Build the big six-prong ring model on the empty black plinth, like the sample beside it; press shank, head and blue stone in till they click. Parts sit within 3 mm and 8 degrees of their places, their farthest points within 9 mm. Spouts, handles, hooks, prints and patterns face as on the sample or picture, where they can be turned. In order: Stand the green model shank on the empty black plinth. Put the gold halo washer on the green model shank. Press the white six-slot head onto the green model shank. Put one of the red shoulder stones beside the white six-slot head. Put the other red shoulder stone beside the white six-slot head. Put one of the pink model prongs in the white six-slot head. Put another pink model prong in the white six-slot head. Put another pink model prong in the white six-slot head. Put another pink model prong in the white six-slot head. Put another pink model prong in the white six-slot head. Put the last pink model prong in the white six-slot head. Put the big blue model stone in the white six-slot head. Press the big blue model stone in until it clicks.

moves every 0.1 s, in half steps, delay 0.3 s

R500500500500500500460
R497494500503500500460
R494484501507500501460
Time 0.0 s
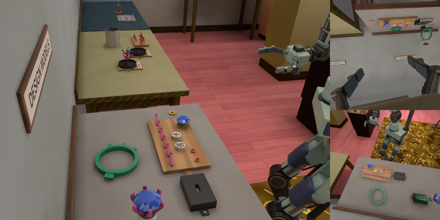C531 R618617555404507473528520406138e687527554

R486470499514500498460
R477458497522500497460
R466454492530498498460
R457456490534496498470
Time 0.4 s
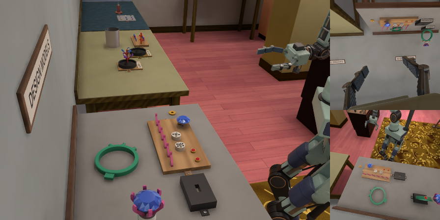C531 R617615556404508473528523407107e687525552

R450464486537498498500
R445472483537498498500
R442482480537496498500
R442490478537494498500
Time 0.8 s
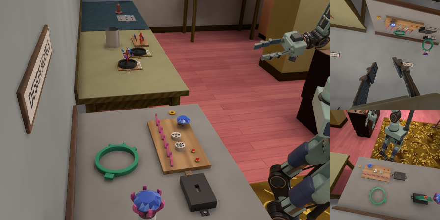C531 R609605554405517474530543415055e681515536

R440496476537494498500
R437500474536494495500
R435506473536494495500
R432510470536492495500
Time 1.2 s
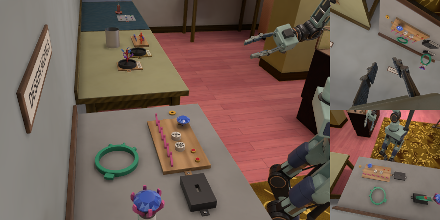C531 R596601549406526477534565432055e675510521

R431514472535492497500
R428518469536492495500
R429522468536490495500
R427524467535490494500
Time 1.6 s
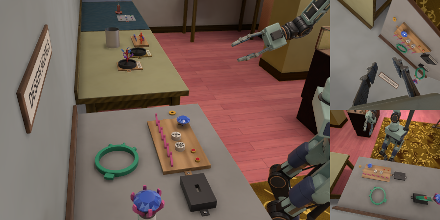C531 R581603543409535480540580455055e671508512

R427528467535490494500
R426530465535488494500
R423532466535486494500
R423534466535488494500
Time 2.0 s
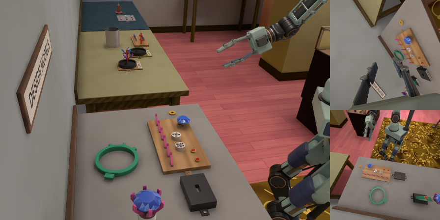C531 R565608536411543483546587481055e668508511

R421538462535486494500
R419540460533486493500
R420542463533486493500
R421544462535484491500
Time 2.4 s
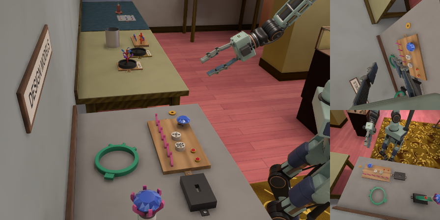C531 R548615528415551487550586509055e661510518

R422544460535482491500
R423544463532482492500
R423546463532484492500
R423546463533484490500e416534438
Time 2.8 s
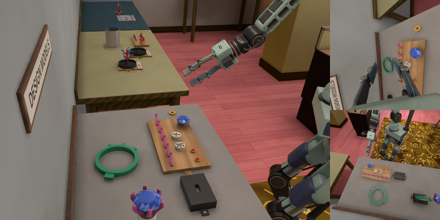C531 R531624519420559491552577536055e646515522

R424546464533482490500e421538429
R424546467530480490500e427544428
R426546465530480490500e431550439
R427546467530480490500e435554457
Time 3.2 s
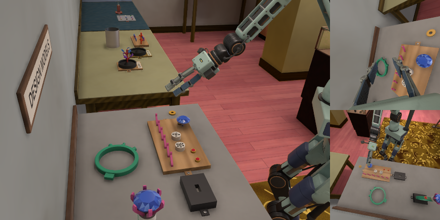C531 R514633510425566495551562560055e628522513

R428546469530480490500e437558477
R429548471530480490500e439564491
R432550470529478489500e442572500
R435552470529478489500e444578504
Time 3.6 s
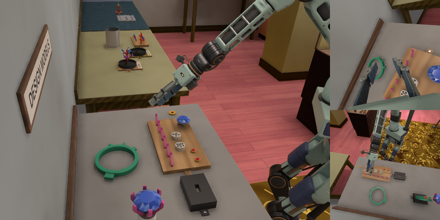C531 R498643502431572499543542580055e613532502

R441552472529478489500e446582504
R445552473526478490500e451586498
R457550480521480489500e459580494
R473544486517484491500e472562491
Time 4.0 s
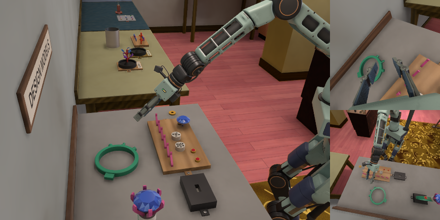C531 R483653494437578505532520593055e600547502

R486534492514488495500e485540491
R496524495508492499500
R500514497503496500500
hold
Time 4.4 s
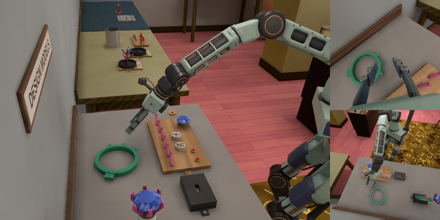C531 R475663490443582509519503598055e591564501

R500500503500500500500
hold
R500500500
R494506498
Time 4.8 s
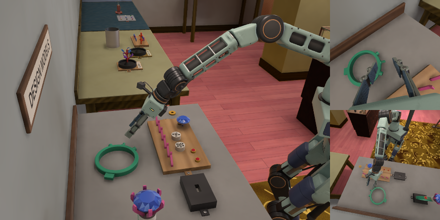C531 R475666489444582509517500599055e590567500

R489512494
R480524490
R469534484
R469540484
R477538487
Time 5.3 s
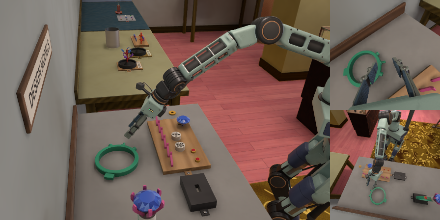C531 R474667489444582509516500599055e590570500

R486532492502498501500
R494532495
R497528500
R499522502
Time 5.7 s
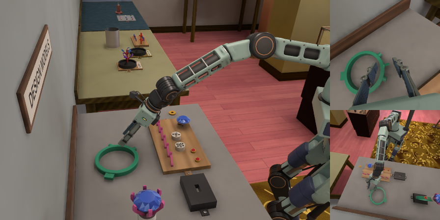C531 R468675486444582509517500599055e586583497

R500514500
hold
hold
R502500501500500500460
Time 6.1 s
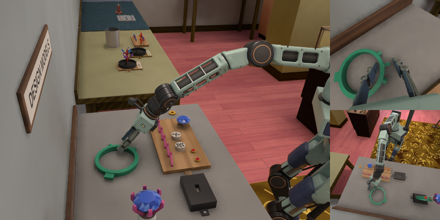C531 R467681485444582509516500599055e586589496

R500500500500500500460
R500500500500500500460
R500500500500500500460
R500500500500500500490
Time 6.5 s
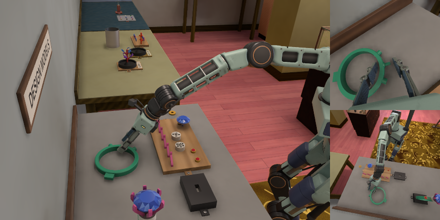C531 R467682485443582509516500599053e586589496

R500500500500500500490
R500500500498500499490
hold
hold
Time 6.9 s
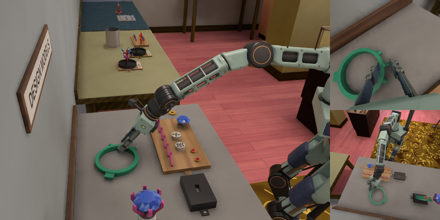C531 R467681485443582509516499599036e586589496

hold
hold
hold
hold
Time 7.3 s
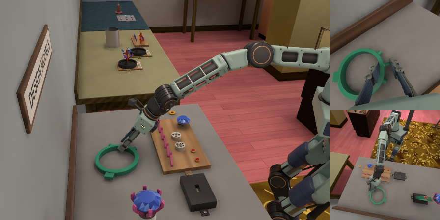C531 R467681485444582509516500599035e586589497

Re500504510
Re500508520
Re500510523
R500494500502498501500
R500486500505496504500
R500466497508492509500
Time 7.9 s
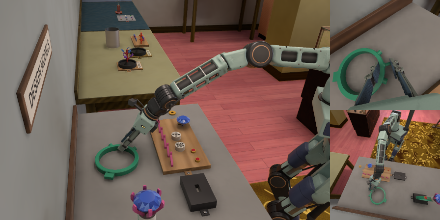C531 R467681485444582509516500599035e585590498

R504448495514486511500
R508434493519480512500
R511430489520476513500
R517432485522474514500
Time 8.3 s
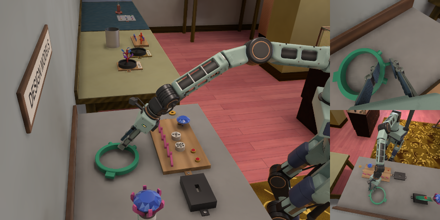C531 R467678485441580510512496599035e586586500

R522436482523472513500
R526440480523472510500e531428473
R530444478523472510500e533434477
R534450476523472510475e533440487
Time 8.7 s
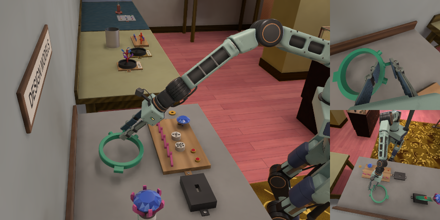C531 R470664483431571511496481598035e590568497

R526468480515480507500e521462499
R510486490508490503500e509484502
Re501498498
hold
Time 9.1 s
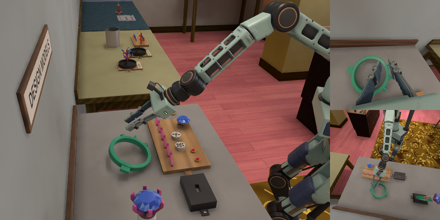C531 R476651478423563506478464590023e597553492

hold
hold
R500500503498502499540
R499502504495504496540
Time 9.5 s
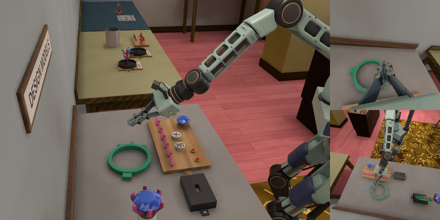C531 R478649477422562505474460588000e598551492

R498512509489506494540
R498526516485510491540
R497538523480514487536
R497548523478516486500
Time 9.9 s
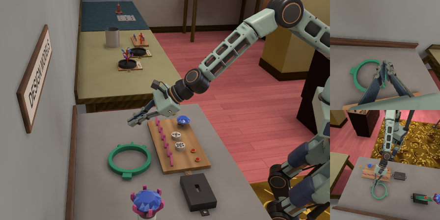C531 R478649477423563505475462589008e598551491

R498554526479520484500
R496554525478520483500
R497552520479518484500
R498548519483516487500
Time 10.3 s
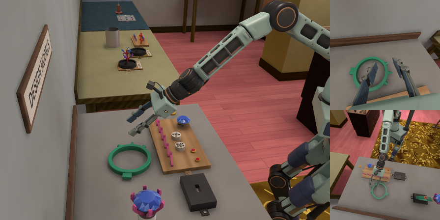C531 R477657481429570503481477596056e595556495

R500540510486514489500
R499532507489512491500
R499522504492508494500
R499512502495504496500
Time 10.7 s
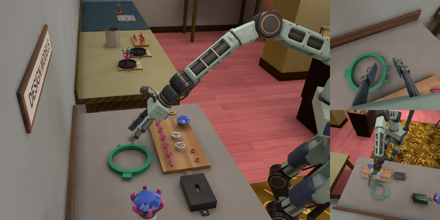C531 R476669486438579501494493600056e591567507

R500506500498502499500
hold
hold
R500498500
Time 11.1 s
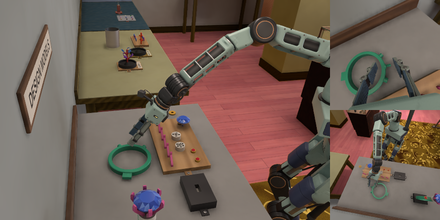C531 R476674487443582500500500600056e589573510

R500500500
R500508500
R500518500
R500526497
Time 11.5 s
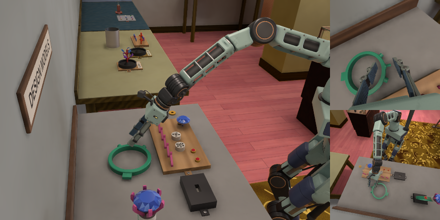C531 R476674487443582500501500600056e589573510

R500526497
R500524500
R500518503
hold
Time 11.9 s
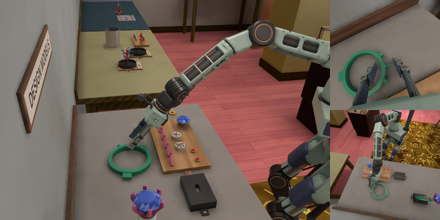C531 R476678487443582500500500600056e588576509

R500502500
hold
R500500500500500500460
R500500500500500500460
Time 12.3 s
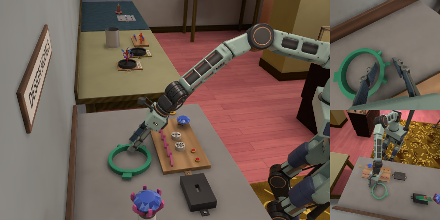C531 R476681487443582500501500600056e588578509

R500500500500500500460
R500500500500500500460
R500500500500500500490
R500500500500500500490
R500500500500500500490
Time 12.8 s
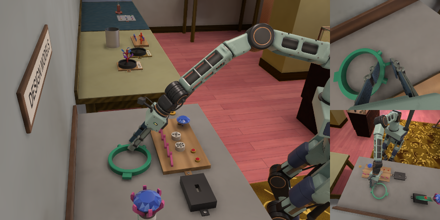C531 R476681487443582500501500600036e588578509

hold
hold
hold
R500492500
R500482500
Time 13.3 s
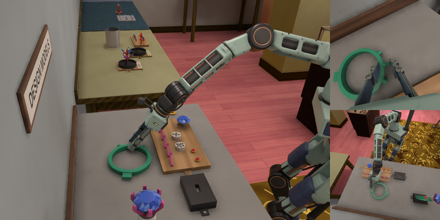C531 R476681487443582501501500600035e588578509

R500470500
R500464500
R500470500
R500482500
R500490500
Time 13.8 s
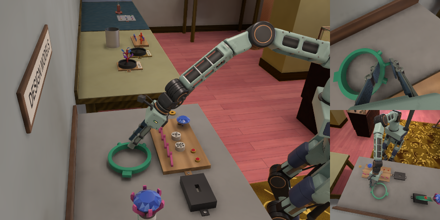C531 R476678487443582501500500600035e588576509

R500496500
hold
hold
R500492500500498503500
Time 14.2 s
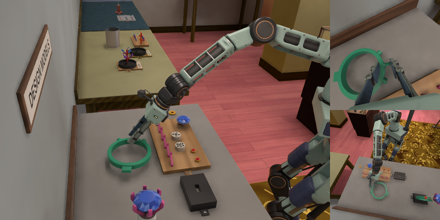C531 R476673487443582501501500600035e589573510

R501480498504494505500e505476491
R502464497508490509500
R504450495515484514500
R509442492519480515500
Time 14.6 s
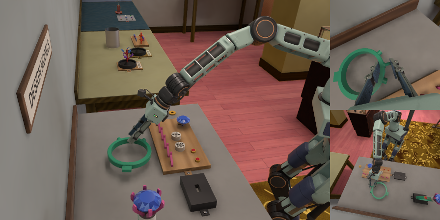C531 R476672487442581501499499600035e589572510

R513440487519478515500
R515444484517476513500
R515452484517478513500
R518462486515480509500e526458447
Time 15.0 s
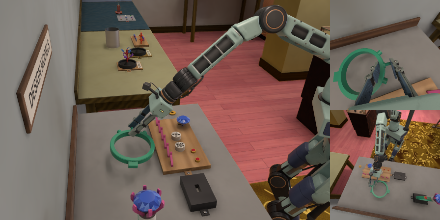C531 R477661485433575501487487598035e593561505

R521468483514482508500e520468500
R518472486511484509500
R516468482511482509500
R524464476514478511500
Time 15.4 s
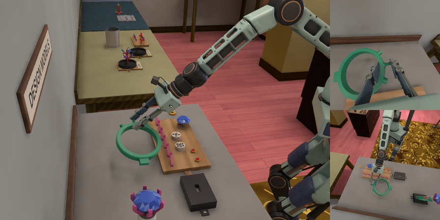C531 R481651482427569499473473592035e599549494

R532460469517474513500
R534460466519470515500
R535464464517470513500
R538468461517472513500
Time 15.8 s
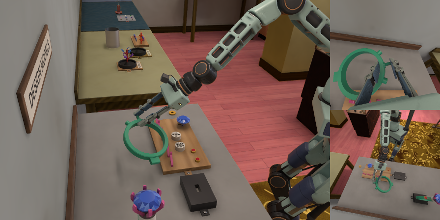C531 R486644477422563495462460584035e603544503

R541470461519472515500
R542474459519472515500
R545476459519472515500
R546478457518472516500e514490521
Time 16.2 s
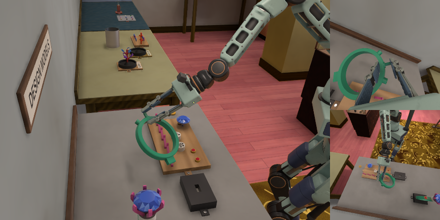C531 R495637469418556486451445567035e608539510

R545480454518472516500
R547482455517474518500
R548482454517474518500
R547484455517474518500
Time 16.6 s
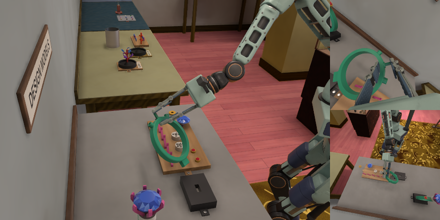C531 R505631460416548476446430547035e612535514

R546486457515474519500
R547488455516474522500e501500506
R547488455516474522500e499504504
R545492459513476523500
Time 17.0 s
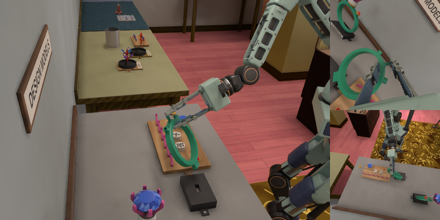C531 R515628450416540465450418526035e614532514

R543492457512476524500
R542496459512476524500
R541500463510476526500
R538504467506476528500
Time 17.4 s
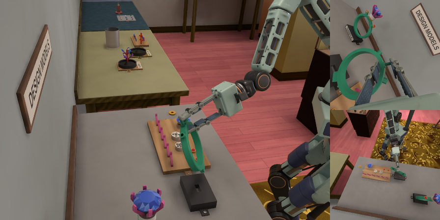C531 R525626441417530453462408508035e614533514

R536508467502476527500
R528512471500476526500e460554519
R521516479497478523500e459560524
R514520488494482518500
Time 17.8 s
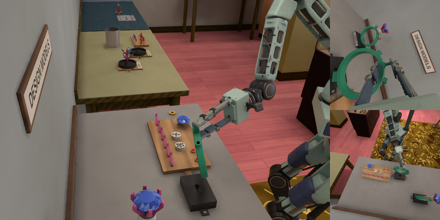C531 R534626433422517440481402496035e610537514

R509520495492484514500
R504514498495490509500
R500508500498494503500
R501502498499498502500
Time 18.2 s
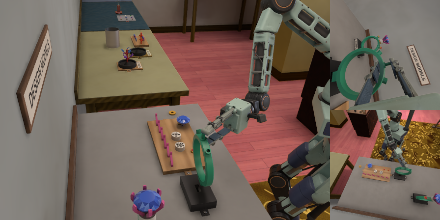C531 R538629429430503429497400498035e602549518

hold
hold
R500504500499500502500
R500508500500500503500
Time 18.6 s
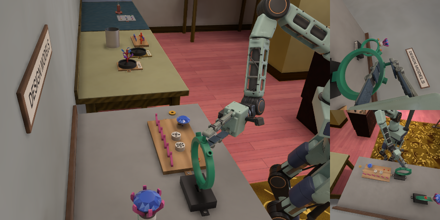C531 R539631428433500426501400500035e599554520

R499512502499500504500
R502510501499500504500
hold
R500500500
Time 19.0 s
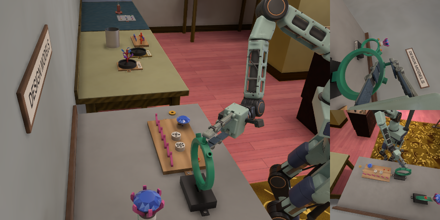C531 R539632428433499426502400500035e598556520

hold
hold
R499502502
hold
hold
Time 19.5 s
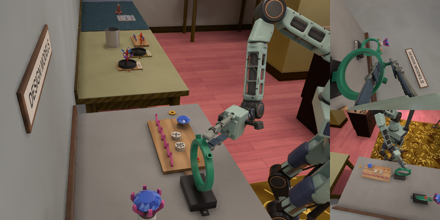C531 R539633429433497426504400500035e597558520

R502500501
hold
hold
R500508500
R500516500
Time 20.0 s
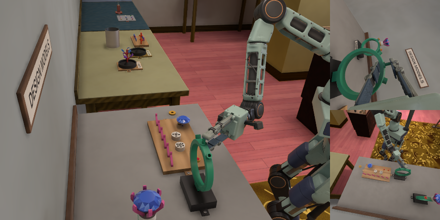C531 R539634429433497426504400500035e597558520

R500518500
R500516500
R500508500
hold
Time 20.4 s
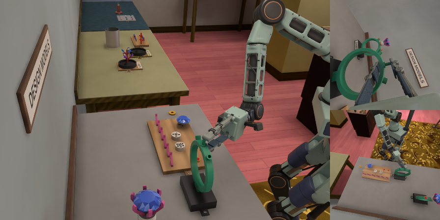C531 R539635429433497426504400500035e596560520

hold
R500506500
R500514500
R500520500
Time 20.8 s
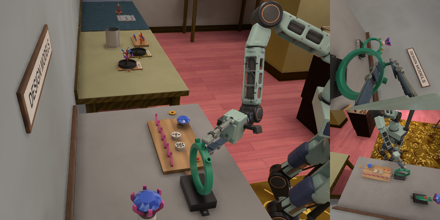C531 R539638429433497426504400500035e595562520

R500526500
R499532502502502497500
R500538503
hold
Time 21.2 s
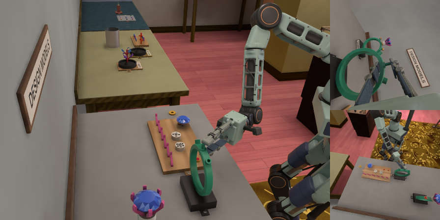C531 R539639429433496426505400501035e594563519

hold
R500530503
R500524503
R500514503
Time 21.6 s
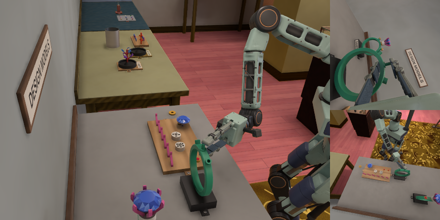C531 R539639428433493426508400502035e593566519

R500506503
R500500503
R500494503
hold
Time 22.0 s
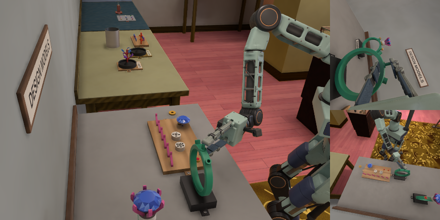C531 R539639429433495426507400501035e594565519

hold
R500494503500500497514
hold
hold
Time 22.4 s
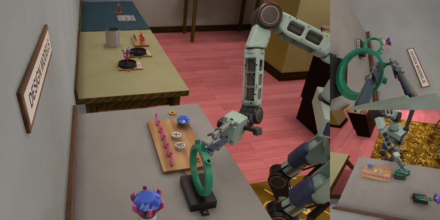C531 R539639428433497426505400500035e594562519

hold
hold
hold
R508500509
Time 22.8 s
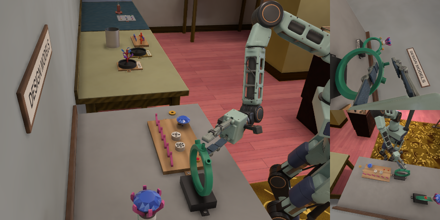C531 R539638429432498426504400500049e595561519

R518500519
R530498533
R535496540500500497500
R527488534499500494500
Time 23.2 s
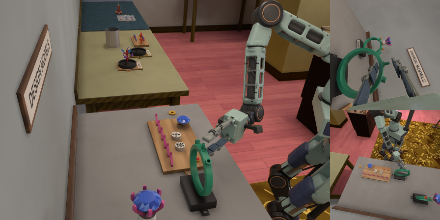C531 R540638430432498426503400500049e595561520

R517484523496500492500
R505490526495500486500
R495498539495502481500
R488504559494502475500e535472540
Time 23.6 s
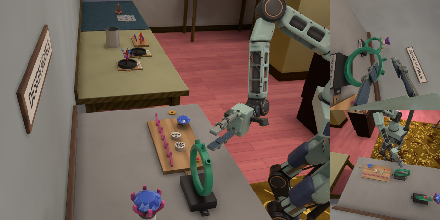C531 R546636438432500427500400500049e598557524

R483510578492504468500
R480512588491506465500
R478514591490506464500
R476518590490508464500
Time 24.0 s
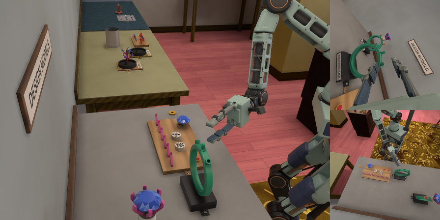C531 R545636448432508427484401505049e604551530

R478520591493508464500
R478518591493510464500
R476518593491512465500
R476520593490514464500
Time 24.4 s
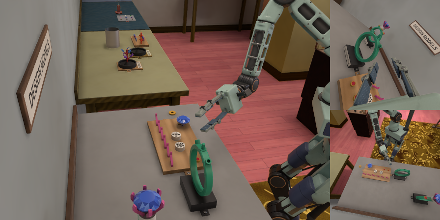C531 R540639468432521430459410514049e613545539

R476520590491516465500
R475520592491516465500
R476520593491516465500
R478522591492518468500
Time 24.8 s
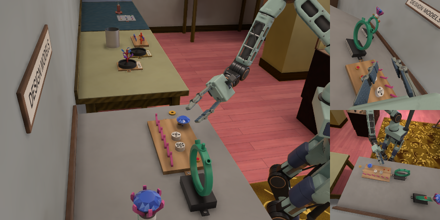C531 R535643488433534434438425524049e620542543

R477522588492520468500
R477524588492522468500
R477526586493522470500
R478528584493524470500
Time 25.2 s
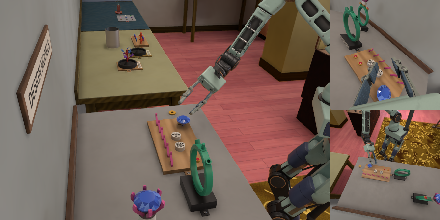C531 R530648509435547440426444537049e622541545

R479530583493524470500
R480532581493526470500
R481534574494526472500
R482538569495526474500
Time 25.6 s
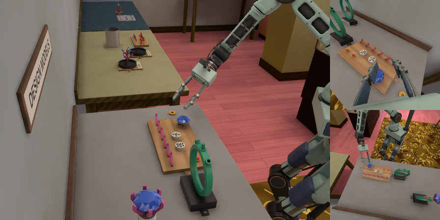C531 R525654528438559447422465552049e619544545

R483542568495528474500
R485546562497530475500
R488550551497528478500
R492548534497524480500
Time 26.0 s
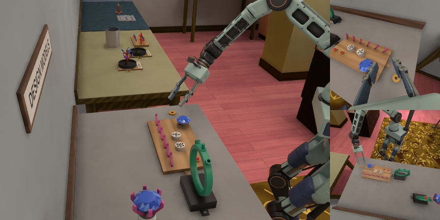C531 R521662544443569455428484568049e613549544

R494544521499520484500
R497532510500514490500
R501522506499508494500
R499510502
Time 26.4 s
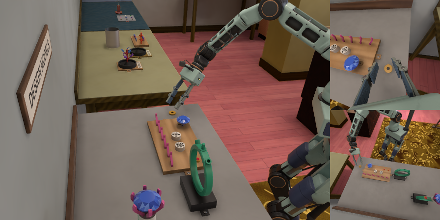C531 R518672554447577464441497581049e607557542

R498502499500502500500
hold
hold
R500506500
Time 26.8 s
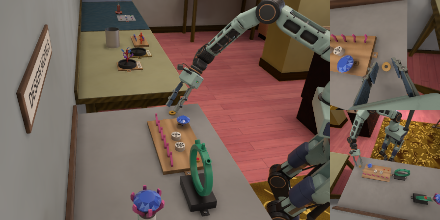C531 R518676555448579466445500584049e604560541

R500512500
R500520500e500510510
R501522498e500512513
R502518501
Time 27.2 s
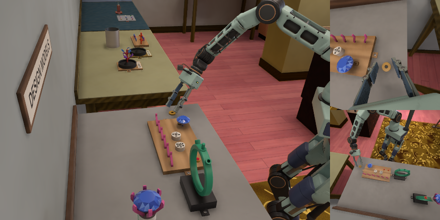C531 R518677555448579467446500584049e604560541

R500512500
hold
hold
R500500500500500500480
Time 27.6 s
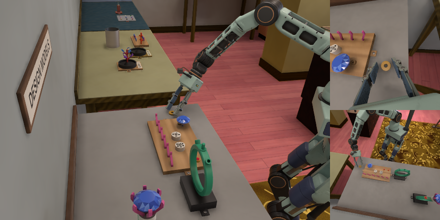C531 R518681555448579467445500584049e604563542

hold
hold
hold
hold
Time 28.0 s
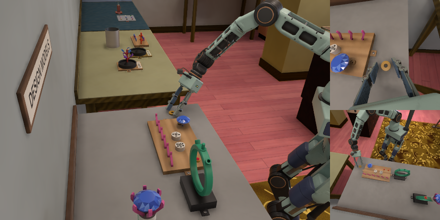C531 R518681554448579466445500584046e604563543

hold
R500500500500500500496
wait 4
R501488498
R501474496
R502452484500502500500
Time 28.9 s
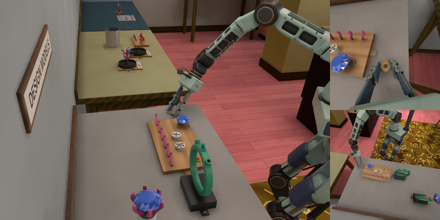C531 R518681554448579466445500584032e604563543

R503434470
R506424446500502500500
R509424429
R510430419501502498500
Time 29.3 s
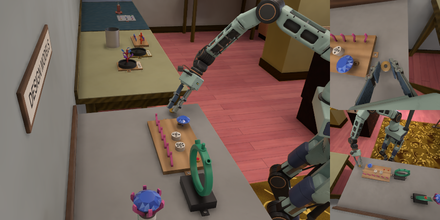C531 R518676553448578467446500584032e605558541

R512436413
R511444407498502499500
R511448407
R512452406500502500500e535454454
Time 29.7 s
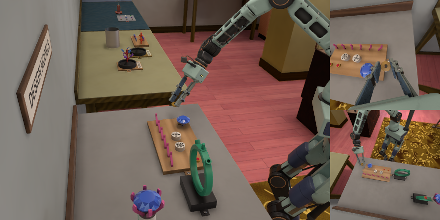C531 R520660539447579469448499585032e611542530

R513454404500502500500
R515456403498502499500
R513458401498502499500
R511460400500502500500
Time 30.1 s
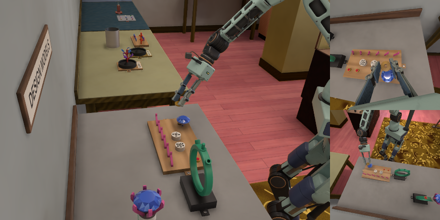C531 R523648518446579469450499586032e618530518

R513462401500502500500
R513462401
R513464399498502499500
R514466400
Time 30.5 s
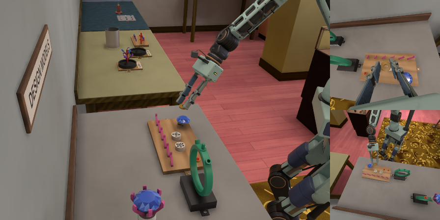C531 R526638497446579470451500587032e626522507

R513466399500502500500
R513466399
R514468397500504500500
R514472397
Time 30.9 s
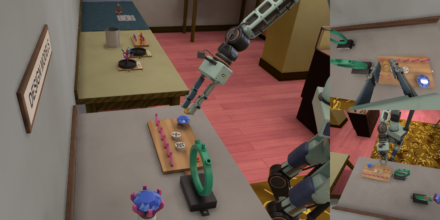C531 R529631475446579471453500588032e633518497

R515474395499504502500
R513480399
R513488401500504500500
R511502417e518516431
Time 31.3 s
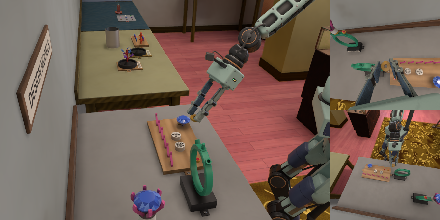C531 R532623452445579472455500589032e640516484

R510512435499502502500e512516441
R507518462e502512468
R501518486e493506490
R500512497e493504499
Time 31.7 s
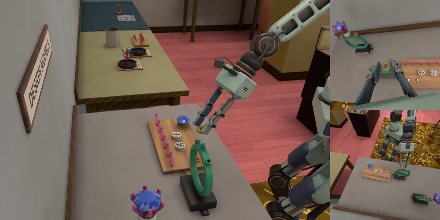C531 R535621432444579474457500590032e645518469

Re498500503
hold
hold
R501504498
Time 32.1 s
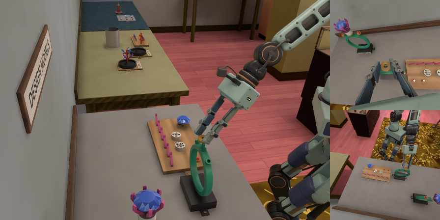C531 R535624427443578474457500591032e645520464

R502510497
R504516498
R503518500
R500514500
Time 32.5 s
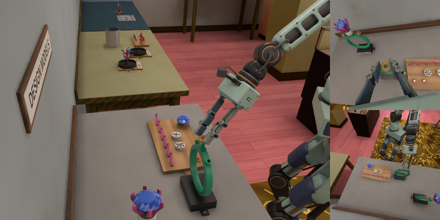C531 R535625427443578473457500590032e644520465

R500510500
R500506500
hold
hold
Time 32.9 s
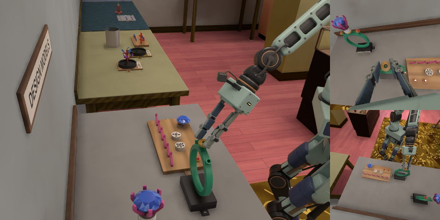C531 R536628426443578473457500590032e643521465

R500506500
R500512500
R500514500
R500512500501500498510
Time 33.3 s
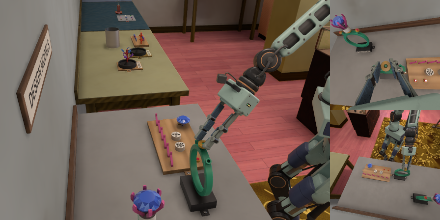C531 R536629426443578473457500590032e642521465

R500508500501502498508
hold
hold
hold
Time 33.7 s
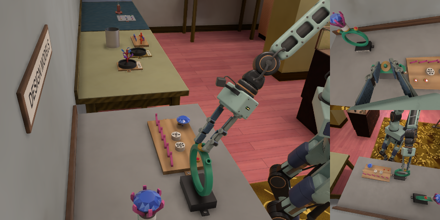C531 R536632426444579474458500591037e641522465

hold
R500488500
R500476503500502500500
R498464516500504500500e520490503
R493462535500504500500
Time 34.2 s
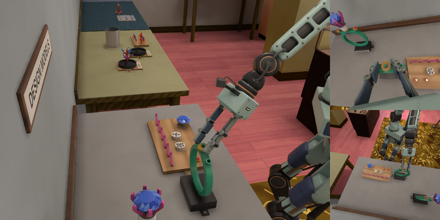C531 R536632426444579474458500591041e641522464

R485476565500506500500
R481496587501508498512
R478514597501506498500
R479524600500506500500
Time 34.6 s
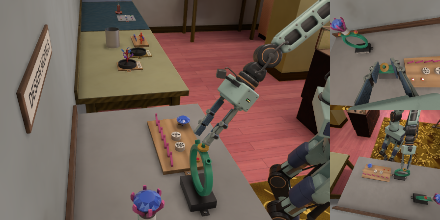C531 R535625430443579475460500592041e645520465

R479534600500506500500
R483542598500506500500e455504569
R482552589500506500500e450510578
R484558583500506500500e446518580
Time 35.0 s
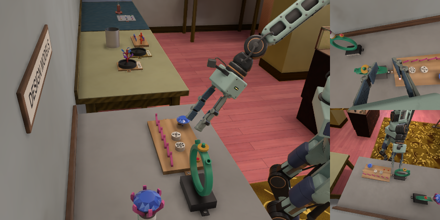C531 R531627450442579479465500594053e640518475

R488552559500506500500e456520570
R495542536501504498500e470518532
R498538526501502498500e477516487
R496536522500502500500
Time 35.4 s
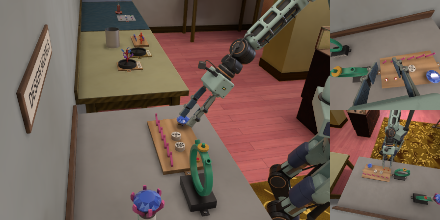C531 R527638470442579481469500595053e629520491

R493544525500504500500
R495566526500506500500
R494580524502506501500
R495576516502504501500
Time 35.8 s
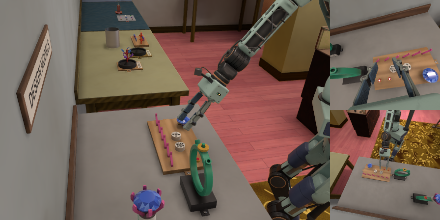C531 R526647477442579483472500596053e623524492

R497558510500504500500
R501538506
R500522500
R500510500502502501500
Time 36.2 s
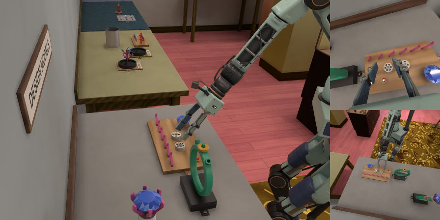C531 R524663481441579485475500597053e614534482

hold
R501500498500500500500
hold
hold
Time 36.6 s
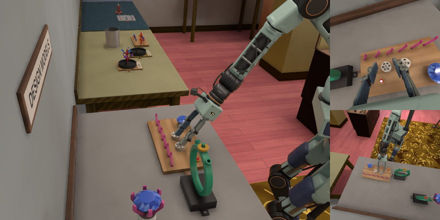C531 R524668482441579486476499597053e610538478

R500512500
R500524500
R500532500499500502500
R500530500
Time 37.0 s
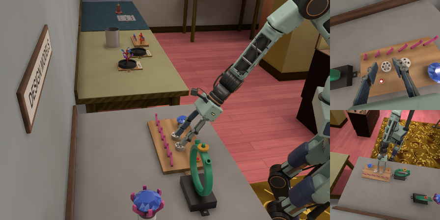C531 R524668482441579486476499597053e610538478

R500526500
R498520499
R500512500
hold
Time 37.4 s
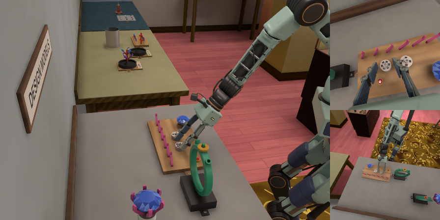C531 R524674482440579486476500597053e607543475

hold
R500498500498500499460
R500498500498500499460
R499500502500500500460
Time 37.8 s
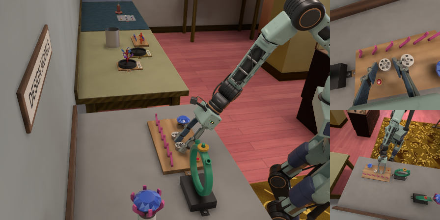C531 R524677482440579486476500597053e606546474

R500502500500500500460
R500500500500500500490
R500500500500500500490
R500500500500500500490
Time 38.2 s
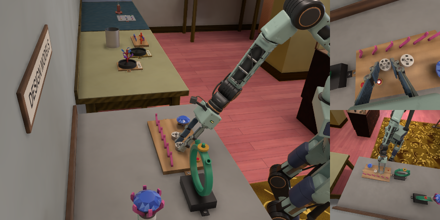C531 R524677482440579485476500597038e606545475

hold
hold
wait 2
R500488500
R500472497
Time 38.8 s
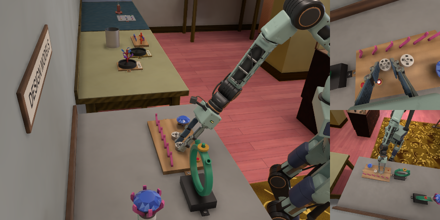C531 R524677482440579485476500597037e606545475

R501446496
R502422491e544442524
R505406484
R506398472500498500500
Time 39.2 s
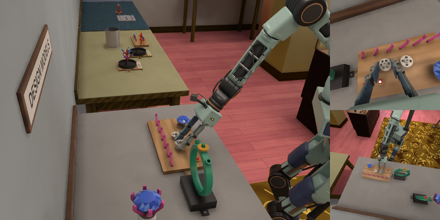C531 R524673482440579485476500597037e607543476

R508398461
R511406450
R512420446
R510432445500498500500
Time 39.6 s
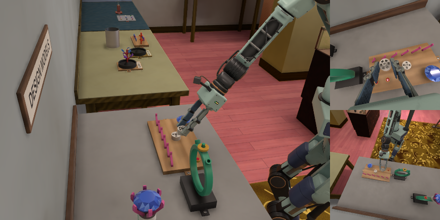C531 R525652477440579485476500597037e619529484

R512438436
R518442418
R522444403
R521452400
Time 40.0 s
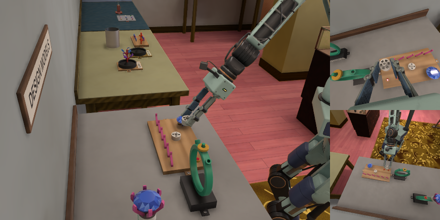C531 R528635466440579486476499597037e629520498

R520458399
R520468402498498499500
R519486413499496502500
R514508433
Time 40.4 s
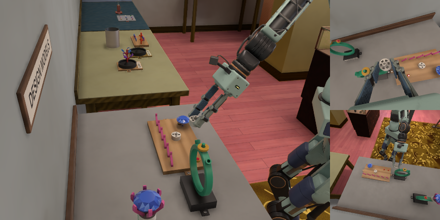C531 R532623445441579485475500597037e634517496

R510522455
R504524478
R502520494
hold
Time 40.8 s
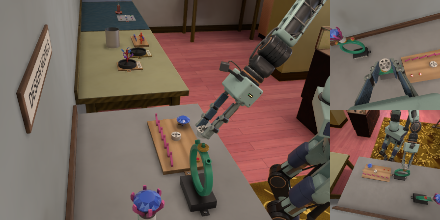C531 R536621428441579484474500596037e633518489

hold
hold
R500508500
R500516500
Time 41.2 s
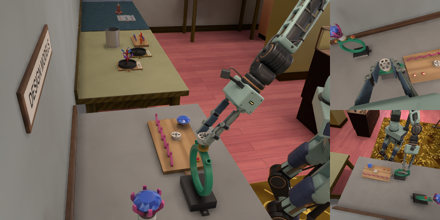C531 R537625426441579483473500596037e632520486

R500520500
R500518500
hold
hold
hold
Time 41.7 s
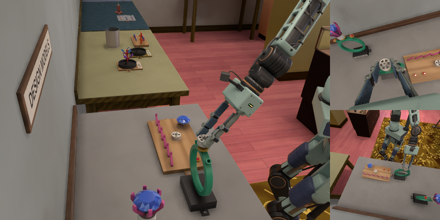C531 R537627426440579483473500596037e631520485

R500506500
R500512500
R500514500
R500512500501500498500
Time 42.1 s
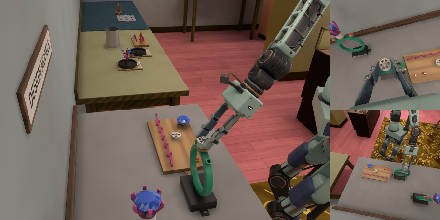C531 R537629426440579483473500596037e631521484

hold
hold
R500508500
R500506500
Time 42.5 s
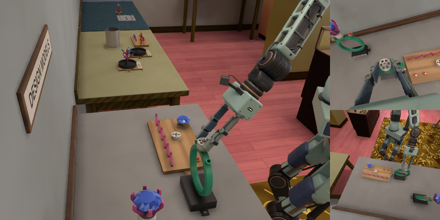C531 R537630426440578483473500596037e630521483

R500502500
R500500500500500500510
R500500500500500500509
hold
hold
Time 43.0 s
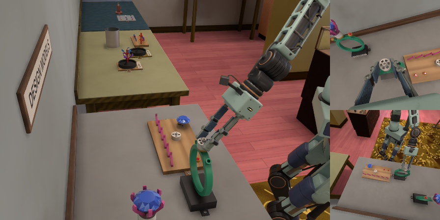C531 R537630426441579484473500596037e630521484

hold
hold
R500488500
R499472502
R500446503500502500500
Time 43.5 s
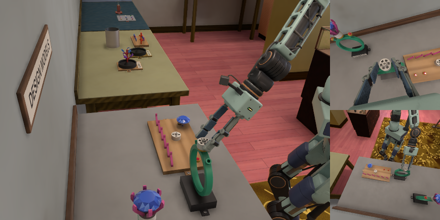C531 R537630426441579484473500596047e630521484

R501424506501506498500
R502408514501508498500
R502408527500508497487
R503428542498510499500
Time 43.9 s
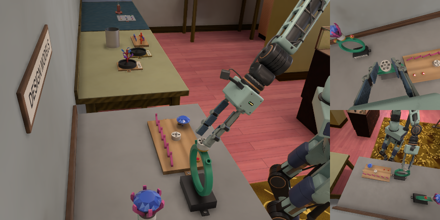C531 R536624427441579484474500597047e632519486

R503458558500510500500
R505498575501508498500
R507532586501508498500
R505562582500508500500
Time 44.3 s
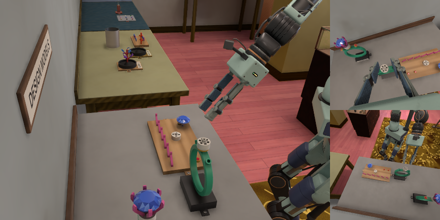C531 R537605432441579488480501598037e641514492

R506580570500508500500
R504594556501508498500e471510498
R504598544501508498500e460516487
R502604534501508498500e454522467
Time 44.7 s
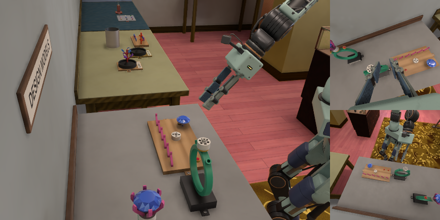C531 R538610450440580492487500599034e646512496

R503606525500508500500
R504600518500508500500
R505590514501506498500
R501590511500506500500
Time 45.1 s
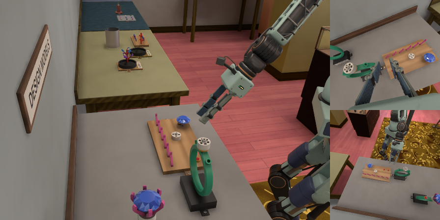C531 R539631460441580495492500600034e638516492

R499596507499508502500
R499592504
R500576500500504500500
R500554500500504500500
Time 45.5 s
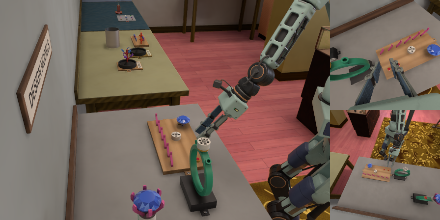C531 R540653464441581499497500600034e625524487

R500534500
R500520500
hold
hold
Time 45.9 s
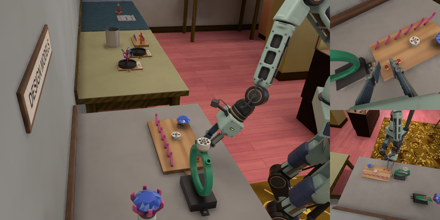C531 R540670464441580501501500600034e611535490

hold
hold
R502506501
R502514501
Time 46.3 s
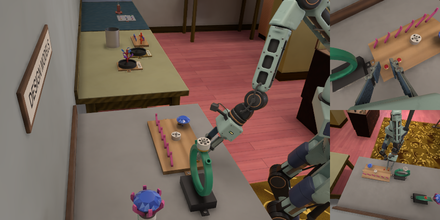C531 R540672464441580501501500600034e609537490

R500520500
R500520500e489514491
R501516498e492512491
R501512498e492510497
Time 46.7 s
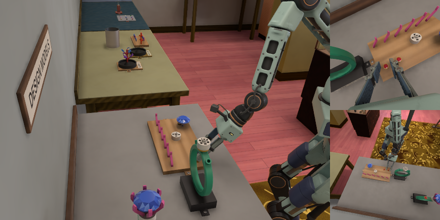C531 R540674465441580501501500600034e608538491

Re494506501
hold
hold
R499500502500502500481
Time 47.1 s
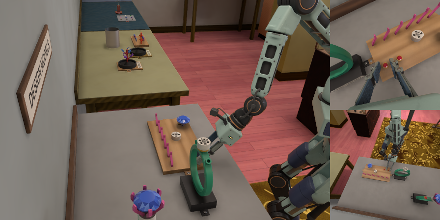C531 R540677464441580501502500600034e606541490

hold
hold
hold
R500500500
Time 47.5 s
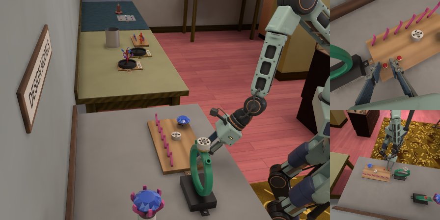C531 R540677465441580502502500600031e606541490

hold
R500500500500500500495
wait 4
R500490500
R500478500
R500462500496500499500
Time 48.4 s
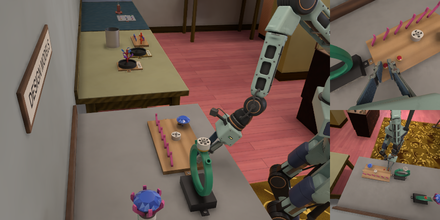C531 R540677464441580502502500600019e606541490

R500446500488500499500
R501426498482500497500
R498408493476500494500
R496396489472500494500e576438526
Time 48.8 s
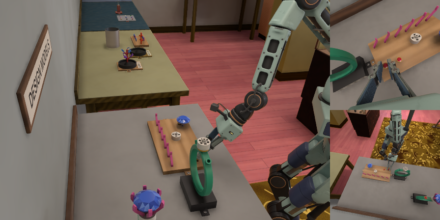C531 R540671464441581500502502600019e609537490

R493396482472498494500
R490398474472498494500
R483406464472500494500
R478420447472500494500
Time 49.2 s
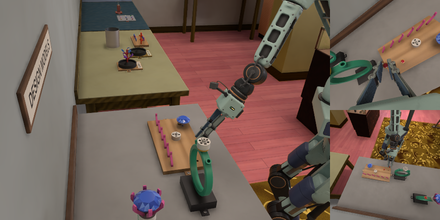C531 R539651463444581485503520598019e622525498

R473438436474500495500e508496493
R474464442476500494500
R479484456478500496500
R489502471484498498500
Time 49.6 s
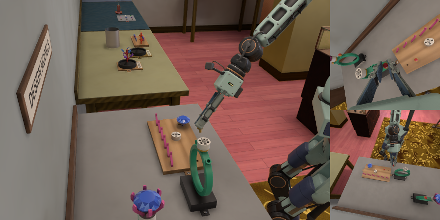C531 R535631453448579468504540591019e634517494

R494510488491498498500
R498510496496500499500
hold
hold
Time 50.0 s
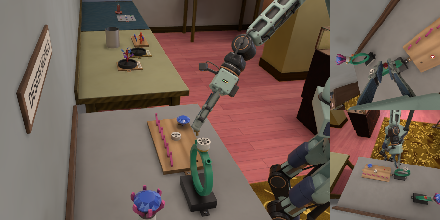C531 R532629445451576457505552585019e630519496

hold
R502508497
R503514492
R503516490
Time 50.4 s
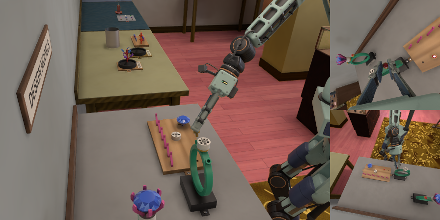C531 R532630445451575456506553585019e629520498

R502514491
hold
hold
hold
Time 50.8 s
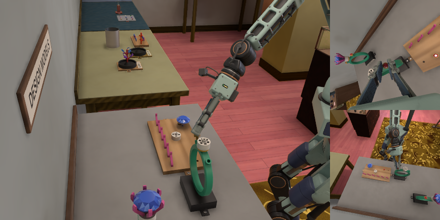C531 R532632443451575456506553585019e627521498

hold
R501504498
R501508496500500500510
R501506496500500500508
hold
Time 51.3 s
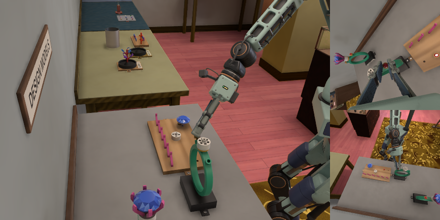C531 R532633443451575456505553585019e627521499

hold
R500500500
hold
hold
hold
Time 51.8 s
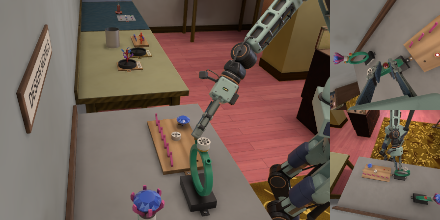C531 R532634442451575456505553585027e626522499

R499490504
R500480510502500501500
R500470513506498505500
R501470516513498510500
R505490529519496512500
R507512543522494514507
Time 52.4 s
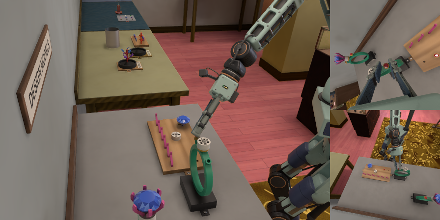C531 R532632443450575456505553585027e628521498

R506530548519496512500
R506538545515498509500
R506538538512498507500
R505542542514496508500
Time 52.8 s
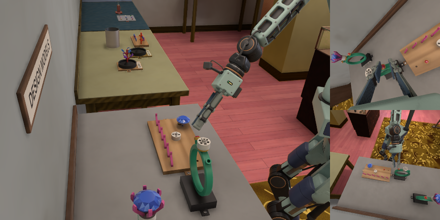C531 R533630449445575464498542591027e632518498

R509558550517496511500
R509570557519496512500
R508578559519496512500
R508582555520496510500
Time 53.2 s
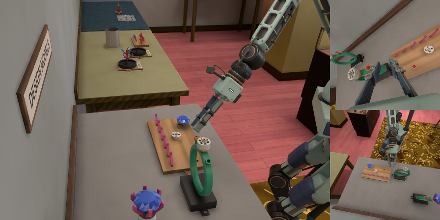C531 R535639459441576472494531595034e626524516

R509582547520496510500e453566537
R509578537520496510500e456564521
R506566525517496508500e460558509
R505552514514498505500e466546502
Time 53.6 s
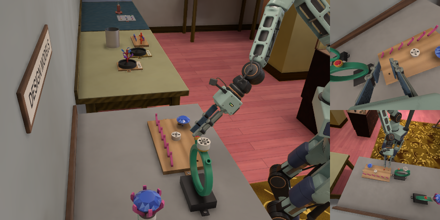C531 R536655471435574481489516598034e616538532

R502534507509500505500e475532496
R500522503e486518495
hold
hold
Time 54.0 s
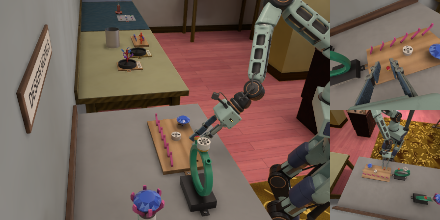C531 R538670477431571488485502599034e607551535

hold
hold
R500506500
R499514502
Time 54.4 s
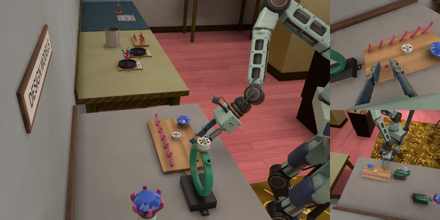C531 R538673478430571489485500599034e605553534

R499520502
R500520500
R501518498500498500500
R500512500
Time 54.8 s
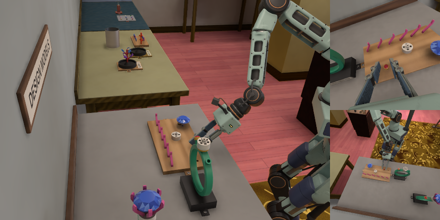C531 R538675478430571490486500599034e604554535

hold
R500502500
R500502500500500500481
hold
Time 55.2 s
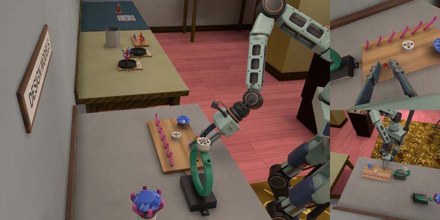C531 R538678478430571489485500599034e603558536

hold
hold
hold
hold
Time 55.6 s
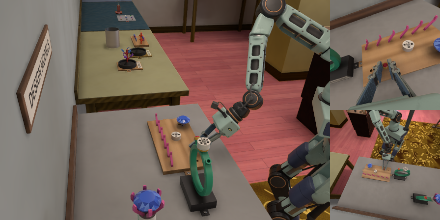C531 R538678478430571489485500599019e602559536

R500498500500500500495
hold
hold
hold
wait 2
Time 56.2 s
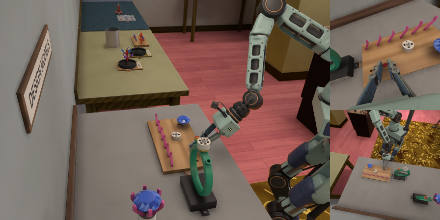C531 R538678478430571489485500599019e603558536

R500490500
R500478500
R501460498503496500500
R501446496506494499500
R499428484511490499500e538414454
R500412470515486497500e549398429
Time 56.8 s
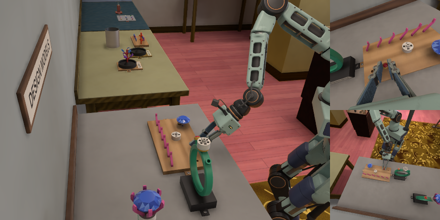C531 R538675478430571489484500599019e604556536

R501406456515484497500e559398417
R502410446515484497500
R501416440515486497500
R501418433515484497500
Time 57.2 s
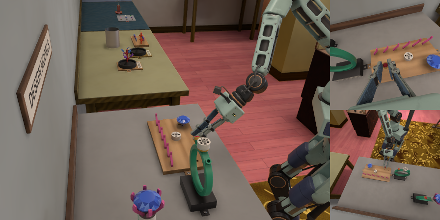C531 R538658473432573489476492597019e612539527

R503420427514484498500
R503422424512484497500
R501426423512484497500
R501430420512484497500
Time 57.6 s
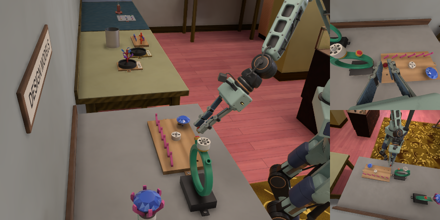C531 R538639459435575489464482591019e626522507

R502434418514484498500
R505438415514482498500e488508496
R504446410515478497500
R501458410516476495500
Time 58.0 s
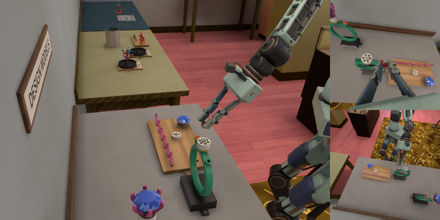C531 R539622442438578489453474584019e635517497

R504480410518474496500
R504506420518472496500
R500538437517472498500
R499562456514474498500
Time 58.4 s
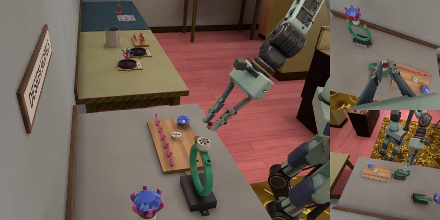C531 R540612422442581489439466571019e630520495

R501570476511480499500
R501562488508486499500
R502544497504492498500
R500528500501496498500
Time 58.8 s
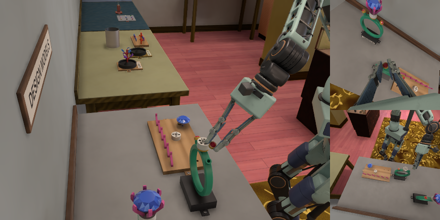C531 R540621410447584488425460553019e620527488

hold
hold
R502500501
hold
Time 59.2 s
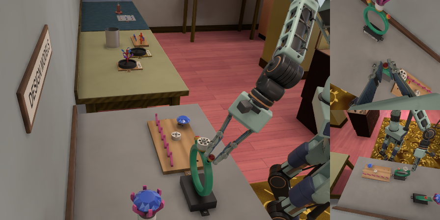C531 R540630409448585488422459548019e616531485

hold
R499504502
R498508506e494506505
R498512509e492506507
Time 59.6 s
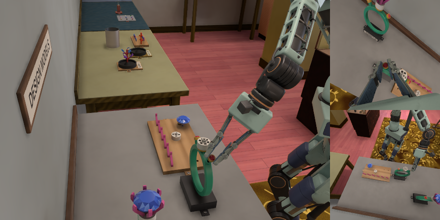C531 R541630409448585488422459548019e616531485

R498512509
R499512507
R499510504
hold
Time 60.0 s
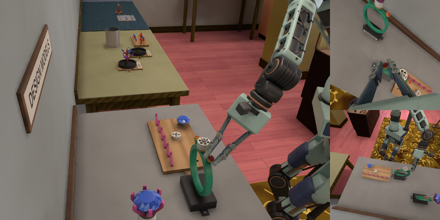C531 R540632410448585488422459548019e615532486

R500500500
hold
hold
R500504503
R499506504500500500510
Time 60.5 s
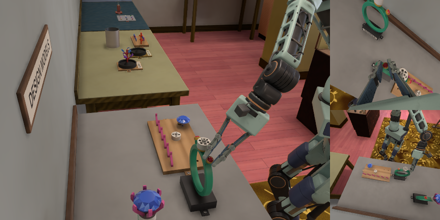C531 R540633411448585488422459548019e615532486

R499506504500500500508
hold
hold
hold
hold
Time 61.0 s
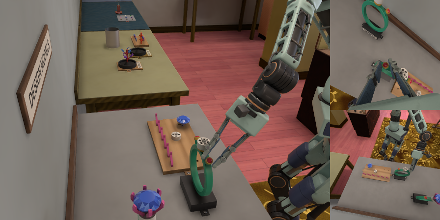C531 R540634412448584488422459548027e615532486

R501488496
R503474492
R501452498497506500500
R495434509493510499500
R487424533488516499500
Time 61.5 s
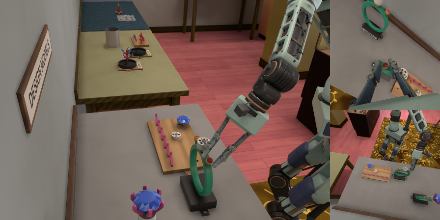C531 R540633411448585488422459548027e615532486

R479430557486520499490
R473454578483522499500
R469480592483522499500
R466502600486520499500e517488553
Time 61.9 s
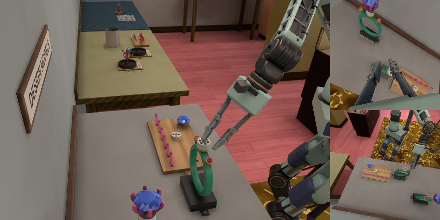C531 R538618416447584487427463558027e620527490

R463516603488518499500
R464528599488516499500
R465532597488516499500
R467536596488514499500
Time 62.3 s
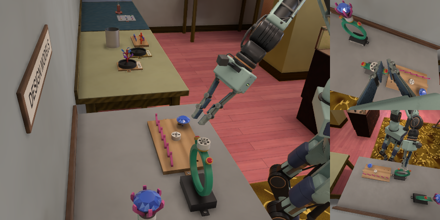C531 R531615436445582486437471572017e626522502

R467542596488514499500
R467546596490514500500
R468546594490514500500
R469546592490512500500
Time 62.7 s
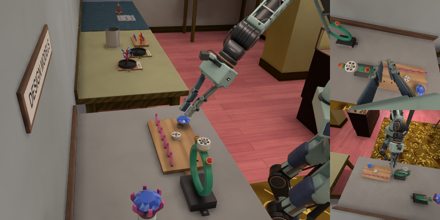C531 R524622457445582484446479581017e626523511

R469546592490512500500e480532553
R469548592491514498500e479536557
R469550592491514498500
R468550591490512500500
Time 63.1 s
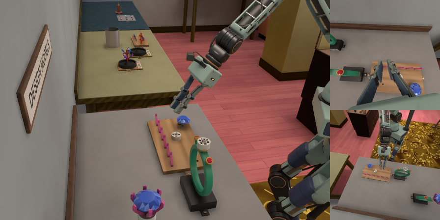C531 R517632478443581483454486588017e623527520

R468550591490512500500
R469550590490514500500
R469552590490514500500
R471550586490512500500
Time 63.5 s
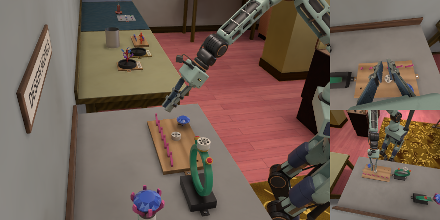C531 R509643498443580483463493593017e618537534

R472550582490512500500
R477544566493510499500
R482538549494508501500
R488528531496506499500
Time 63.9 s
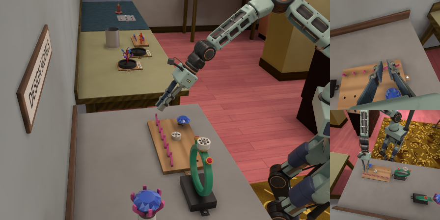C531 R503655518442579482472501596017e615550548

R495520516497504500500
R498510506
hold
R500500500
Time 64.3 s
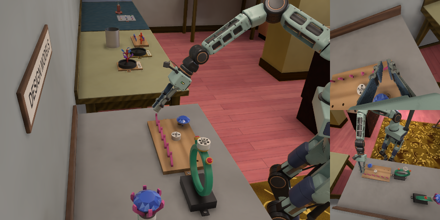C531 R499662527441579481477506597017e614562555

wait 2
R500506500
R500514500501502498500
R500520500
R498522499
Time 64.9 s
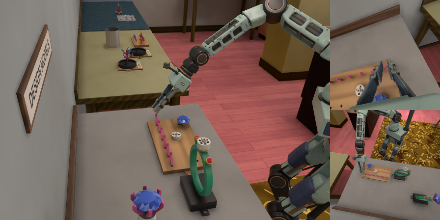C531 R499663528441578482478506597017e614563556

R499520502
R500512500
R500506500
hold
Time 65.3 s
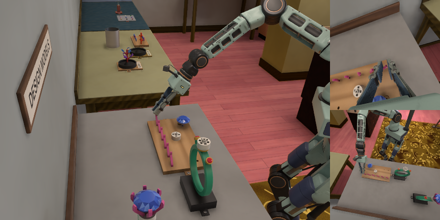C531 R499667528441579483478505597017e612564554

hold
R500500500500500500483
hold
hold
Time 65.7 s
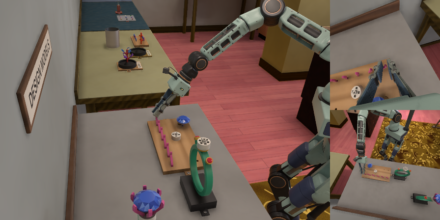C531 R499669528441579483478505598017e611565554

hold
R502500501
hold
hold
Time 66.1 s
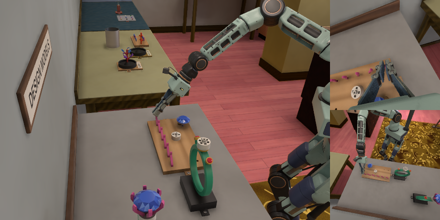C531 R499669527441579483478505597006e611565554

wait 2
R500490503
R500476503
R499458502
R501448496e518476503
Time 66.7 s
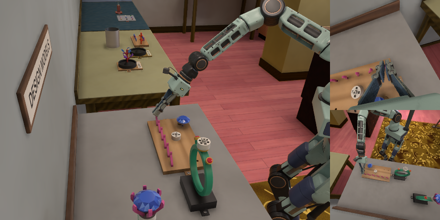C531 R499669527441579483478505597005e611565554

R504430488e521464499
R506414479502500501500e525450491
R513408467e526442482
R517410455
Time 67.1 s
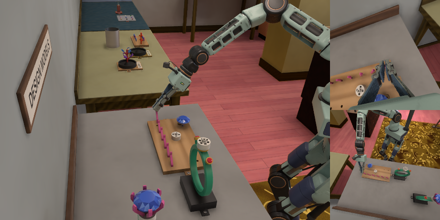C531 R499661528441579483479505598005e614561555

R521420440500498500500
R524428430
R527436422503500500500
R530444419503500500500
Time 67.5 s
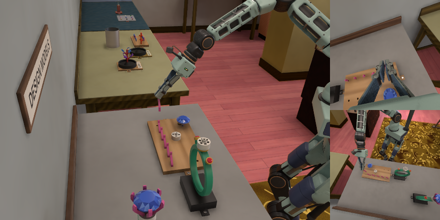C531 R502642521440579484479504598005e620548551

R532452413
R533458412
R532466409
R534470407503500500500
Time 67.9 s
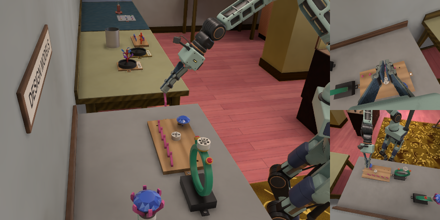C531 R508627505440579485479503598005e625534539

R535472406e516468439
R536474404e516474447
R535478406500498500500
R535478406
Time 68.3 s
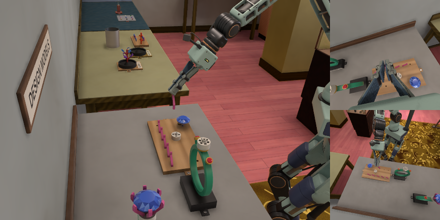C531 R515619485440579485478502598005e629524525

R535478406
R535480406
R534484407502500501500
R532488413
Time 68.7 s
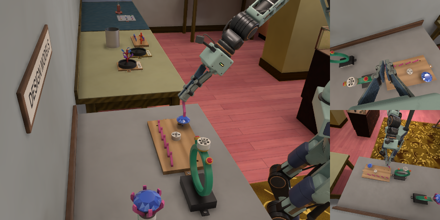C531 R523614464440579485478501598005e633519512

R526492427
R521500443
R514506463
R506510482
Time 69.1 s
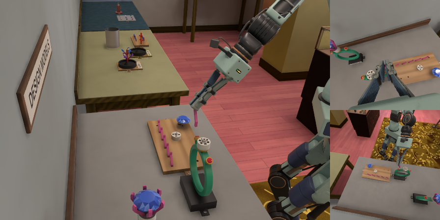C531 R531610443439578486478500598005e635517502

R502508494
hold
hold
R501502498503500500500
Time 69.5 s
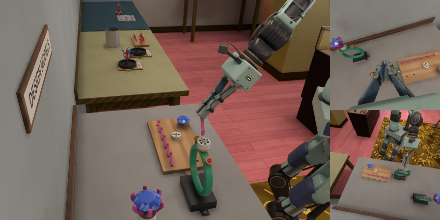C531 R534611435439578486478500598005e634517497

R500506497504498498500
R498508499502498497500
R500506500502500497500
R500504500
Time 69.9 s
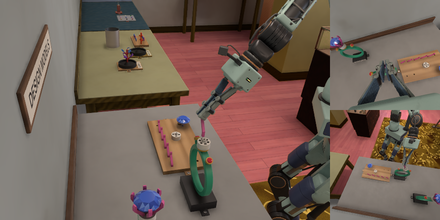C531 R534612434440579487478499598005e634517497

hold
hold
hold
R500504500
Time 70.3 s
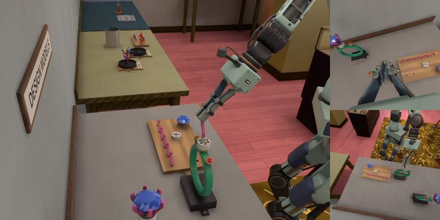C531 R534613434441580488477498597005e632518497

R500510500
R500512500
R500508500
R500506500
hold
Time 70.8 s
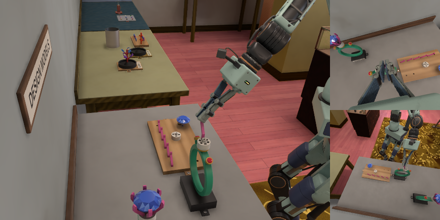C531 R534614434441580488477498597005e632518497

hold
hold
R500510500
R501518498e490506503
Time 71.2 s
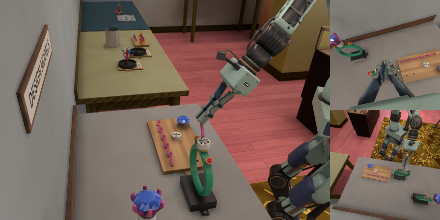C531 R534615434441580488477498597005e631519496

R501522498
R501520498
R501514498
hold
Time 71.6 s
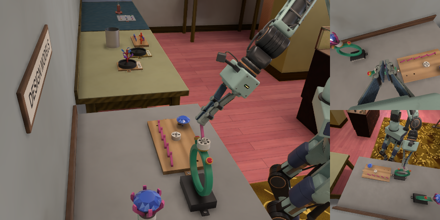C531 R534617434441580488478498597005e631519496

hold
R500506497
R500502497501500498510
R500500497501500498508
hold
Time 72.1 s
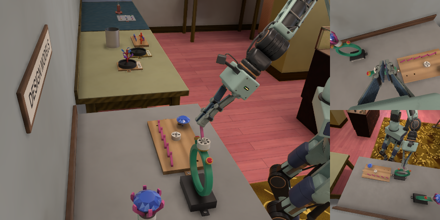C531 R534618435440579488478498597005e630519496

hold
hold
hold
R500488500
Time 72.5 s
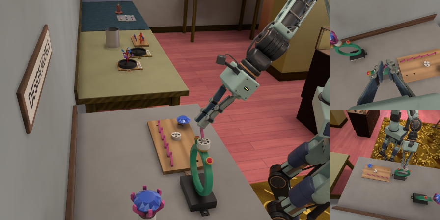C531 R534618434441580488478498597014e630519496

R499474502500502500500
R499466504500508497500
R497468510498514493500
R490480523497522490500
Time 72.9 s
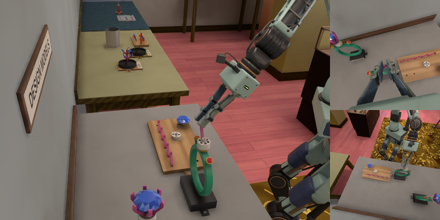C531 R534616434441580488478498597014e630519496

R485494536496530489504
R481510548496534489500
R478520558497536488500
R474530563497536488500
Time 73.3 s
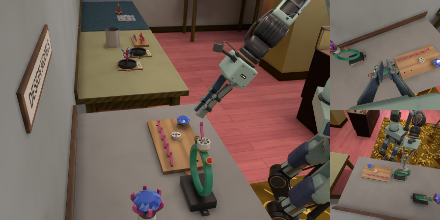C531 R533610438444583495491500600014e631519497

R471536566497536490500
R470540568501536493500
R471544571501538493500
R469548572501538496500e459532504
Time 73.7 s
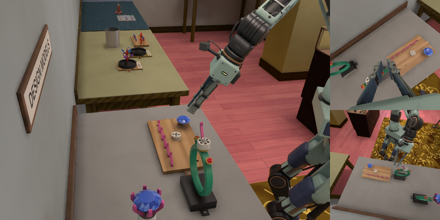C531 R527615451452588506518503598018e626522497

R471548574501538496500
R470550575502538497500
R469552572503538500500
R469554572504538501500
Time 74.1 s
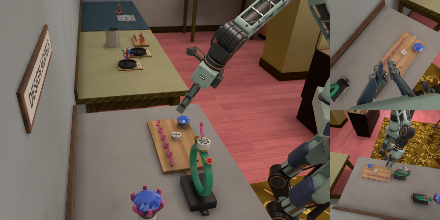C531 R521625466461590519545501589018e617528497

R470554575504536501500
R471554574506536502500
R471556574508538503500
R470554568508536503500
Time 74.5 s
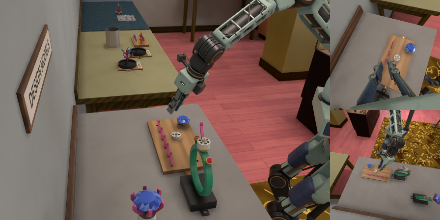C531 R514637482469590531569499572018e608537497

R472554569509536505500
R473554568509534507500
R476554560509532507500
R481548548509528507500
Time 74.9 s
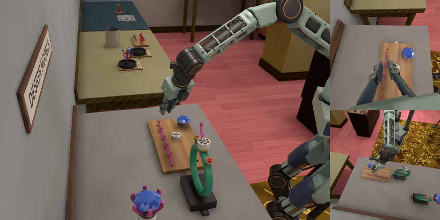C531 R507649499479588543587497550018e599550495

R485540536507522508500
R491528521505514506500
R497518510503508502500
R498508503502504501500
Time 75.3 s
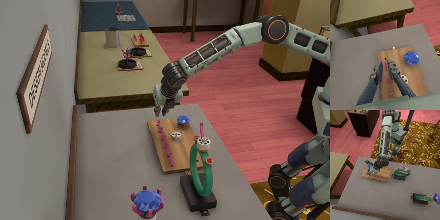C531 R502660511486584553596498528018e591565493

hold
R500498500
hold
R500502500
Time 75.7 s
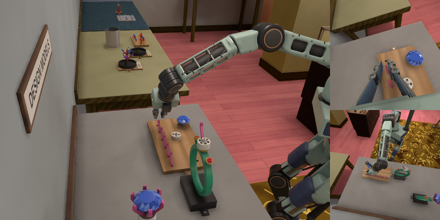C531 R501663513488582555598500522018e589572492

R500510500
R500518500e496512505
R498524499e495518504
R500526500e496516499
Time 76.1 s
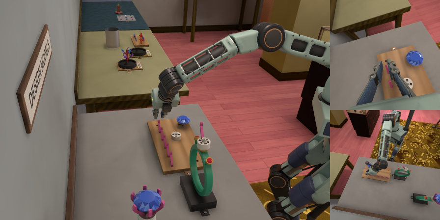C531 R502663513487582555597500522018e589572492

R501524498e495514496
R501516498e493512499
R500510500
hold
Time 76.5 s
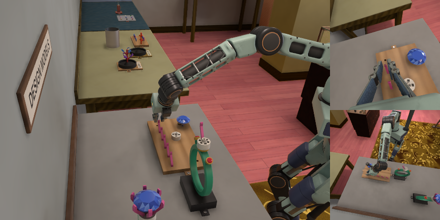C531 R502669513488582556597500522018e588575492

hold
R500498500502500501482
hold
hold
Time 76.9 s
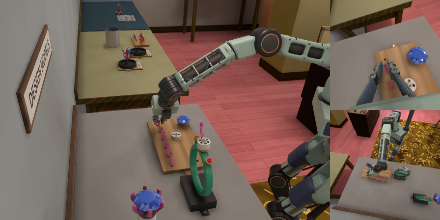C531 R502670513487582555597500522018e588576492

hold
hold
hold
hold
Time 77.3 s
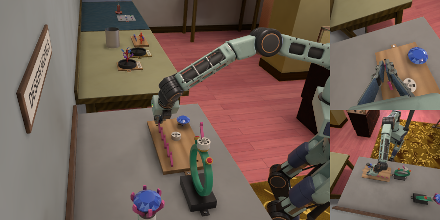C531 R501670513487582556597500522007e588576492

hold
R500490500
R500476500
R500460500497494498500
R500448500495486494500
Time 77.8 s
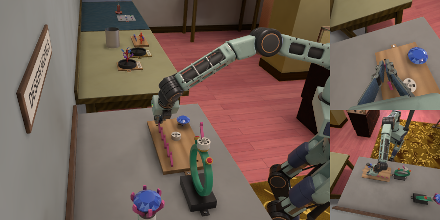C531 R502670513487582556597500522006e588576492

R501430498492478491500
R502416491489472489500
R504408485487468487500
R505410484487466487500
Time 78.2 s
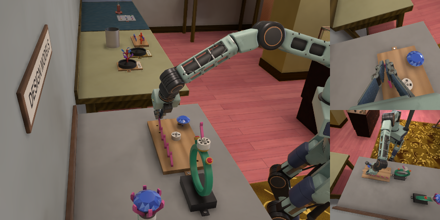C531 R501662513486583554596499527006e590569494

R507418478489466489500
R508422473489466491500e530452530
R510424467491466493500e529458528
R511428463491464493500
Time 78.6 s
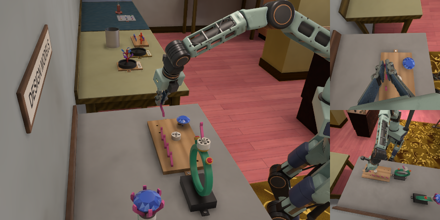C531 R502643510481589542587495550006e596554500

R511434456489464494500
R514438453489464494500
R516442447490464497500
R518446441491464498500
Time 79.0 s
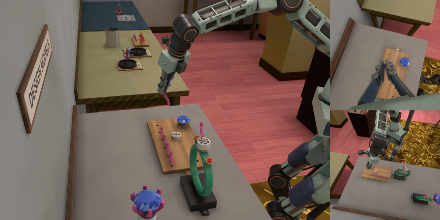C531 R504626503477593530570495571006e603544506

R520452435493462499500
R521456430492462501500
R523462424492464501500
R525466418492464504500
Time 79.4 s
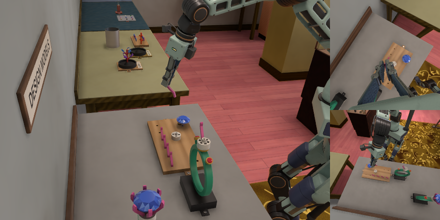C531 R508613491473595516547499588006e609537508

R526472411494464505500e519482505
R528474408494464505500
R528480408492462507500
R529482406494462508500
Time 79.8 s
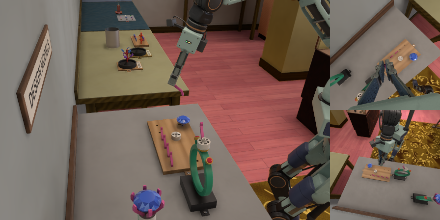C531 R513605474468595502520505598006e615531509

R527488412494464511500
R525492416494464511500
R524498420493464512500
R523504424495466514500e502500507
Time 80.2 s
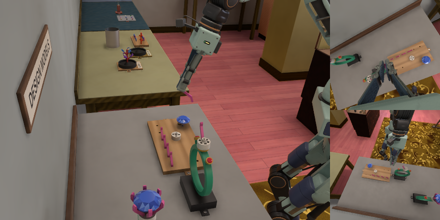C531 R520600454464593488492509599006e618528509

R523510432496466515500e500504510
R519518436495466516500
R517528445497466518500
R514536455497468518500
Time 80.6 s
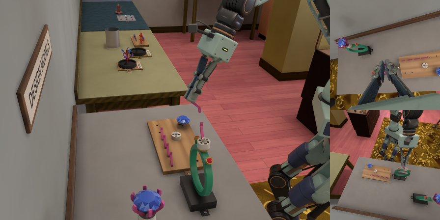C531 R525599436461588475465510593006e620527509

R508542471496474515500
R505542484497480513500
R503534492498486509500
R502522497499492504500
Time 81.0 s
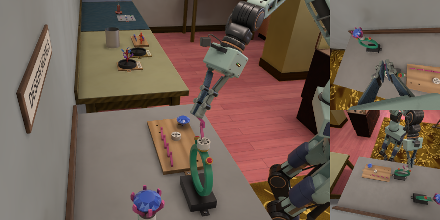C531 R529605424457582463441506581006e619528511

hold
R500504500
hold
hold
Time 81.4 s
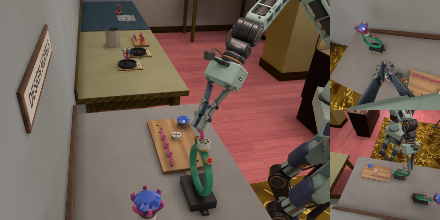C531 R530612421456579457432503573006e617530513

R499502502
R499506502
R499508502
R499506502
R500504500
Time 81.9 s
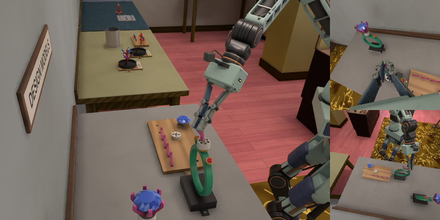C531 R530613421456579457432503573006e617530513

hold
hold
hold
R500504500
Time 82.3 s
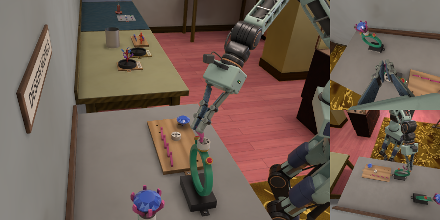C531 R529614422456579457432503573006e616530513

R500508500
R500510500
R500508500
hold
hold
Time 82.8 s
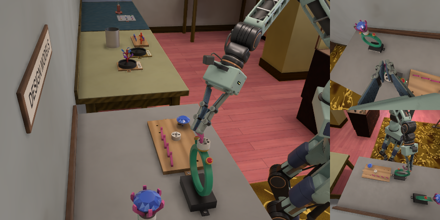C531 R529615422456579457432503573006e616531512

hold
R502510501
R502518501
R502524501
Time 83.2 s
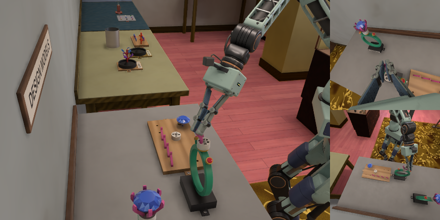C531 R529616422456579456432503573006e616531512

R502524501
hold
R502512501
hold
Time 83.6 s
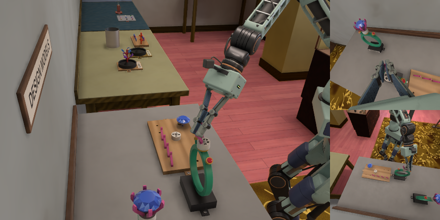C531 R530618421456578456432503573006e616531512

R500510503501500498500
hold
R500508503
R500504503
R500502503
R500500503501500498510
R500500503501500498508
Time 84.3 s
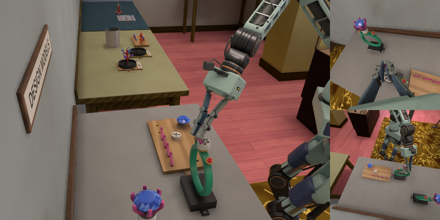C531 R530619421456578456432503573006e615531511

hold
hold
hold
hold
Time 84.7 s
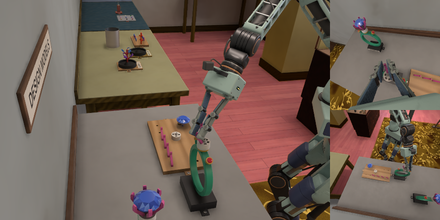C531 R530619422456579457432503573015e615531512

R500488500
R500472500
R499446504500504500500
R495428509501508498500e521482506
R493424522501512498500e524480508
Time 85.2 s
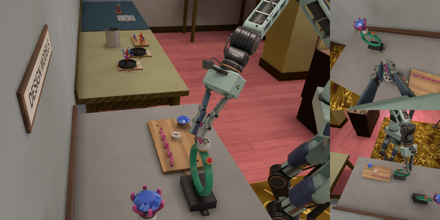C531 R529617422456579457432503573015e616531512

R487438540501516498503
R481468564500518497500
R476500580500518497500
R472530589500518500500
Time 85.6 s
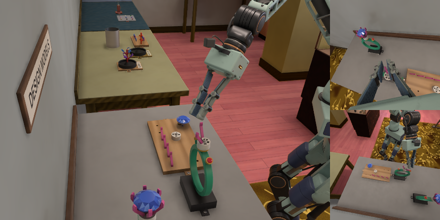C531 R528603425454579460438503578015e620527513

R472548589500518500500
R474560586500514500500
R475568584500512500500
R475570582500512500500
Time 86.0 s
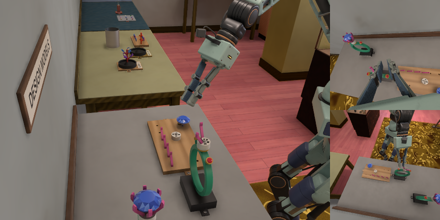C531 R523604443450580467449504586018e625525517

R476572577500512500500e483522525
R477574576500512500500
R477574576500512500500
R477574576500512500500
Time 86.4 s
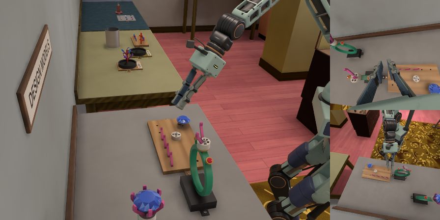C531 R517619461447580471457504590018e623527522

R479576577500510500500
R478574574499510502500
R478576574499512502500
R479576570500512500500
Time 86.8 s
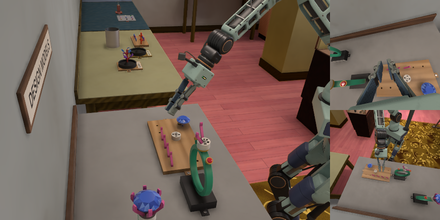C531 R512635478445580475465505594018e619533527

R480572565502510501500
R486564555500508503500
R489552540499508502500
R493536525500506500500
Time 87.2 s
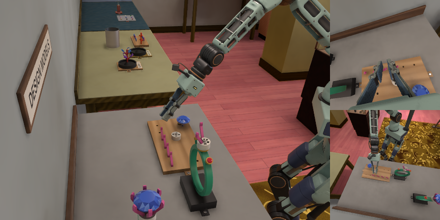C531 R507652494443579479473505596018e613540530

R497524513
R499510504502502501500
hold
hold
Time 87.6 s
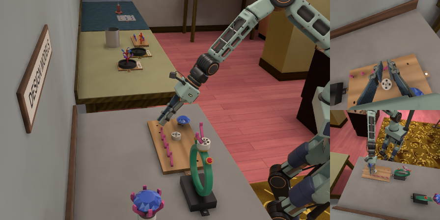C531 R505662501441579482477506597018e608546530

R500506500
R497514500
R497520500501502498500
R500522500
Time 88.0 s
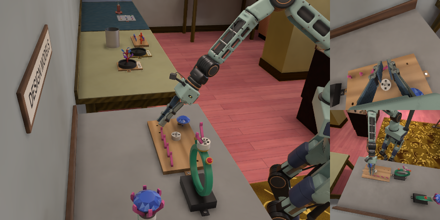C531 R505663502441578482478505597018e607546528

R501520498
R500514500
hold
R500502500
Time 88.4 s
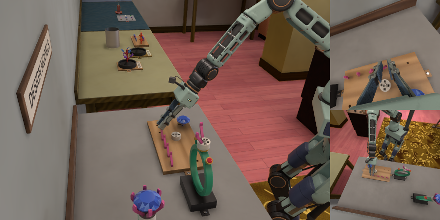C531 R505668502441579483478505598018e605548526

R500500500500500500482
hold
hold
hold
hold
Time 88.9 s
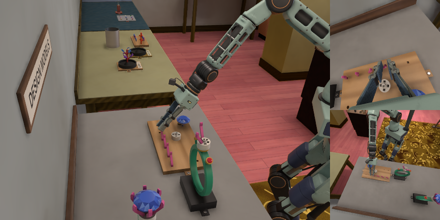C531 R505669502441579483479505598018e604549525

hold
hold
hold
R499490502
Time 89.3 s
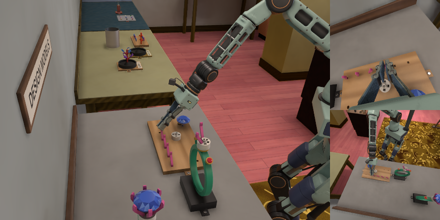C531 R505669501441579483478505598005e604549525

R499476502
R500460500501496498500
R501450496501492498500
R501430488502486497500
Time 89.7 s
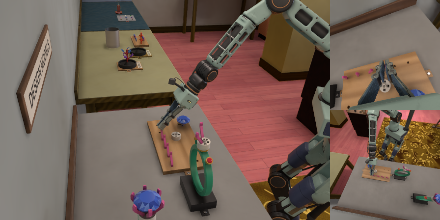C531 R505668502441579483479505598005e604548525

R506410479504482495500e541498572
R512402469502478494500e539498558
R512404459501478496500e530494536
R514408445502478497500
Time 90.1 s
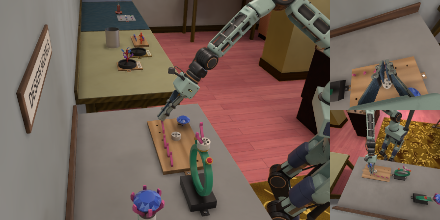C531 R505654500444581481471503596005e610546534

R516412439502476497500
R517416435501476496500
R519422433500478497500
R521426427501478498500
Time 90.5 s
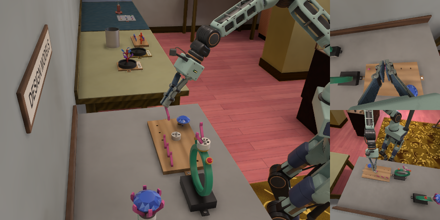C531 R508633490450583474456502590005e617544542

R521428423501478498500
R521430423500480497500e492494481
R523432422498480499500
R522436419500478500500
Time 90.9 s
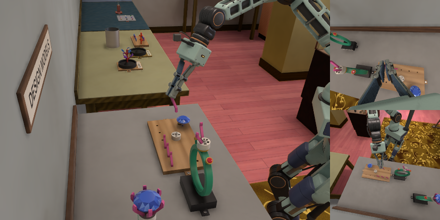C531 R513616475457584467441502581005e618540540

R525440416498476499500
R526448411498472499500
R527456410497470500500
R526478411496468502500
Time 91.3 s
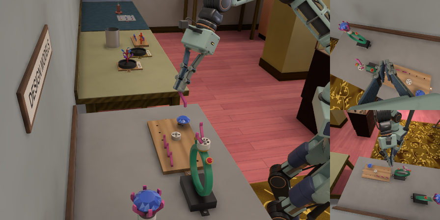C531 R518601457464585460429503570005e616538534

R523506422495466504500e464536485
R518538438492466504500e460548499
R511560456494470505500e464552507
R508566473495476504500
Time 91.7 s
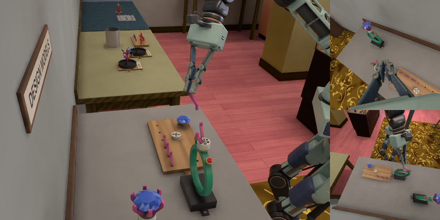C531 R524594437474584452414503551005e611540527

R504560488496484502500
R502544497497490500500
R500526500499496502500
R500512500
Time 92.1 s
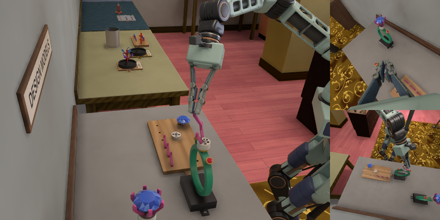C531 R527606429483581444405503532005e604550527

R500504500500500500500
hold
hold
R500502500
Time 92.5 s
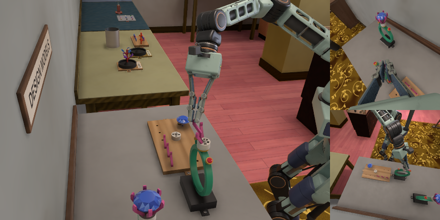C531 R527611429484580442404502529005e602554529

R500506500
R500510500
R500508500
hold
hold
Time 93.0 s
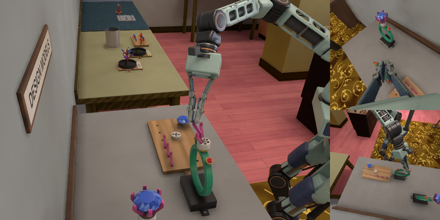C531 R527612429484580442404502529005e602555529

hold
R500506500
R500510500
R500512500
R499510502
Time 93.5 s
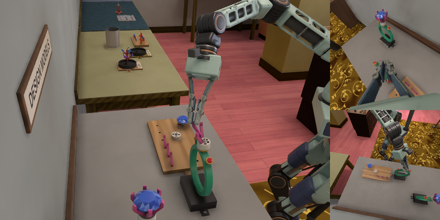C531 R527613429484580442404502529005e601555529

hold
hold
R501504498
hold
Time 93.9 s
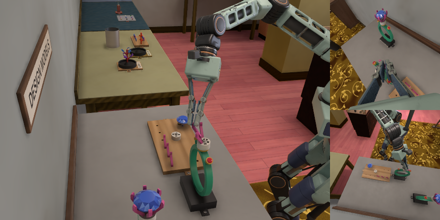C531 R526614429484580442404502529005e601556529

R501504498
R501512498
R503518500
R503522500
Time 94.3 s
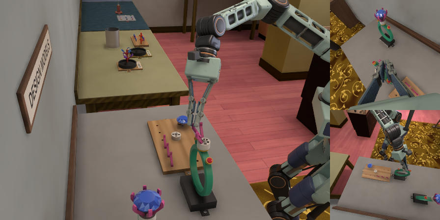C531 R526615429484580442404502529005e601556529

R503524500
hold
R501512498
hold
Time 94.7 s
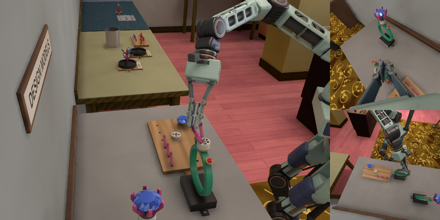C531 R527617429484580442404502530005e601556530

hold
R501506498
R501502498501498498510
R501500498501498498508
hold
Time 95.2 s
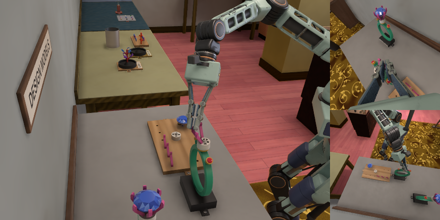C531 R526618429484580442404502530005e601557530

hold
hold
hold
R500490500
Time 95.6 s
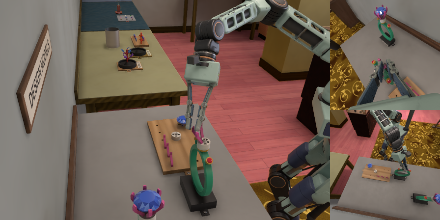C531 R527618429485580442404503529014e601557529

R499476502500502500500
R498466503501506498500
R495464509504514498500
R492480527505524496500
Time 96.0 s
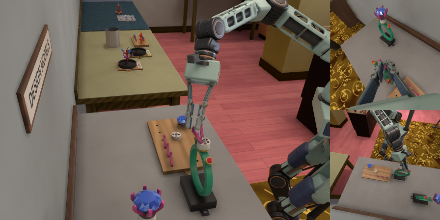C531 R527616429485580442404503529014e601557529

R487502546505530496503e523472513
R480526563505534496500
R476544570505536496500
R477554573504536498500
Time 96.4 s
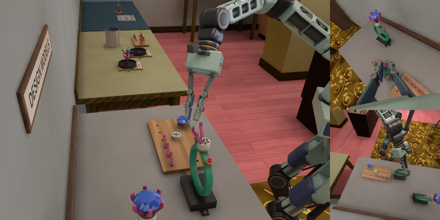C531 R525611433479582447409503542014e604550528

R477564578503536500500
R477568578500534500500
R476568577500534500500
R476572577500534503500
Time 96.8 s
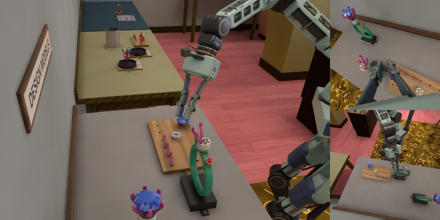C531 R520621448467584457424503565017e609545532

R478572574500532503500
R478570574499532504500
R478572574496532505500
R479574570496532505500
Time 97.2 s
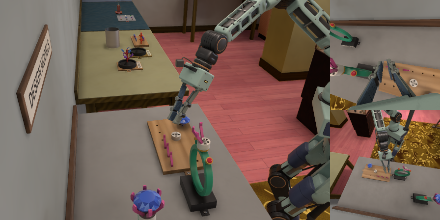C531 R515637465457584466443503582017e612543533

R482572562496530505500
R485560549498526506500
R491550538499522504500
R493534522498514503500
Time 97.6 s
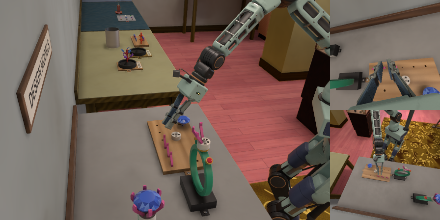C531 R510653481447581476464504593017e610542529

R494520511499508502500
R498510506
hold
hold
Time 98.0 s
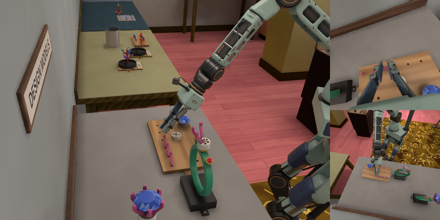C531 R508662488442579481477506597017e606542516

R500506500502502501500
R501514498
R501520496
R500522500
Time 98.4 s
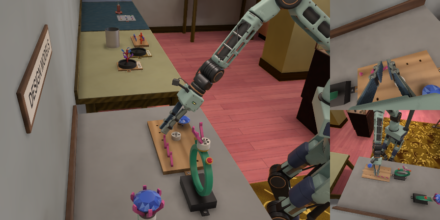C531 R508663489441579482478506597017e606542514

R500520500
R500514500
R500508500
hold
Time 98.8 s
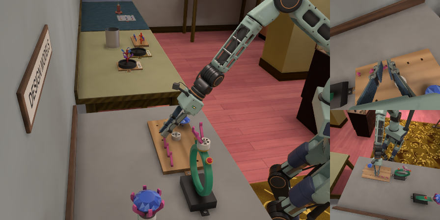C531 R508667488441579483478505597017e604544509

hold
R500500500500500500483
hold
hold
hold
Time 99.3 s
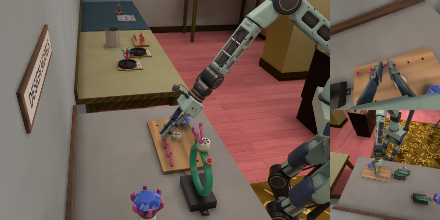C531 R508669488441579483478505597017e603545508

hold
hold
hold
hold
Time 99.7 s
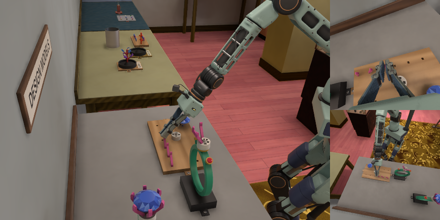C531 R508669488441579483478505597006e603545508

R500488500
R500476500
R502462501501504498500
R502452501500508497500
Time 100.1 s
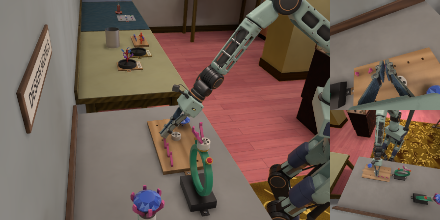C531 R508669488441579483478505597005e603545508

R505432494501512496500
R508414486501516493500
R514404475501520493500e547450491
R519404469501522493500
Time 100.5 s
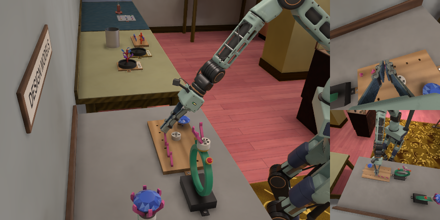C531 R508661489441579485481505598005e607540510

R523410460502522494500
R525414454502522494500
R528416448502522494500
R530416445501520496500
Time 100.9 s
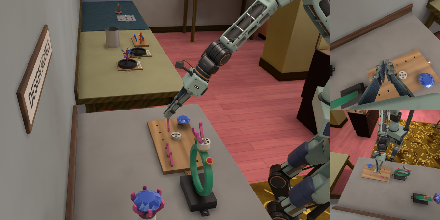C531 R511641484443582493496505600005e617529507

R532422442501520496500
R534424440502522497500
R533428437502520497500
R535430436501520498500
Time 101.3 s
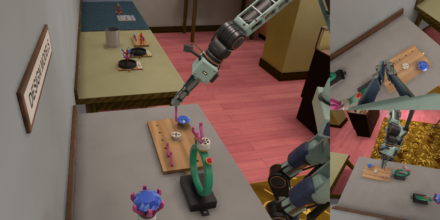C531 R517622473446584503512504599005e627521498

R537432433501522498500
R538436428503524500500
R540444425506528499500
R543458425506530499500e485518451
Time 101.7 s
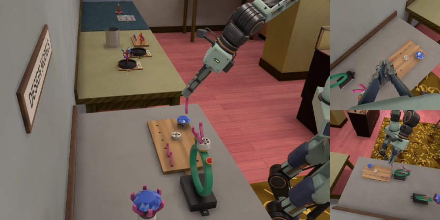C531 R525606459449585513528503596005e634518490

R539482429506532502500
R534510440506534505500
R525542454506532505500
R517564468506528505500
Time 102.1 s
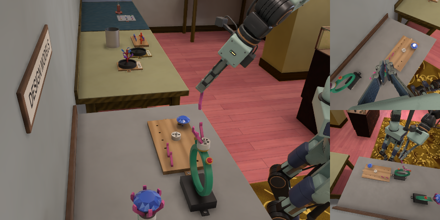C531 R534594443453585525547500588005e634520480

R508568483504522505500
R506560492502514504500
R502542497502508501500
R500524500500504500500
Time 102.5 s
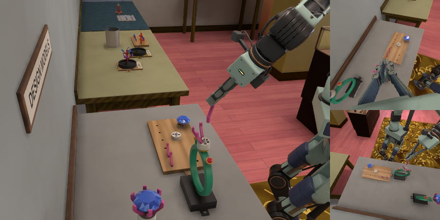C531 R540601432458582540567498574005e629527467

R500512500500502500500
hold
hold
hold
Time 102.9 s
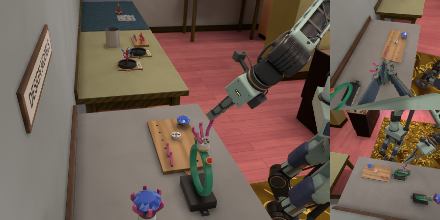C531 R541610431460580544572498569005e626531463

R499508502
R502516501
R502518501
R501514498
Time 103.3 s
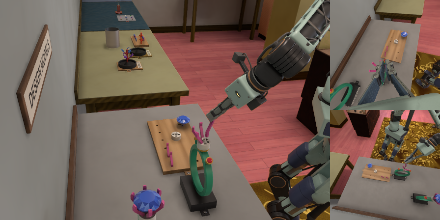C531 R541611431460580544573498569005e626532463

R500510500
hold
R500502500
hold
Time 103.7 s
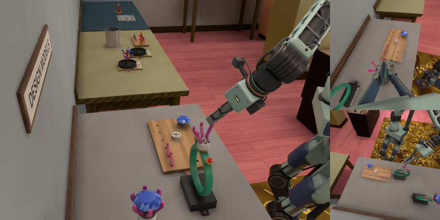C531 R541614431460580544573498569005e625532462

hold
R498506499
R498514499
R498520499
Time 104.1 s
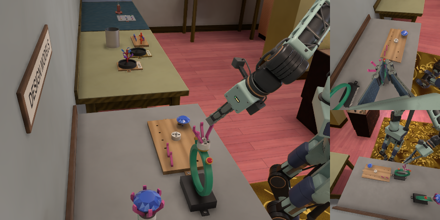C531 R541615431460580544573498569005e625532462

R498524499
R498520499
hold
hold
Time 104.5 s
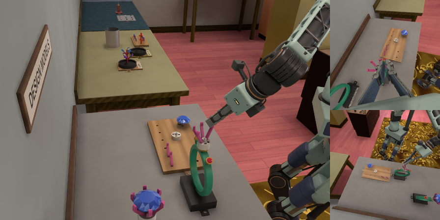C531 R541617431460580544573498569005e625533462

R497506498
R497500498498500499510
R497500498498500499508
R498498499500500500500
hold
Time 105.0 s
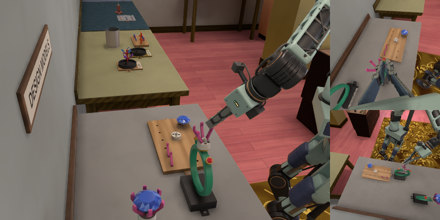C531 R541618431460580545573498569005e625533461

hold
hold
R502490501
R500478503
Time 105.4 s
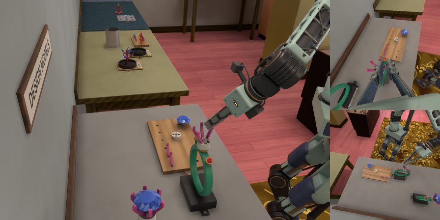C531 R541617431460580544573498569014e625533461

R499464504496504499500
R494460508490506497500
R480474525484510495500
R469496544478514493504
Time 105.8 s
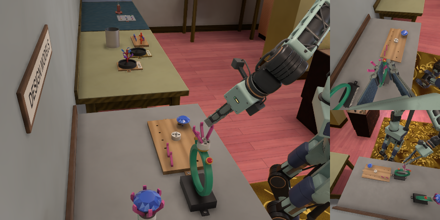C531 R541614431461581544573498568014e625532462

R456522560475516490500
R452540569475516490500
R451554571477516490500e457516553
R453558567479516491500
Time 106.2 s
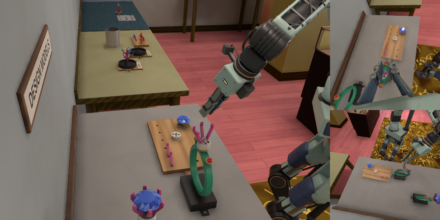C531 R536610438468588536579504562018e624530468

R453562567479516491500
R453564565482514491500
R454570563482514491500
R458574558480516490500
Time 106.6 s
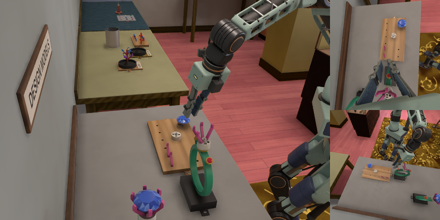C531 R526622453478595523586507550018e615533479

R463578555480516490500
R468582548481516488500
R473584538483516489500
R479582527483516489500
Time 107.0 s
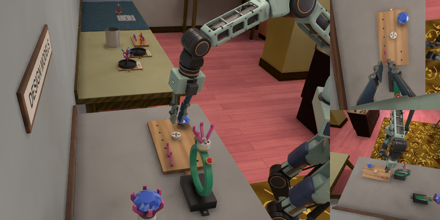C531 R516638467488599511592506539018e604543488

R487572517487512490500
R494560511491510493500
R498540503494506495500
R499522502497504498500
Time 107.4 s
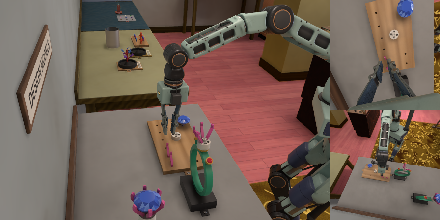C531 R510656474498600499596502527018e594559495

R500510500
hold
hold
hold
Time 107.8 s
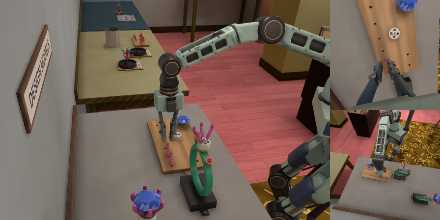C531 R510664475502600495597499523018e590568497

R500510500
R500518500
R498526499500502500500
R498526499
R500522500
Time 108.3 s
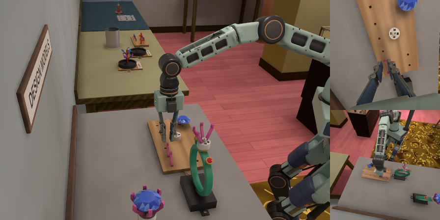C531 R510664475502600495597499523018e590568497

R500516500e499508507
R500508500
hold
hold
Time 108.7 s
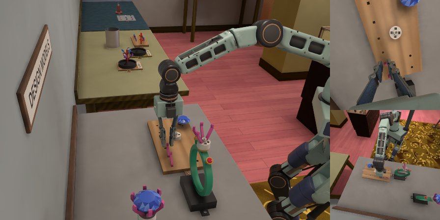C531 R510670475502600495598499522018e589571497

R500500500499500502482
hold
hold
R501500498
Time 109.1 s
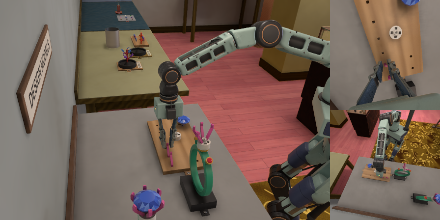C531 R510671475502600495598499522018e589571498

hold
hold
hold
hold
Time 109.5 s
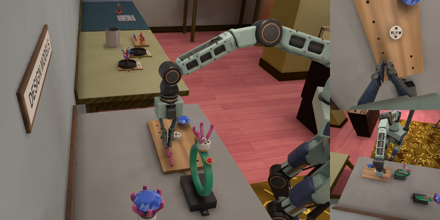C531 R510671475501600495598500522007e589571498

R500490500
R499478502
R499470502500494500500
R499468502500488500500
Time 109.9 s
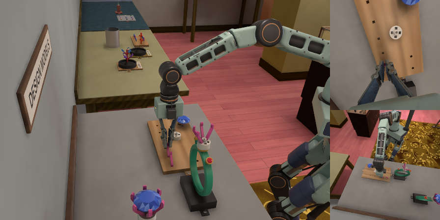C531 R510671475501600495598500522006e589571498

R500460500500480503500
R502452497500472503500
R505446494502466501500
R506446489500464500500
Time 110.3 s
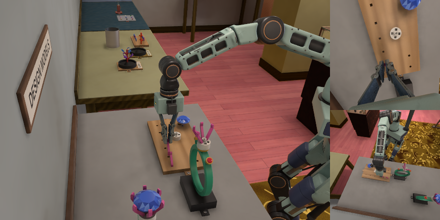C531 R510665475501600495597500526006e590568498

R507444485500462500500
R508444483502462501500
R509446479500462503500
R512450479500462500500
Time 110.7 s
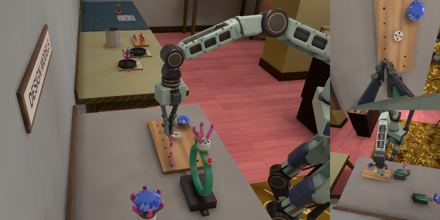C531 R511654473501600495587502549006e592562499

R510450477500464500500
R512450474502464501500
R515450471502462501500
R513452470499462502500
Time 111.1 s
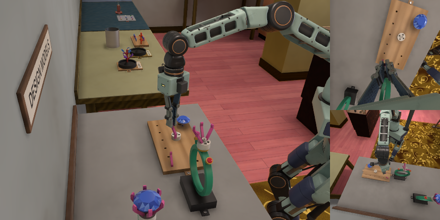C531 R513642469501600496569503572006e595557498

R513454470500464500500
R514452468502464501500
R517454465502462501500
R517454465500462500500e509492495
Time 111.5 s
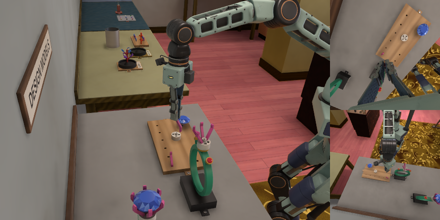C531 R515631463500600496546503589006e597552495

R515454464499464502500
R517456465500464500500
R519456462502462501500
R518458461502462501500
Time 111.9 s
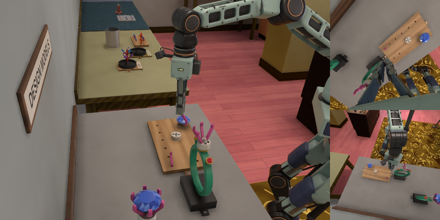C531 R519621456500600497519503598006e599549493

R519458459500462500500
R519460459500462500500
R518462461502464501500
R518464463502464501500
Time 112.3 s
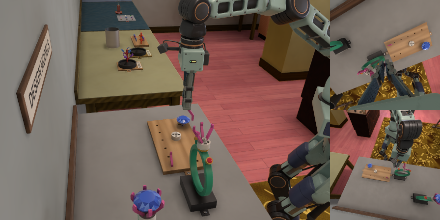C531 R523611448500600498491502600006e601547489

R517468462500462500500
R515472464500462500500
R516478467502464501500
R517480468502462501500
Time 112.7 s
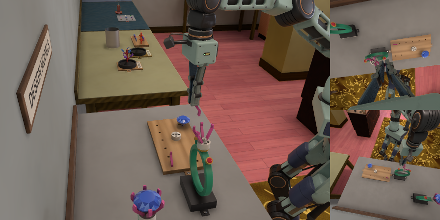C531 R527602439500600498463502593006e602547483

R514484468500462500500
R512488471500464500500
R511492473500462500500
R512496474502464501500
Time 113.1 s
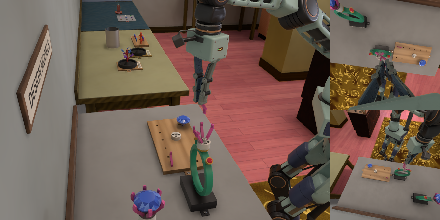C531 R531597431500600499438501578006e603548477

R512500474502464501500
R512504479502462501500
R510510480500462500500
R509514482500464500500
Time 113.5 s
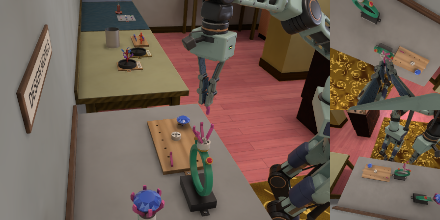C531 R533595425500600499418500558006e604549472

R508518483500462500500
R507522485500462500500
R505528486500464500500
R504534488502464501500
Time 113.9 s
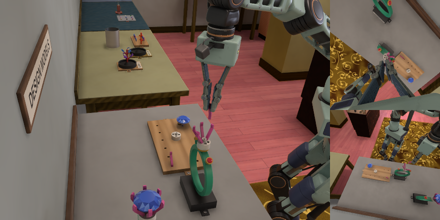C531 R536597421499600500405499532006e605549471

R503538492502464501500e492502517
R502540494500466500500
R500538497500472500500
R501534498500476500500
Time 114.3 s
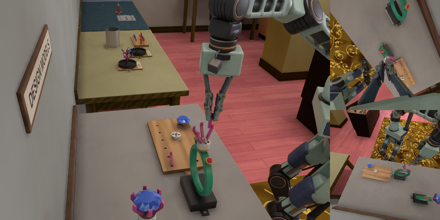C531 R537603418499600500400499504006e604549472

R501524498500484500500
R500514500500490500500
R500506500
hold
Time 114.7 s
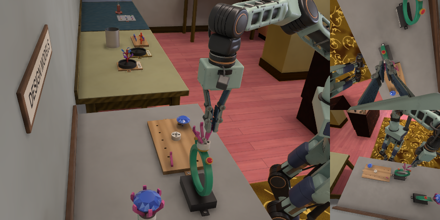C531 R537611417499600501402499481006e603550476

hold
hold
R500506500
R500514500
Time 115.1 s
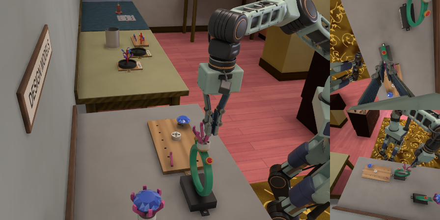C531 R537613417499600501403499477006e602550476

R500518500
R499514502
R500508500
R500504500
hold
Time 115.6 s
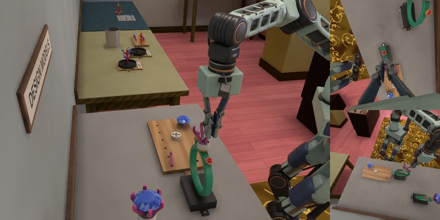C531 R537616417499600501403499477006e602550477

hold
R500510500
R500518500
R500520500
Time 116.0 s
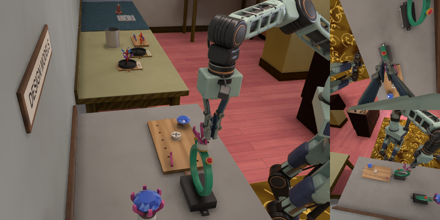C531 R537616417499600501403499477006e602550477

R500520500
R499516502
R499510502
hold
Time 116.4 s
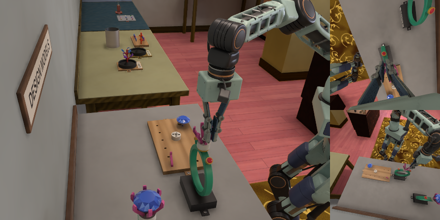C531 R538619417499600501403499477006e602550477

hold
R499504502
R499500502500500500510
R499500502500500500508
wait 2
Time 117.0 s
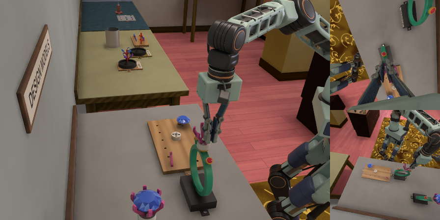C531 R538619417499600500403499477007e601551477

hold
hold
R500488500
R500472500498500499500
R499448504493500499500
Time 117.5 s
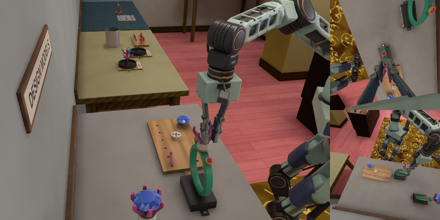C531 R537619417499600500403499477015e601551478

R494434511487500497500
R485442529479500494500
R473464548475500493503
R462496569475500493500
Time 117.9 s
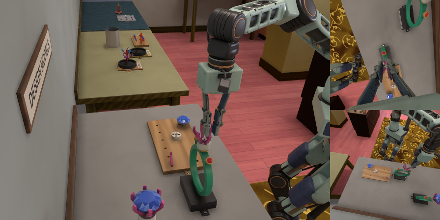C531 R537611417499600497403498477015e602549478

R455522581475500493500
R455544584478500493500
R456556583479500494500e476542580
R459564577479500494500
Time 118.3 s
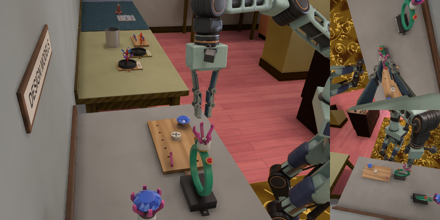C531 R531606429504598479403499477018e601547490

R461572571479500494500
R465580562480500497500
R470588555480500497500
R476594547479500494500
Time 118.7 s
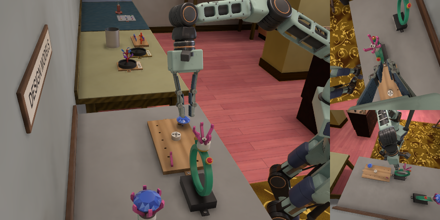C531 R521618447509593463403500477018e596556507

R480598535479500494500
R486600525481500495500
R491598518482500497500
R493584512485502496500
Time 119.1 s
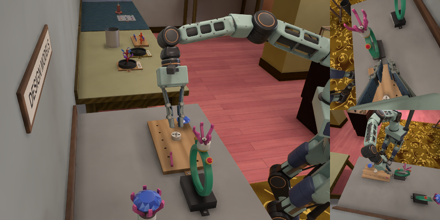C531 R515638458512585449403500477018e591571517

R495566506490502497500
R499544502493500499500
R501528498
R500512500
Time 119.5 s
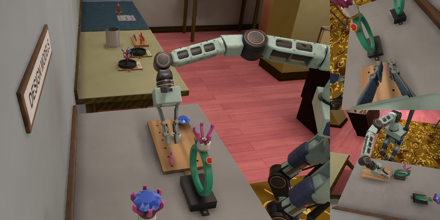C531 R513658462515577438403501477018e588589520

R500504500500500500500
hold
hold
R500508500
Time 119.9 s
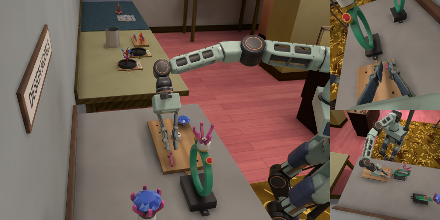C531 R513663462515576436403500477018e588594520

R500518500
R500526500
R500526500499500502500
R500522500
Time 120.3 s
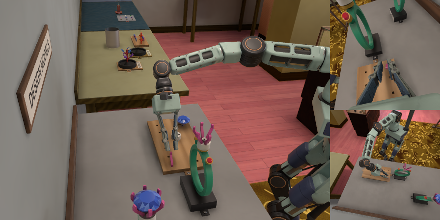C531 R513665462515575436403500477018e587595520

R500516500
R498510499
hold
hold
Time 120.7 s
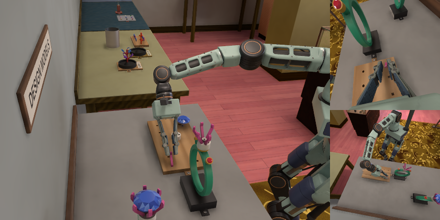C531 R513670462515575436403500477018e587598520

R500500500500500500482
hold
hold
hold
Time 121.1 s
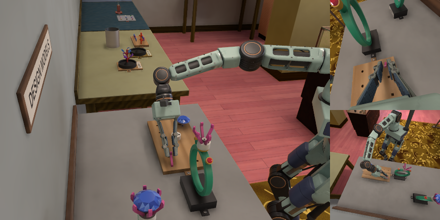C531 R513671462515575436403499477017e587599519

hold
hold
hold
hold
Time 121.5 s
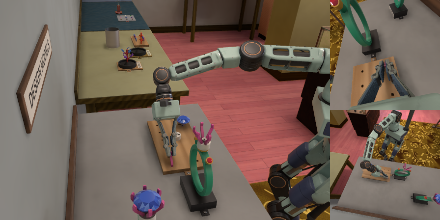C531 R513671462515575436403500477007e587599519

R500488500
R499478502
R499468502503504500500
R500464500507510498500
R500450500511516496500e510444526
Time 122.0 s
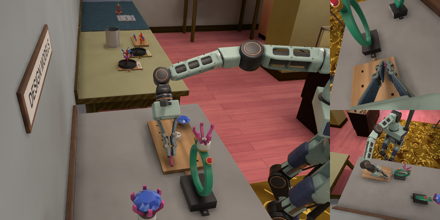C531 R513670462515575436403500477006e587598519

R501436498513522493500e513434523
R502426497516528492500e520418520
R506422495518530493500
R509420492518530493500
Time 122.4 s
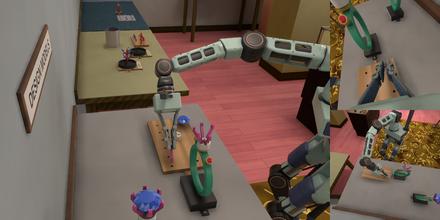C531 R513661462512578438401502484006e589590523

R509422489515532494500
R511426486514532495500
R512426484514532495500
R516426479512534497500
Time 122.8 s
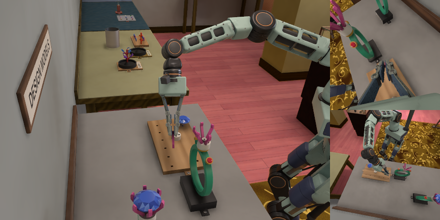C531 R514644461503585447401508507006e593570526

R518430476512534497500
R520432475511534499500
R522432472510536500500
R526434467510536500500
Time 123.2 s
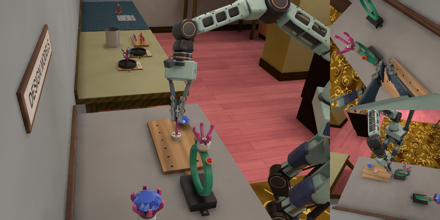C531 R517628457493590457406508533006e601552522

R527436465509534502500
R529440462509534502500
R535442458508536503500
R535446454506536505500
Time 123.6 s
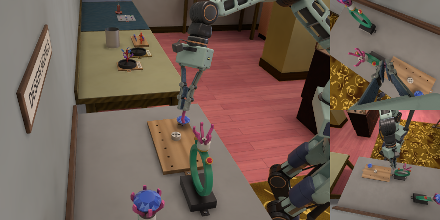C531 R522613451483593468418505558006e611536513

R535450454505536506500
R533460457505536506500e541472461
R531468460504536508500
R528478464503534510500
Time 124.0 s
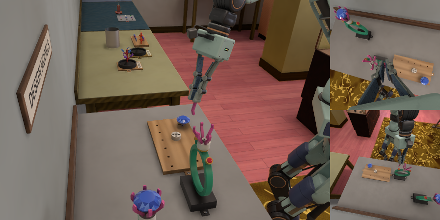C531 R529600442473594479437499578006e622525502

R527484465501534511500
R524494468500536510500
R522504472499536512500
R518516476500534513500
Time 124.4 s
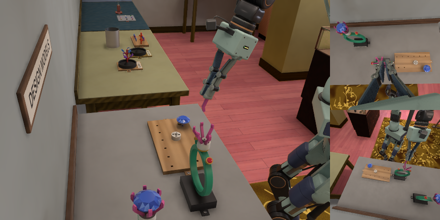C531 R536593433462592491460493591006e630519493

R516522479499534514500
R513532483496532515500
R511542486495532516500
R509548489495532516500
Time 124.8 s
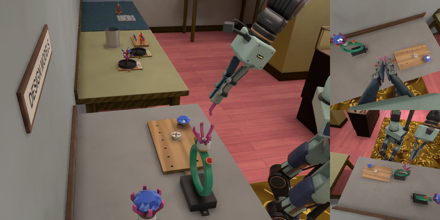C531 R541594427453588502487491599006e635518486

R507554491495530516500
R504552495496524515500
R501542498496518512500
R500530500497512508500
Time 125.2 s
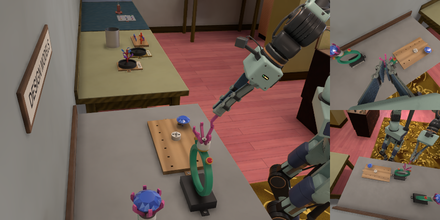C531 R543602424445582512512493599006e636519479

R500520500499508504500
R501508498
hold
R500500503
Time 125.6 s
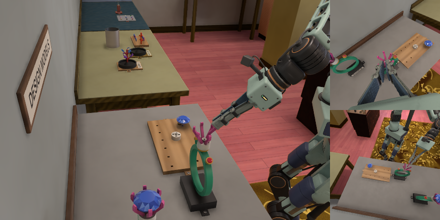C531 R544612423440578519527498596006e635521473

hold
hold
hold
R500508500
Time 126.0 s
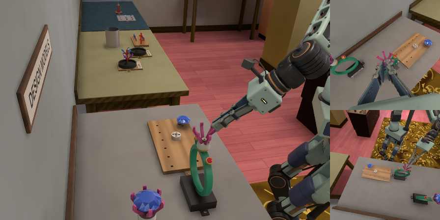C531 R544613423439577520528498596006e635522472

R500518500
R498520499
R498516499
R500510500
hold
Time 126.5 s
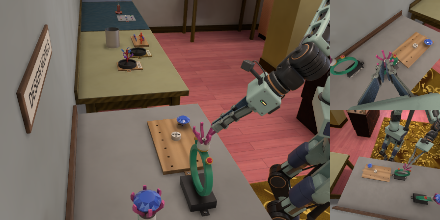C531 R544615423439577520528498596006e634522472

hold
hold
R500502500
R500508500
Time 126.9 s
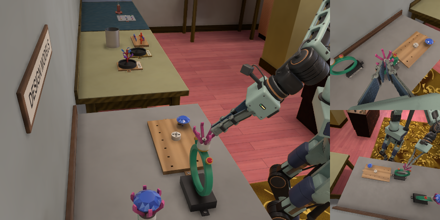C531 R544617423439577520528498596006e634523471

R500516500
R499522502
R499522502
hold
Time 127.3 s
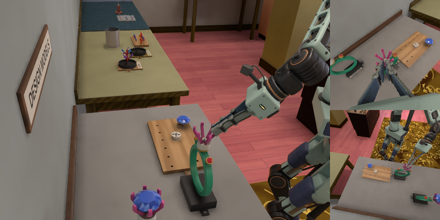C531 R544617423439577520528498596006e634523471

hold
hold
R498506499
R498502499498502499510
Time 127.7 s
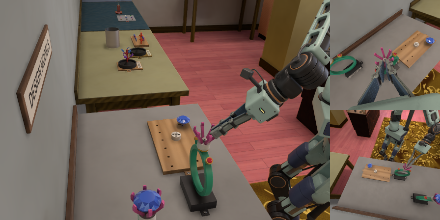C531 R544619423439577519528498596006e633523470

R498500499498500499509
hold
R500498500500500500500
R500500500
hold
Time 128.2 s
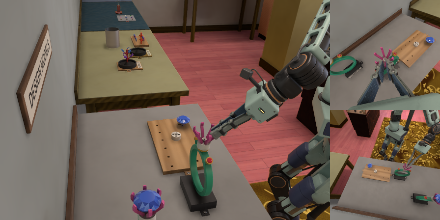C531 R544620423439577519529498596014e633523470

hold
hold
R500488500
R500472500
R500446503
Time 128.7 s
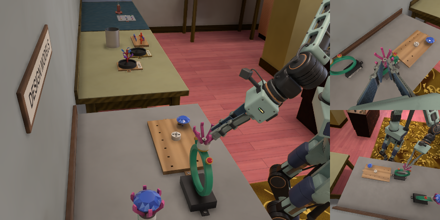C531 R544620423439577519529498596015e633523470

R500426510
R496424528
R492434547500500503540
R489464570500500503540
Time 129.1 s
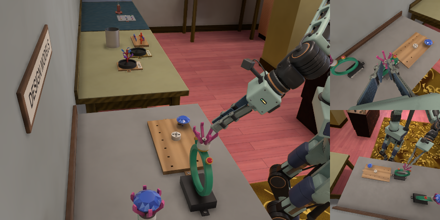C531 R544611423439577519528499596015e635521472

R487494589500500500540
R486522600500500500540
R486540600500500503540
R487552596502500501529
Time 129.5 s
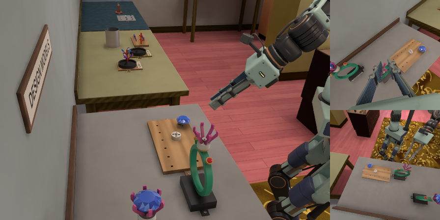C531 R542600435438576519528499596028e642516480

R486558593500500500500
R487560589
R488562587
R488566587e475508516
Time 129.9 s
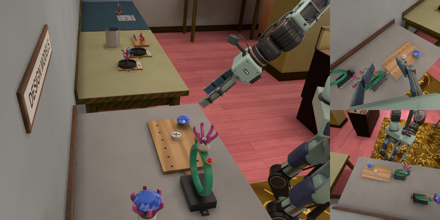C531 R539609457437576519528499596077e645513487

R488568584502500501500
R488568584
R488568584
R488568584499500502500
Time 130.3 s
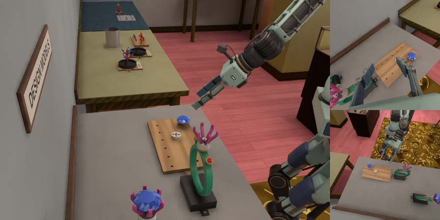C531 R536623476437576519528500596077e642514490

R490570585
R489568580
R489570580
R489570577
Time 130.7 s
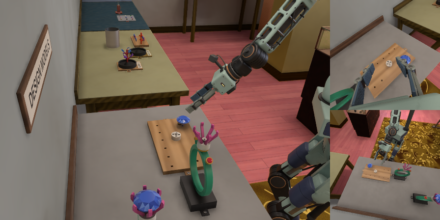C531 R533639495437575519528500596077e634518492

R489566573e451546593
R491558561e461548599
R492548547500500503500e473544588
R495534526e482534559
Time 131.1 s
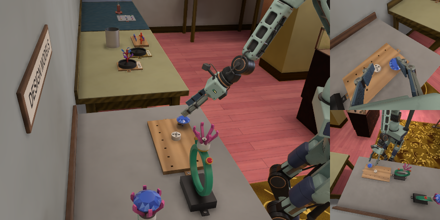C531 R531654512437575519528500596077e621525504

R499522512e490520535
R499510504e497510518
Re501502506
hold
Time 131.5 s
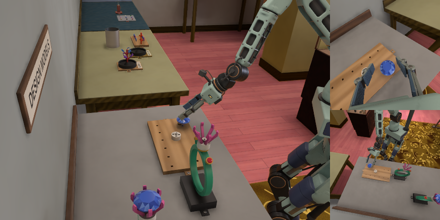C531 R529664521436574519528500596077e615534521

hold
R502508501
R502514501
R500520500
R500522500500498500500
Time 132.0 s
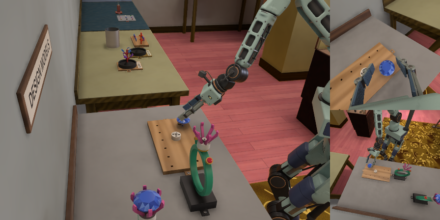C531 R529664521436574519528500596077e614536524

R500518500
R500512500
hold
R500502500
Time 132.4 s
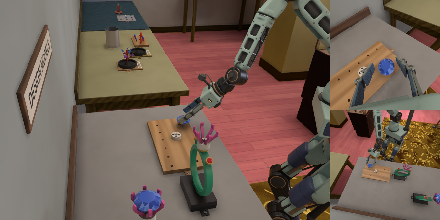C531 R529668521436574519528499596077e612539526

R500502500500500500473
hold
hold
hold
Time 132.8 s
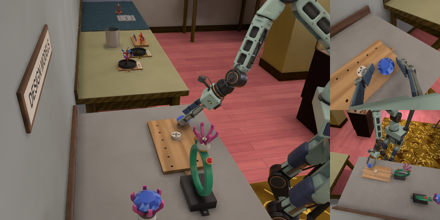C531 R529670522436574519527500596077e611540526

hold
hold
hold
hold
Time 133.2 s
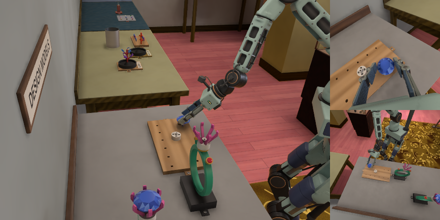C531 R529670521436574519527500596058e611540527

R500488500
R500474500500498500500
R501452496500492497500
R501432493501488496500
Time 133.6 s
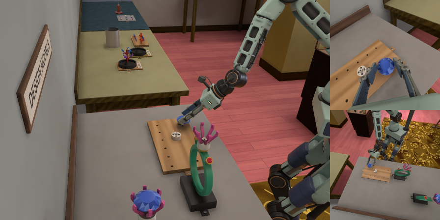C531 R530670521436574519527500596058e611540527

R502414484501484496500
R503406470501480493500
R505406458501478493500
R503410447501476496500
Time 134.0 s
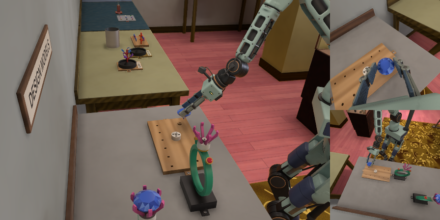C531 R530658520436576514521499598058e618533524

R504418440501478496500
R503424434501480496500e546468404
R503424421500478497500e549476424
R508432421500478497500
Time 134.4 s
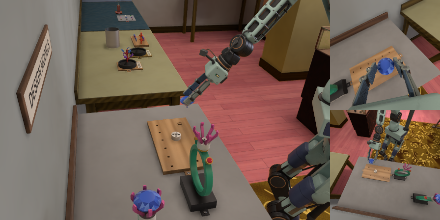C531 R531638511438578504504498600058e632519510

R504440412500478500500
R504444412501480498500
R507446406500480500500e530492468
R506450404499478502500e527494468
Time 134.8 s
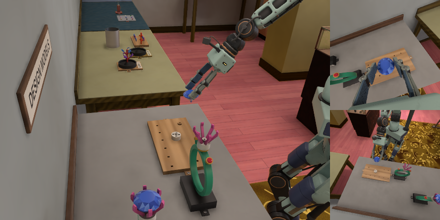C531 R532623494440580493487499599058e642514494

R506456401499478502500e522498472
R507458399499478502500e518500476
R507460399499478502500
R507464399498478503500
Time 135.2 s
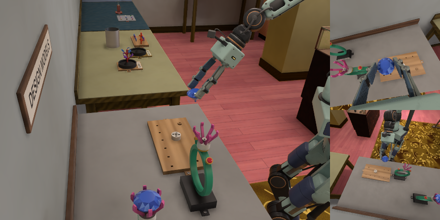C531 R533611473442580484472499596058e649512487

R505472398498476503500
R508480395498474503500
R509496401496472505500
R507514409495470506500
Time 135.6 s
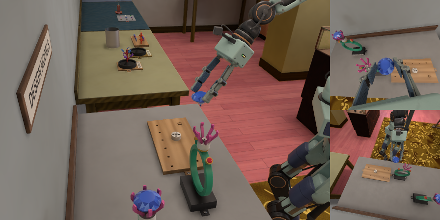C531 R535603451444579474456499590058e653512482

R505532435497476508500
R502544461497482508500
R503540482496486505500
R500528497
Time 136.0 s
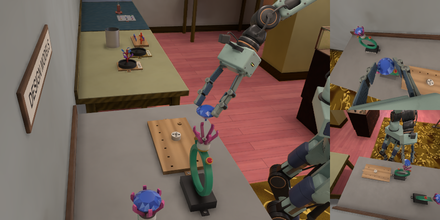C531 R536604430448576461438499579058e650513479

R499514502500498500500
hold
hold
hold
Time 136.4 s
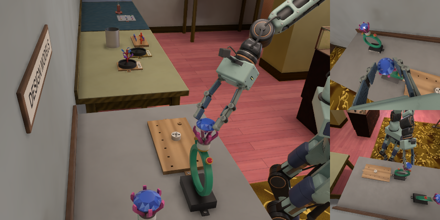C531 R536611427449574456433498574058e645515479

R500506500
R500512500
R502516501
R500518503
R499516502
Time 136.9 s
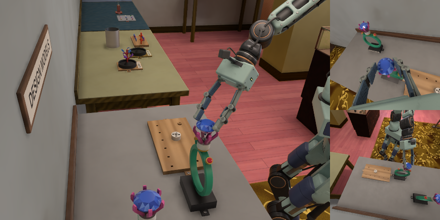C531 R536612427449574456432498574058e644515479

R500514500
hold
hold
hold
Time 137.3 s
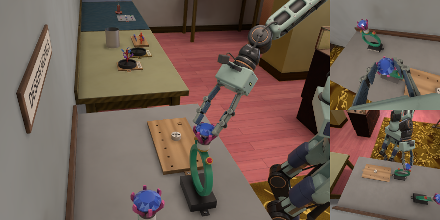C531 R536616427450574456432498574058e642516479

R500504500
R500508500
hold
hold
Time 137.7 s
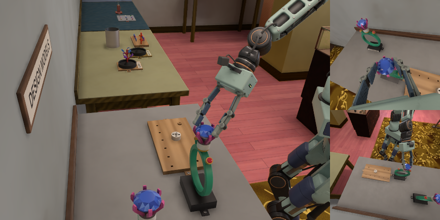C531 R536617427449574456432498574058e642516479

R500504500
R500500500500500500510
R500500500500500500509
hold
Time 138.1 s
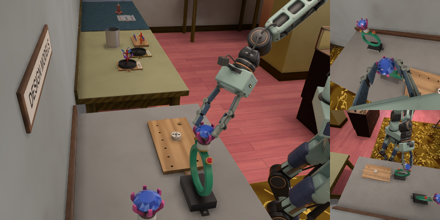C531 R536617427449574456432498574058e641516479

hold
hold
hold
R500490500
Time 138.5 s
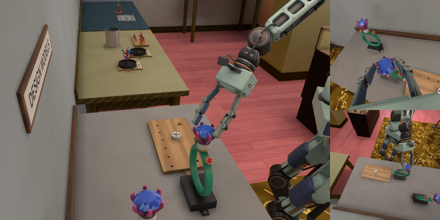C531 R536617427449574456432498574067e641516479

R498480499
R498478499
R497482500
R500490500
hold
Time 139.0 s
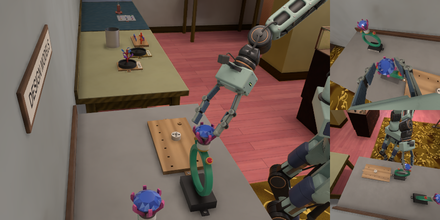C531 R536615427449574456432498574067e643516479

hold
R500500500500500500460
R500500500500500500460
R500500500500500500460
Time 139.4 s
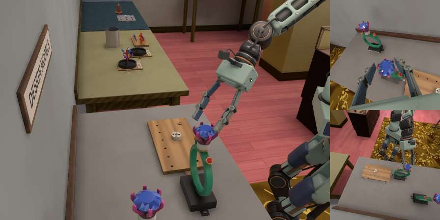C531 R536612427449574456432498574067e644515479

R500500500500500500460
R500500500500500500463
hold
hold
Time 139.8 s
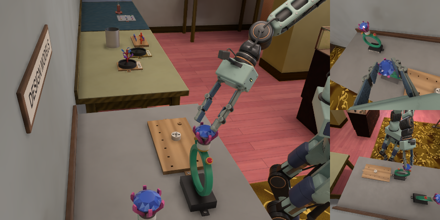C531 R536612427449574456432498574040e644515479

hold
R500502500
R500508500
R500514500
R498518499
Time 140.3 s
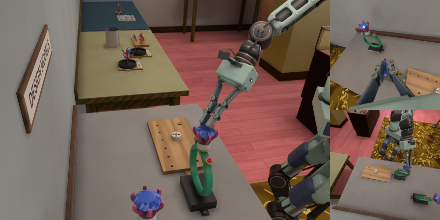C531 R536612427449574456432498574010e644515479

R500522500
R499528502
R497534500
hold
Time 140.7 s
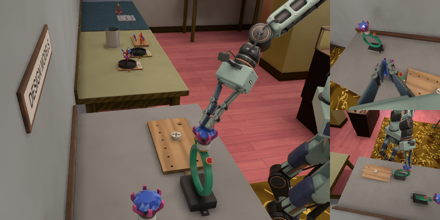C531 R536614426449573455432498574010e643516479

hold
R498536499501500498500
R498538499500500500500
R497538500
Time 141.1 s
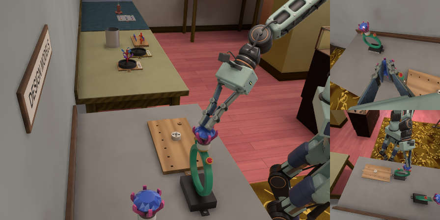C531 R536614426448572454432498574010e642516480

hold
hold
R500526500502500497500
R500514500
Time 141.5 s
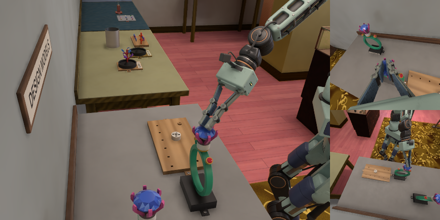C531 R536614426446570453433498574010e641516481

R500492500501500498500
R500466500502500501540
R500434497500500503540
R501422498500500500540
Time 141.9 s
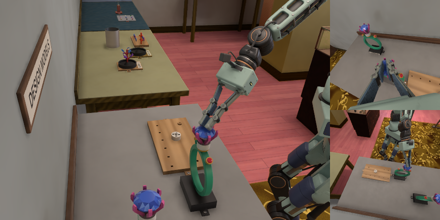C531 R536614427447570453433498574010e642515482

R500430500500500500540
R499442502500500500530
R499460502
R500476500
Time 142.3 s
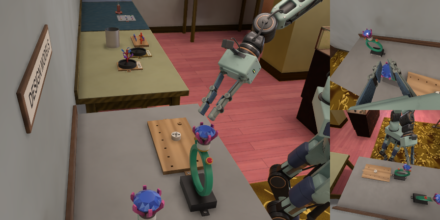C531 R536602426446570453432498574030e648513482

R500490500
hold
hold
hold
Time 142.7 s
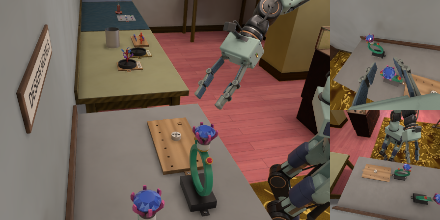C531 R536593427446570453433498574060e652512484

hold
hold
hold
hold
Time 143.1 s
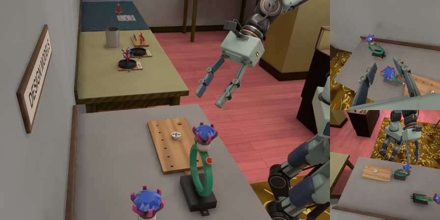C531 R536592427446570453432498574060e652512484

hold
hold
hold
hold
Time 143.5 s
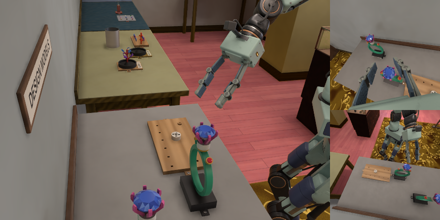C531 R536592427446570453432498574060e652512484

done
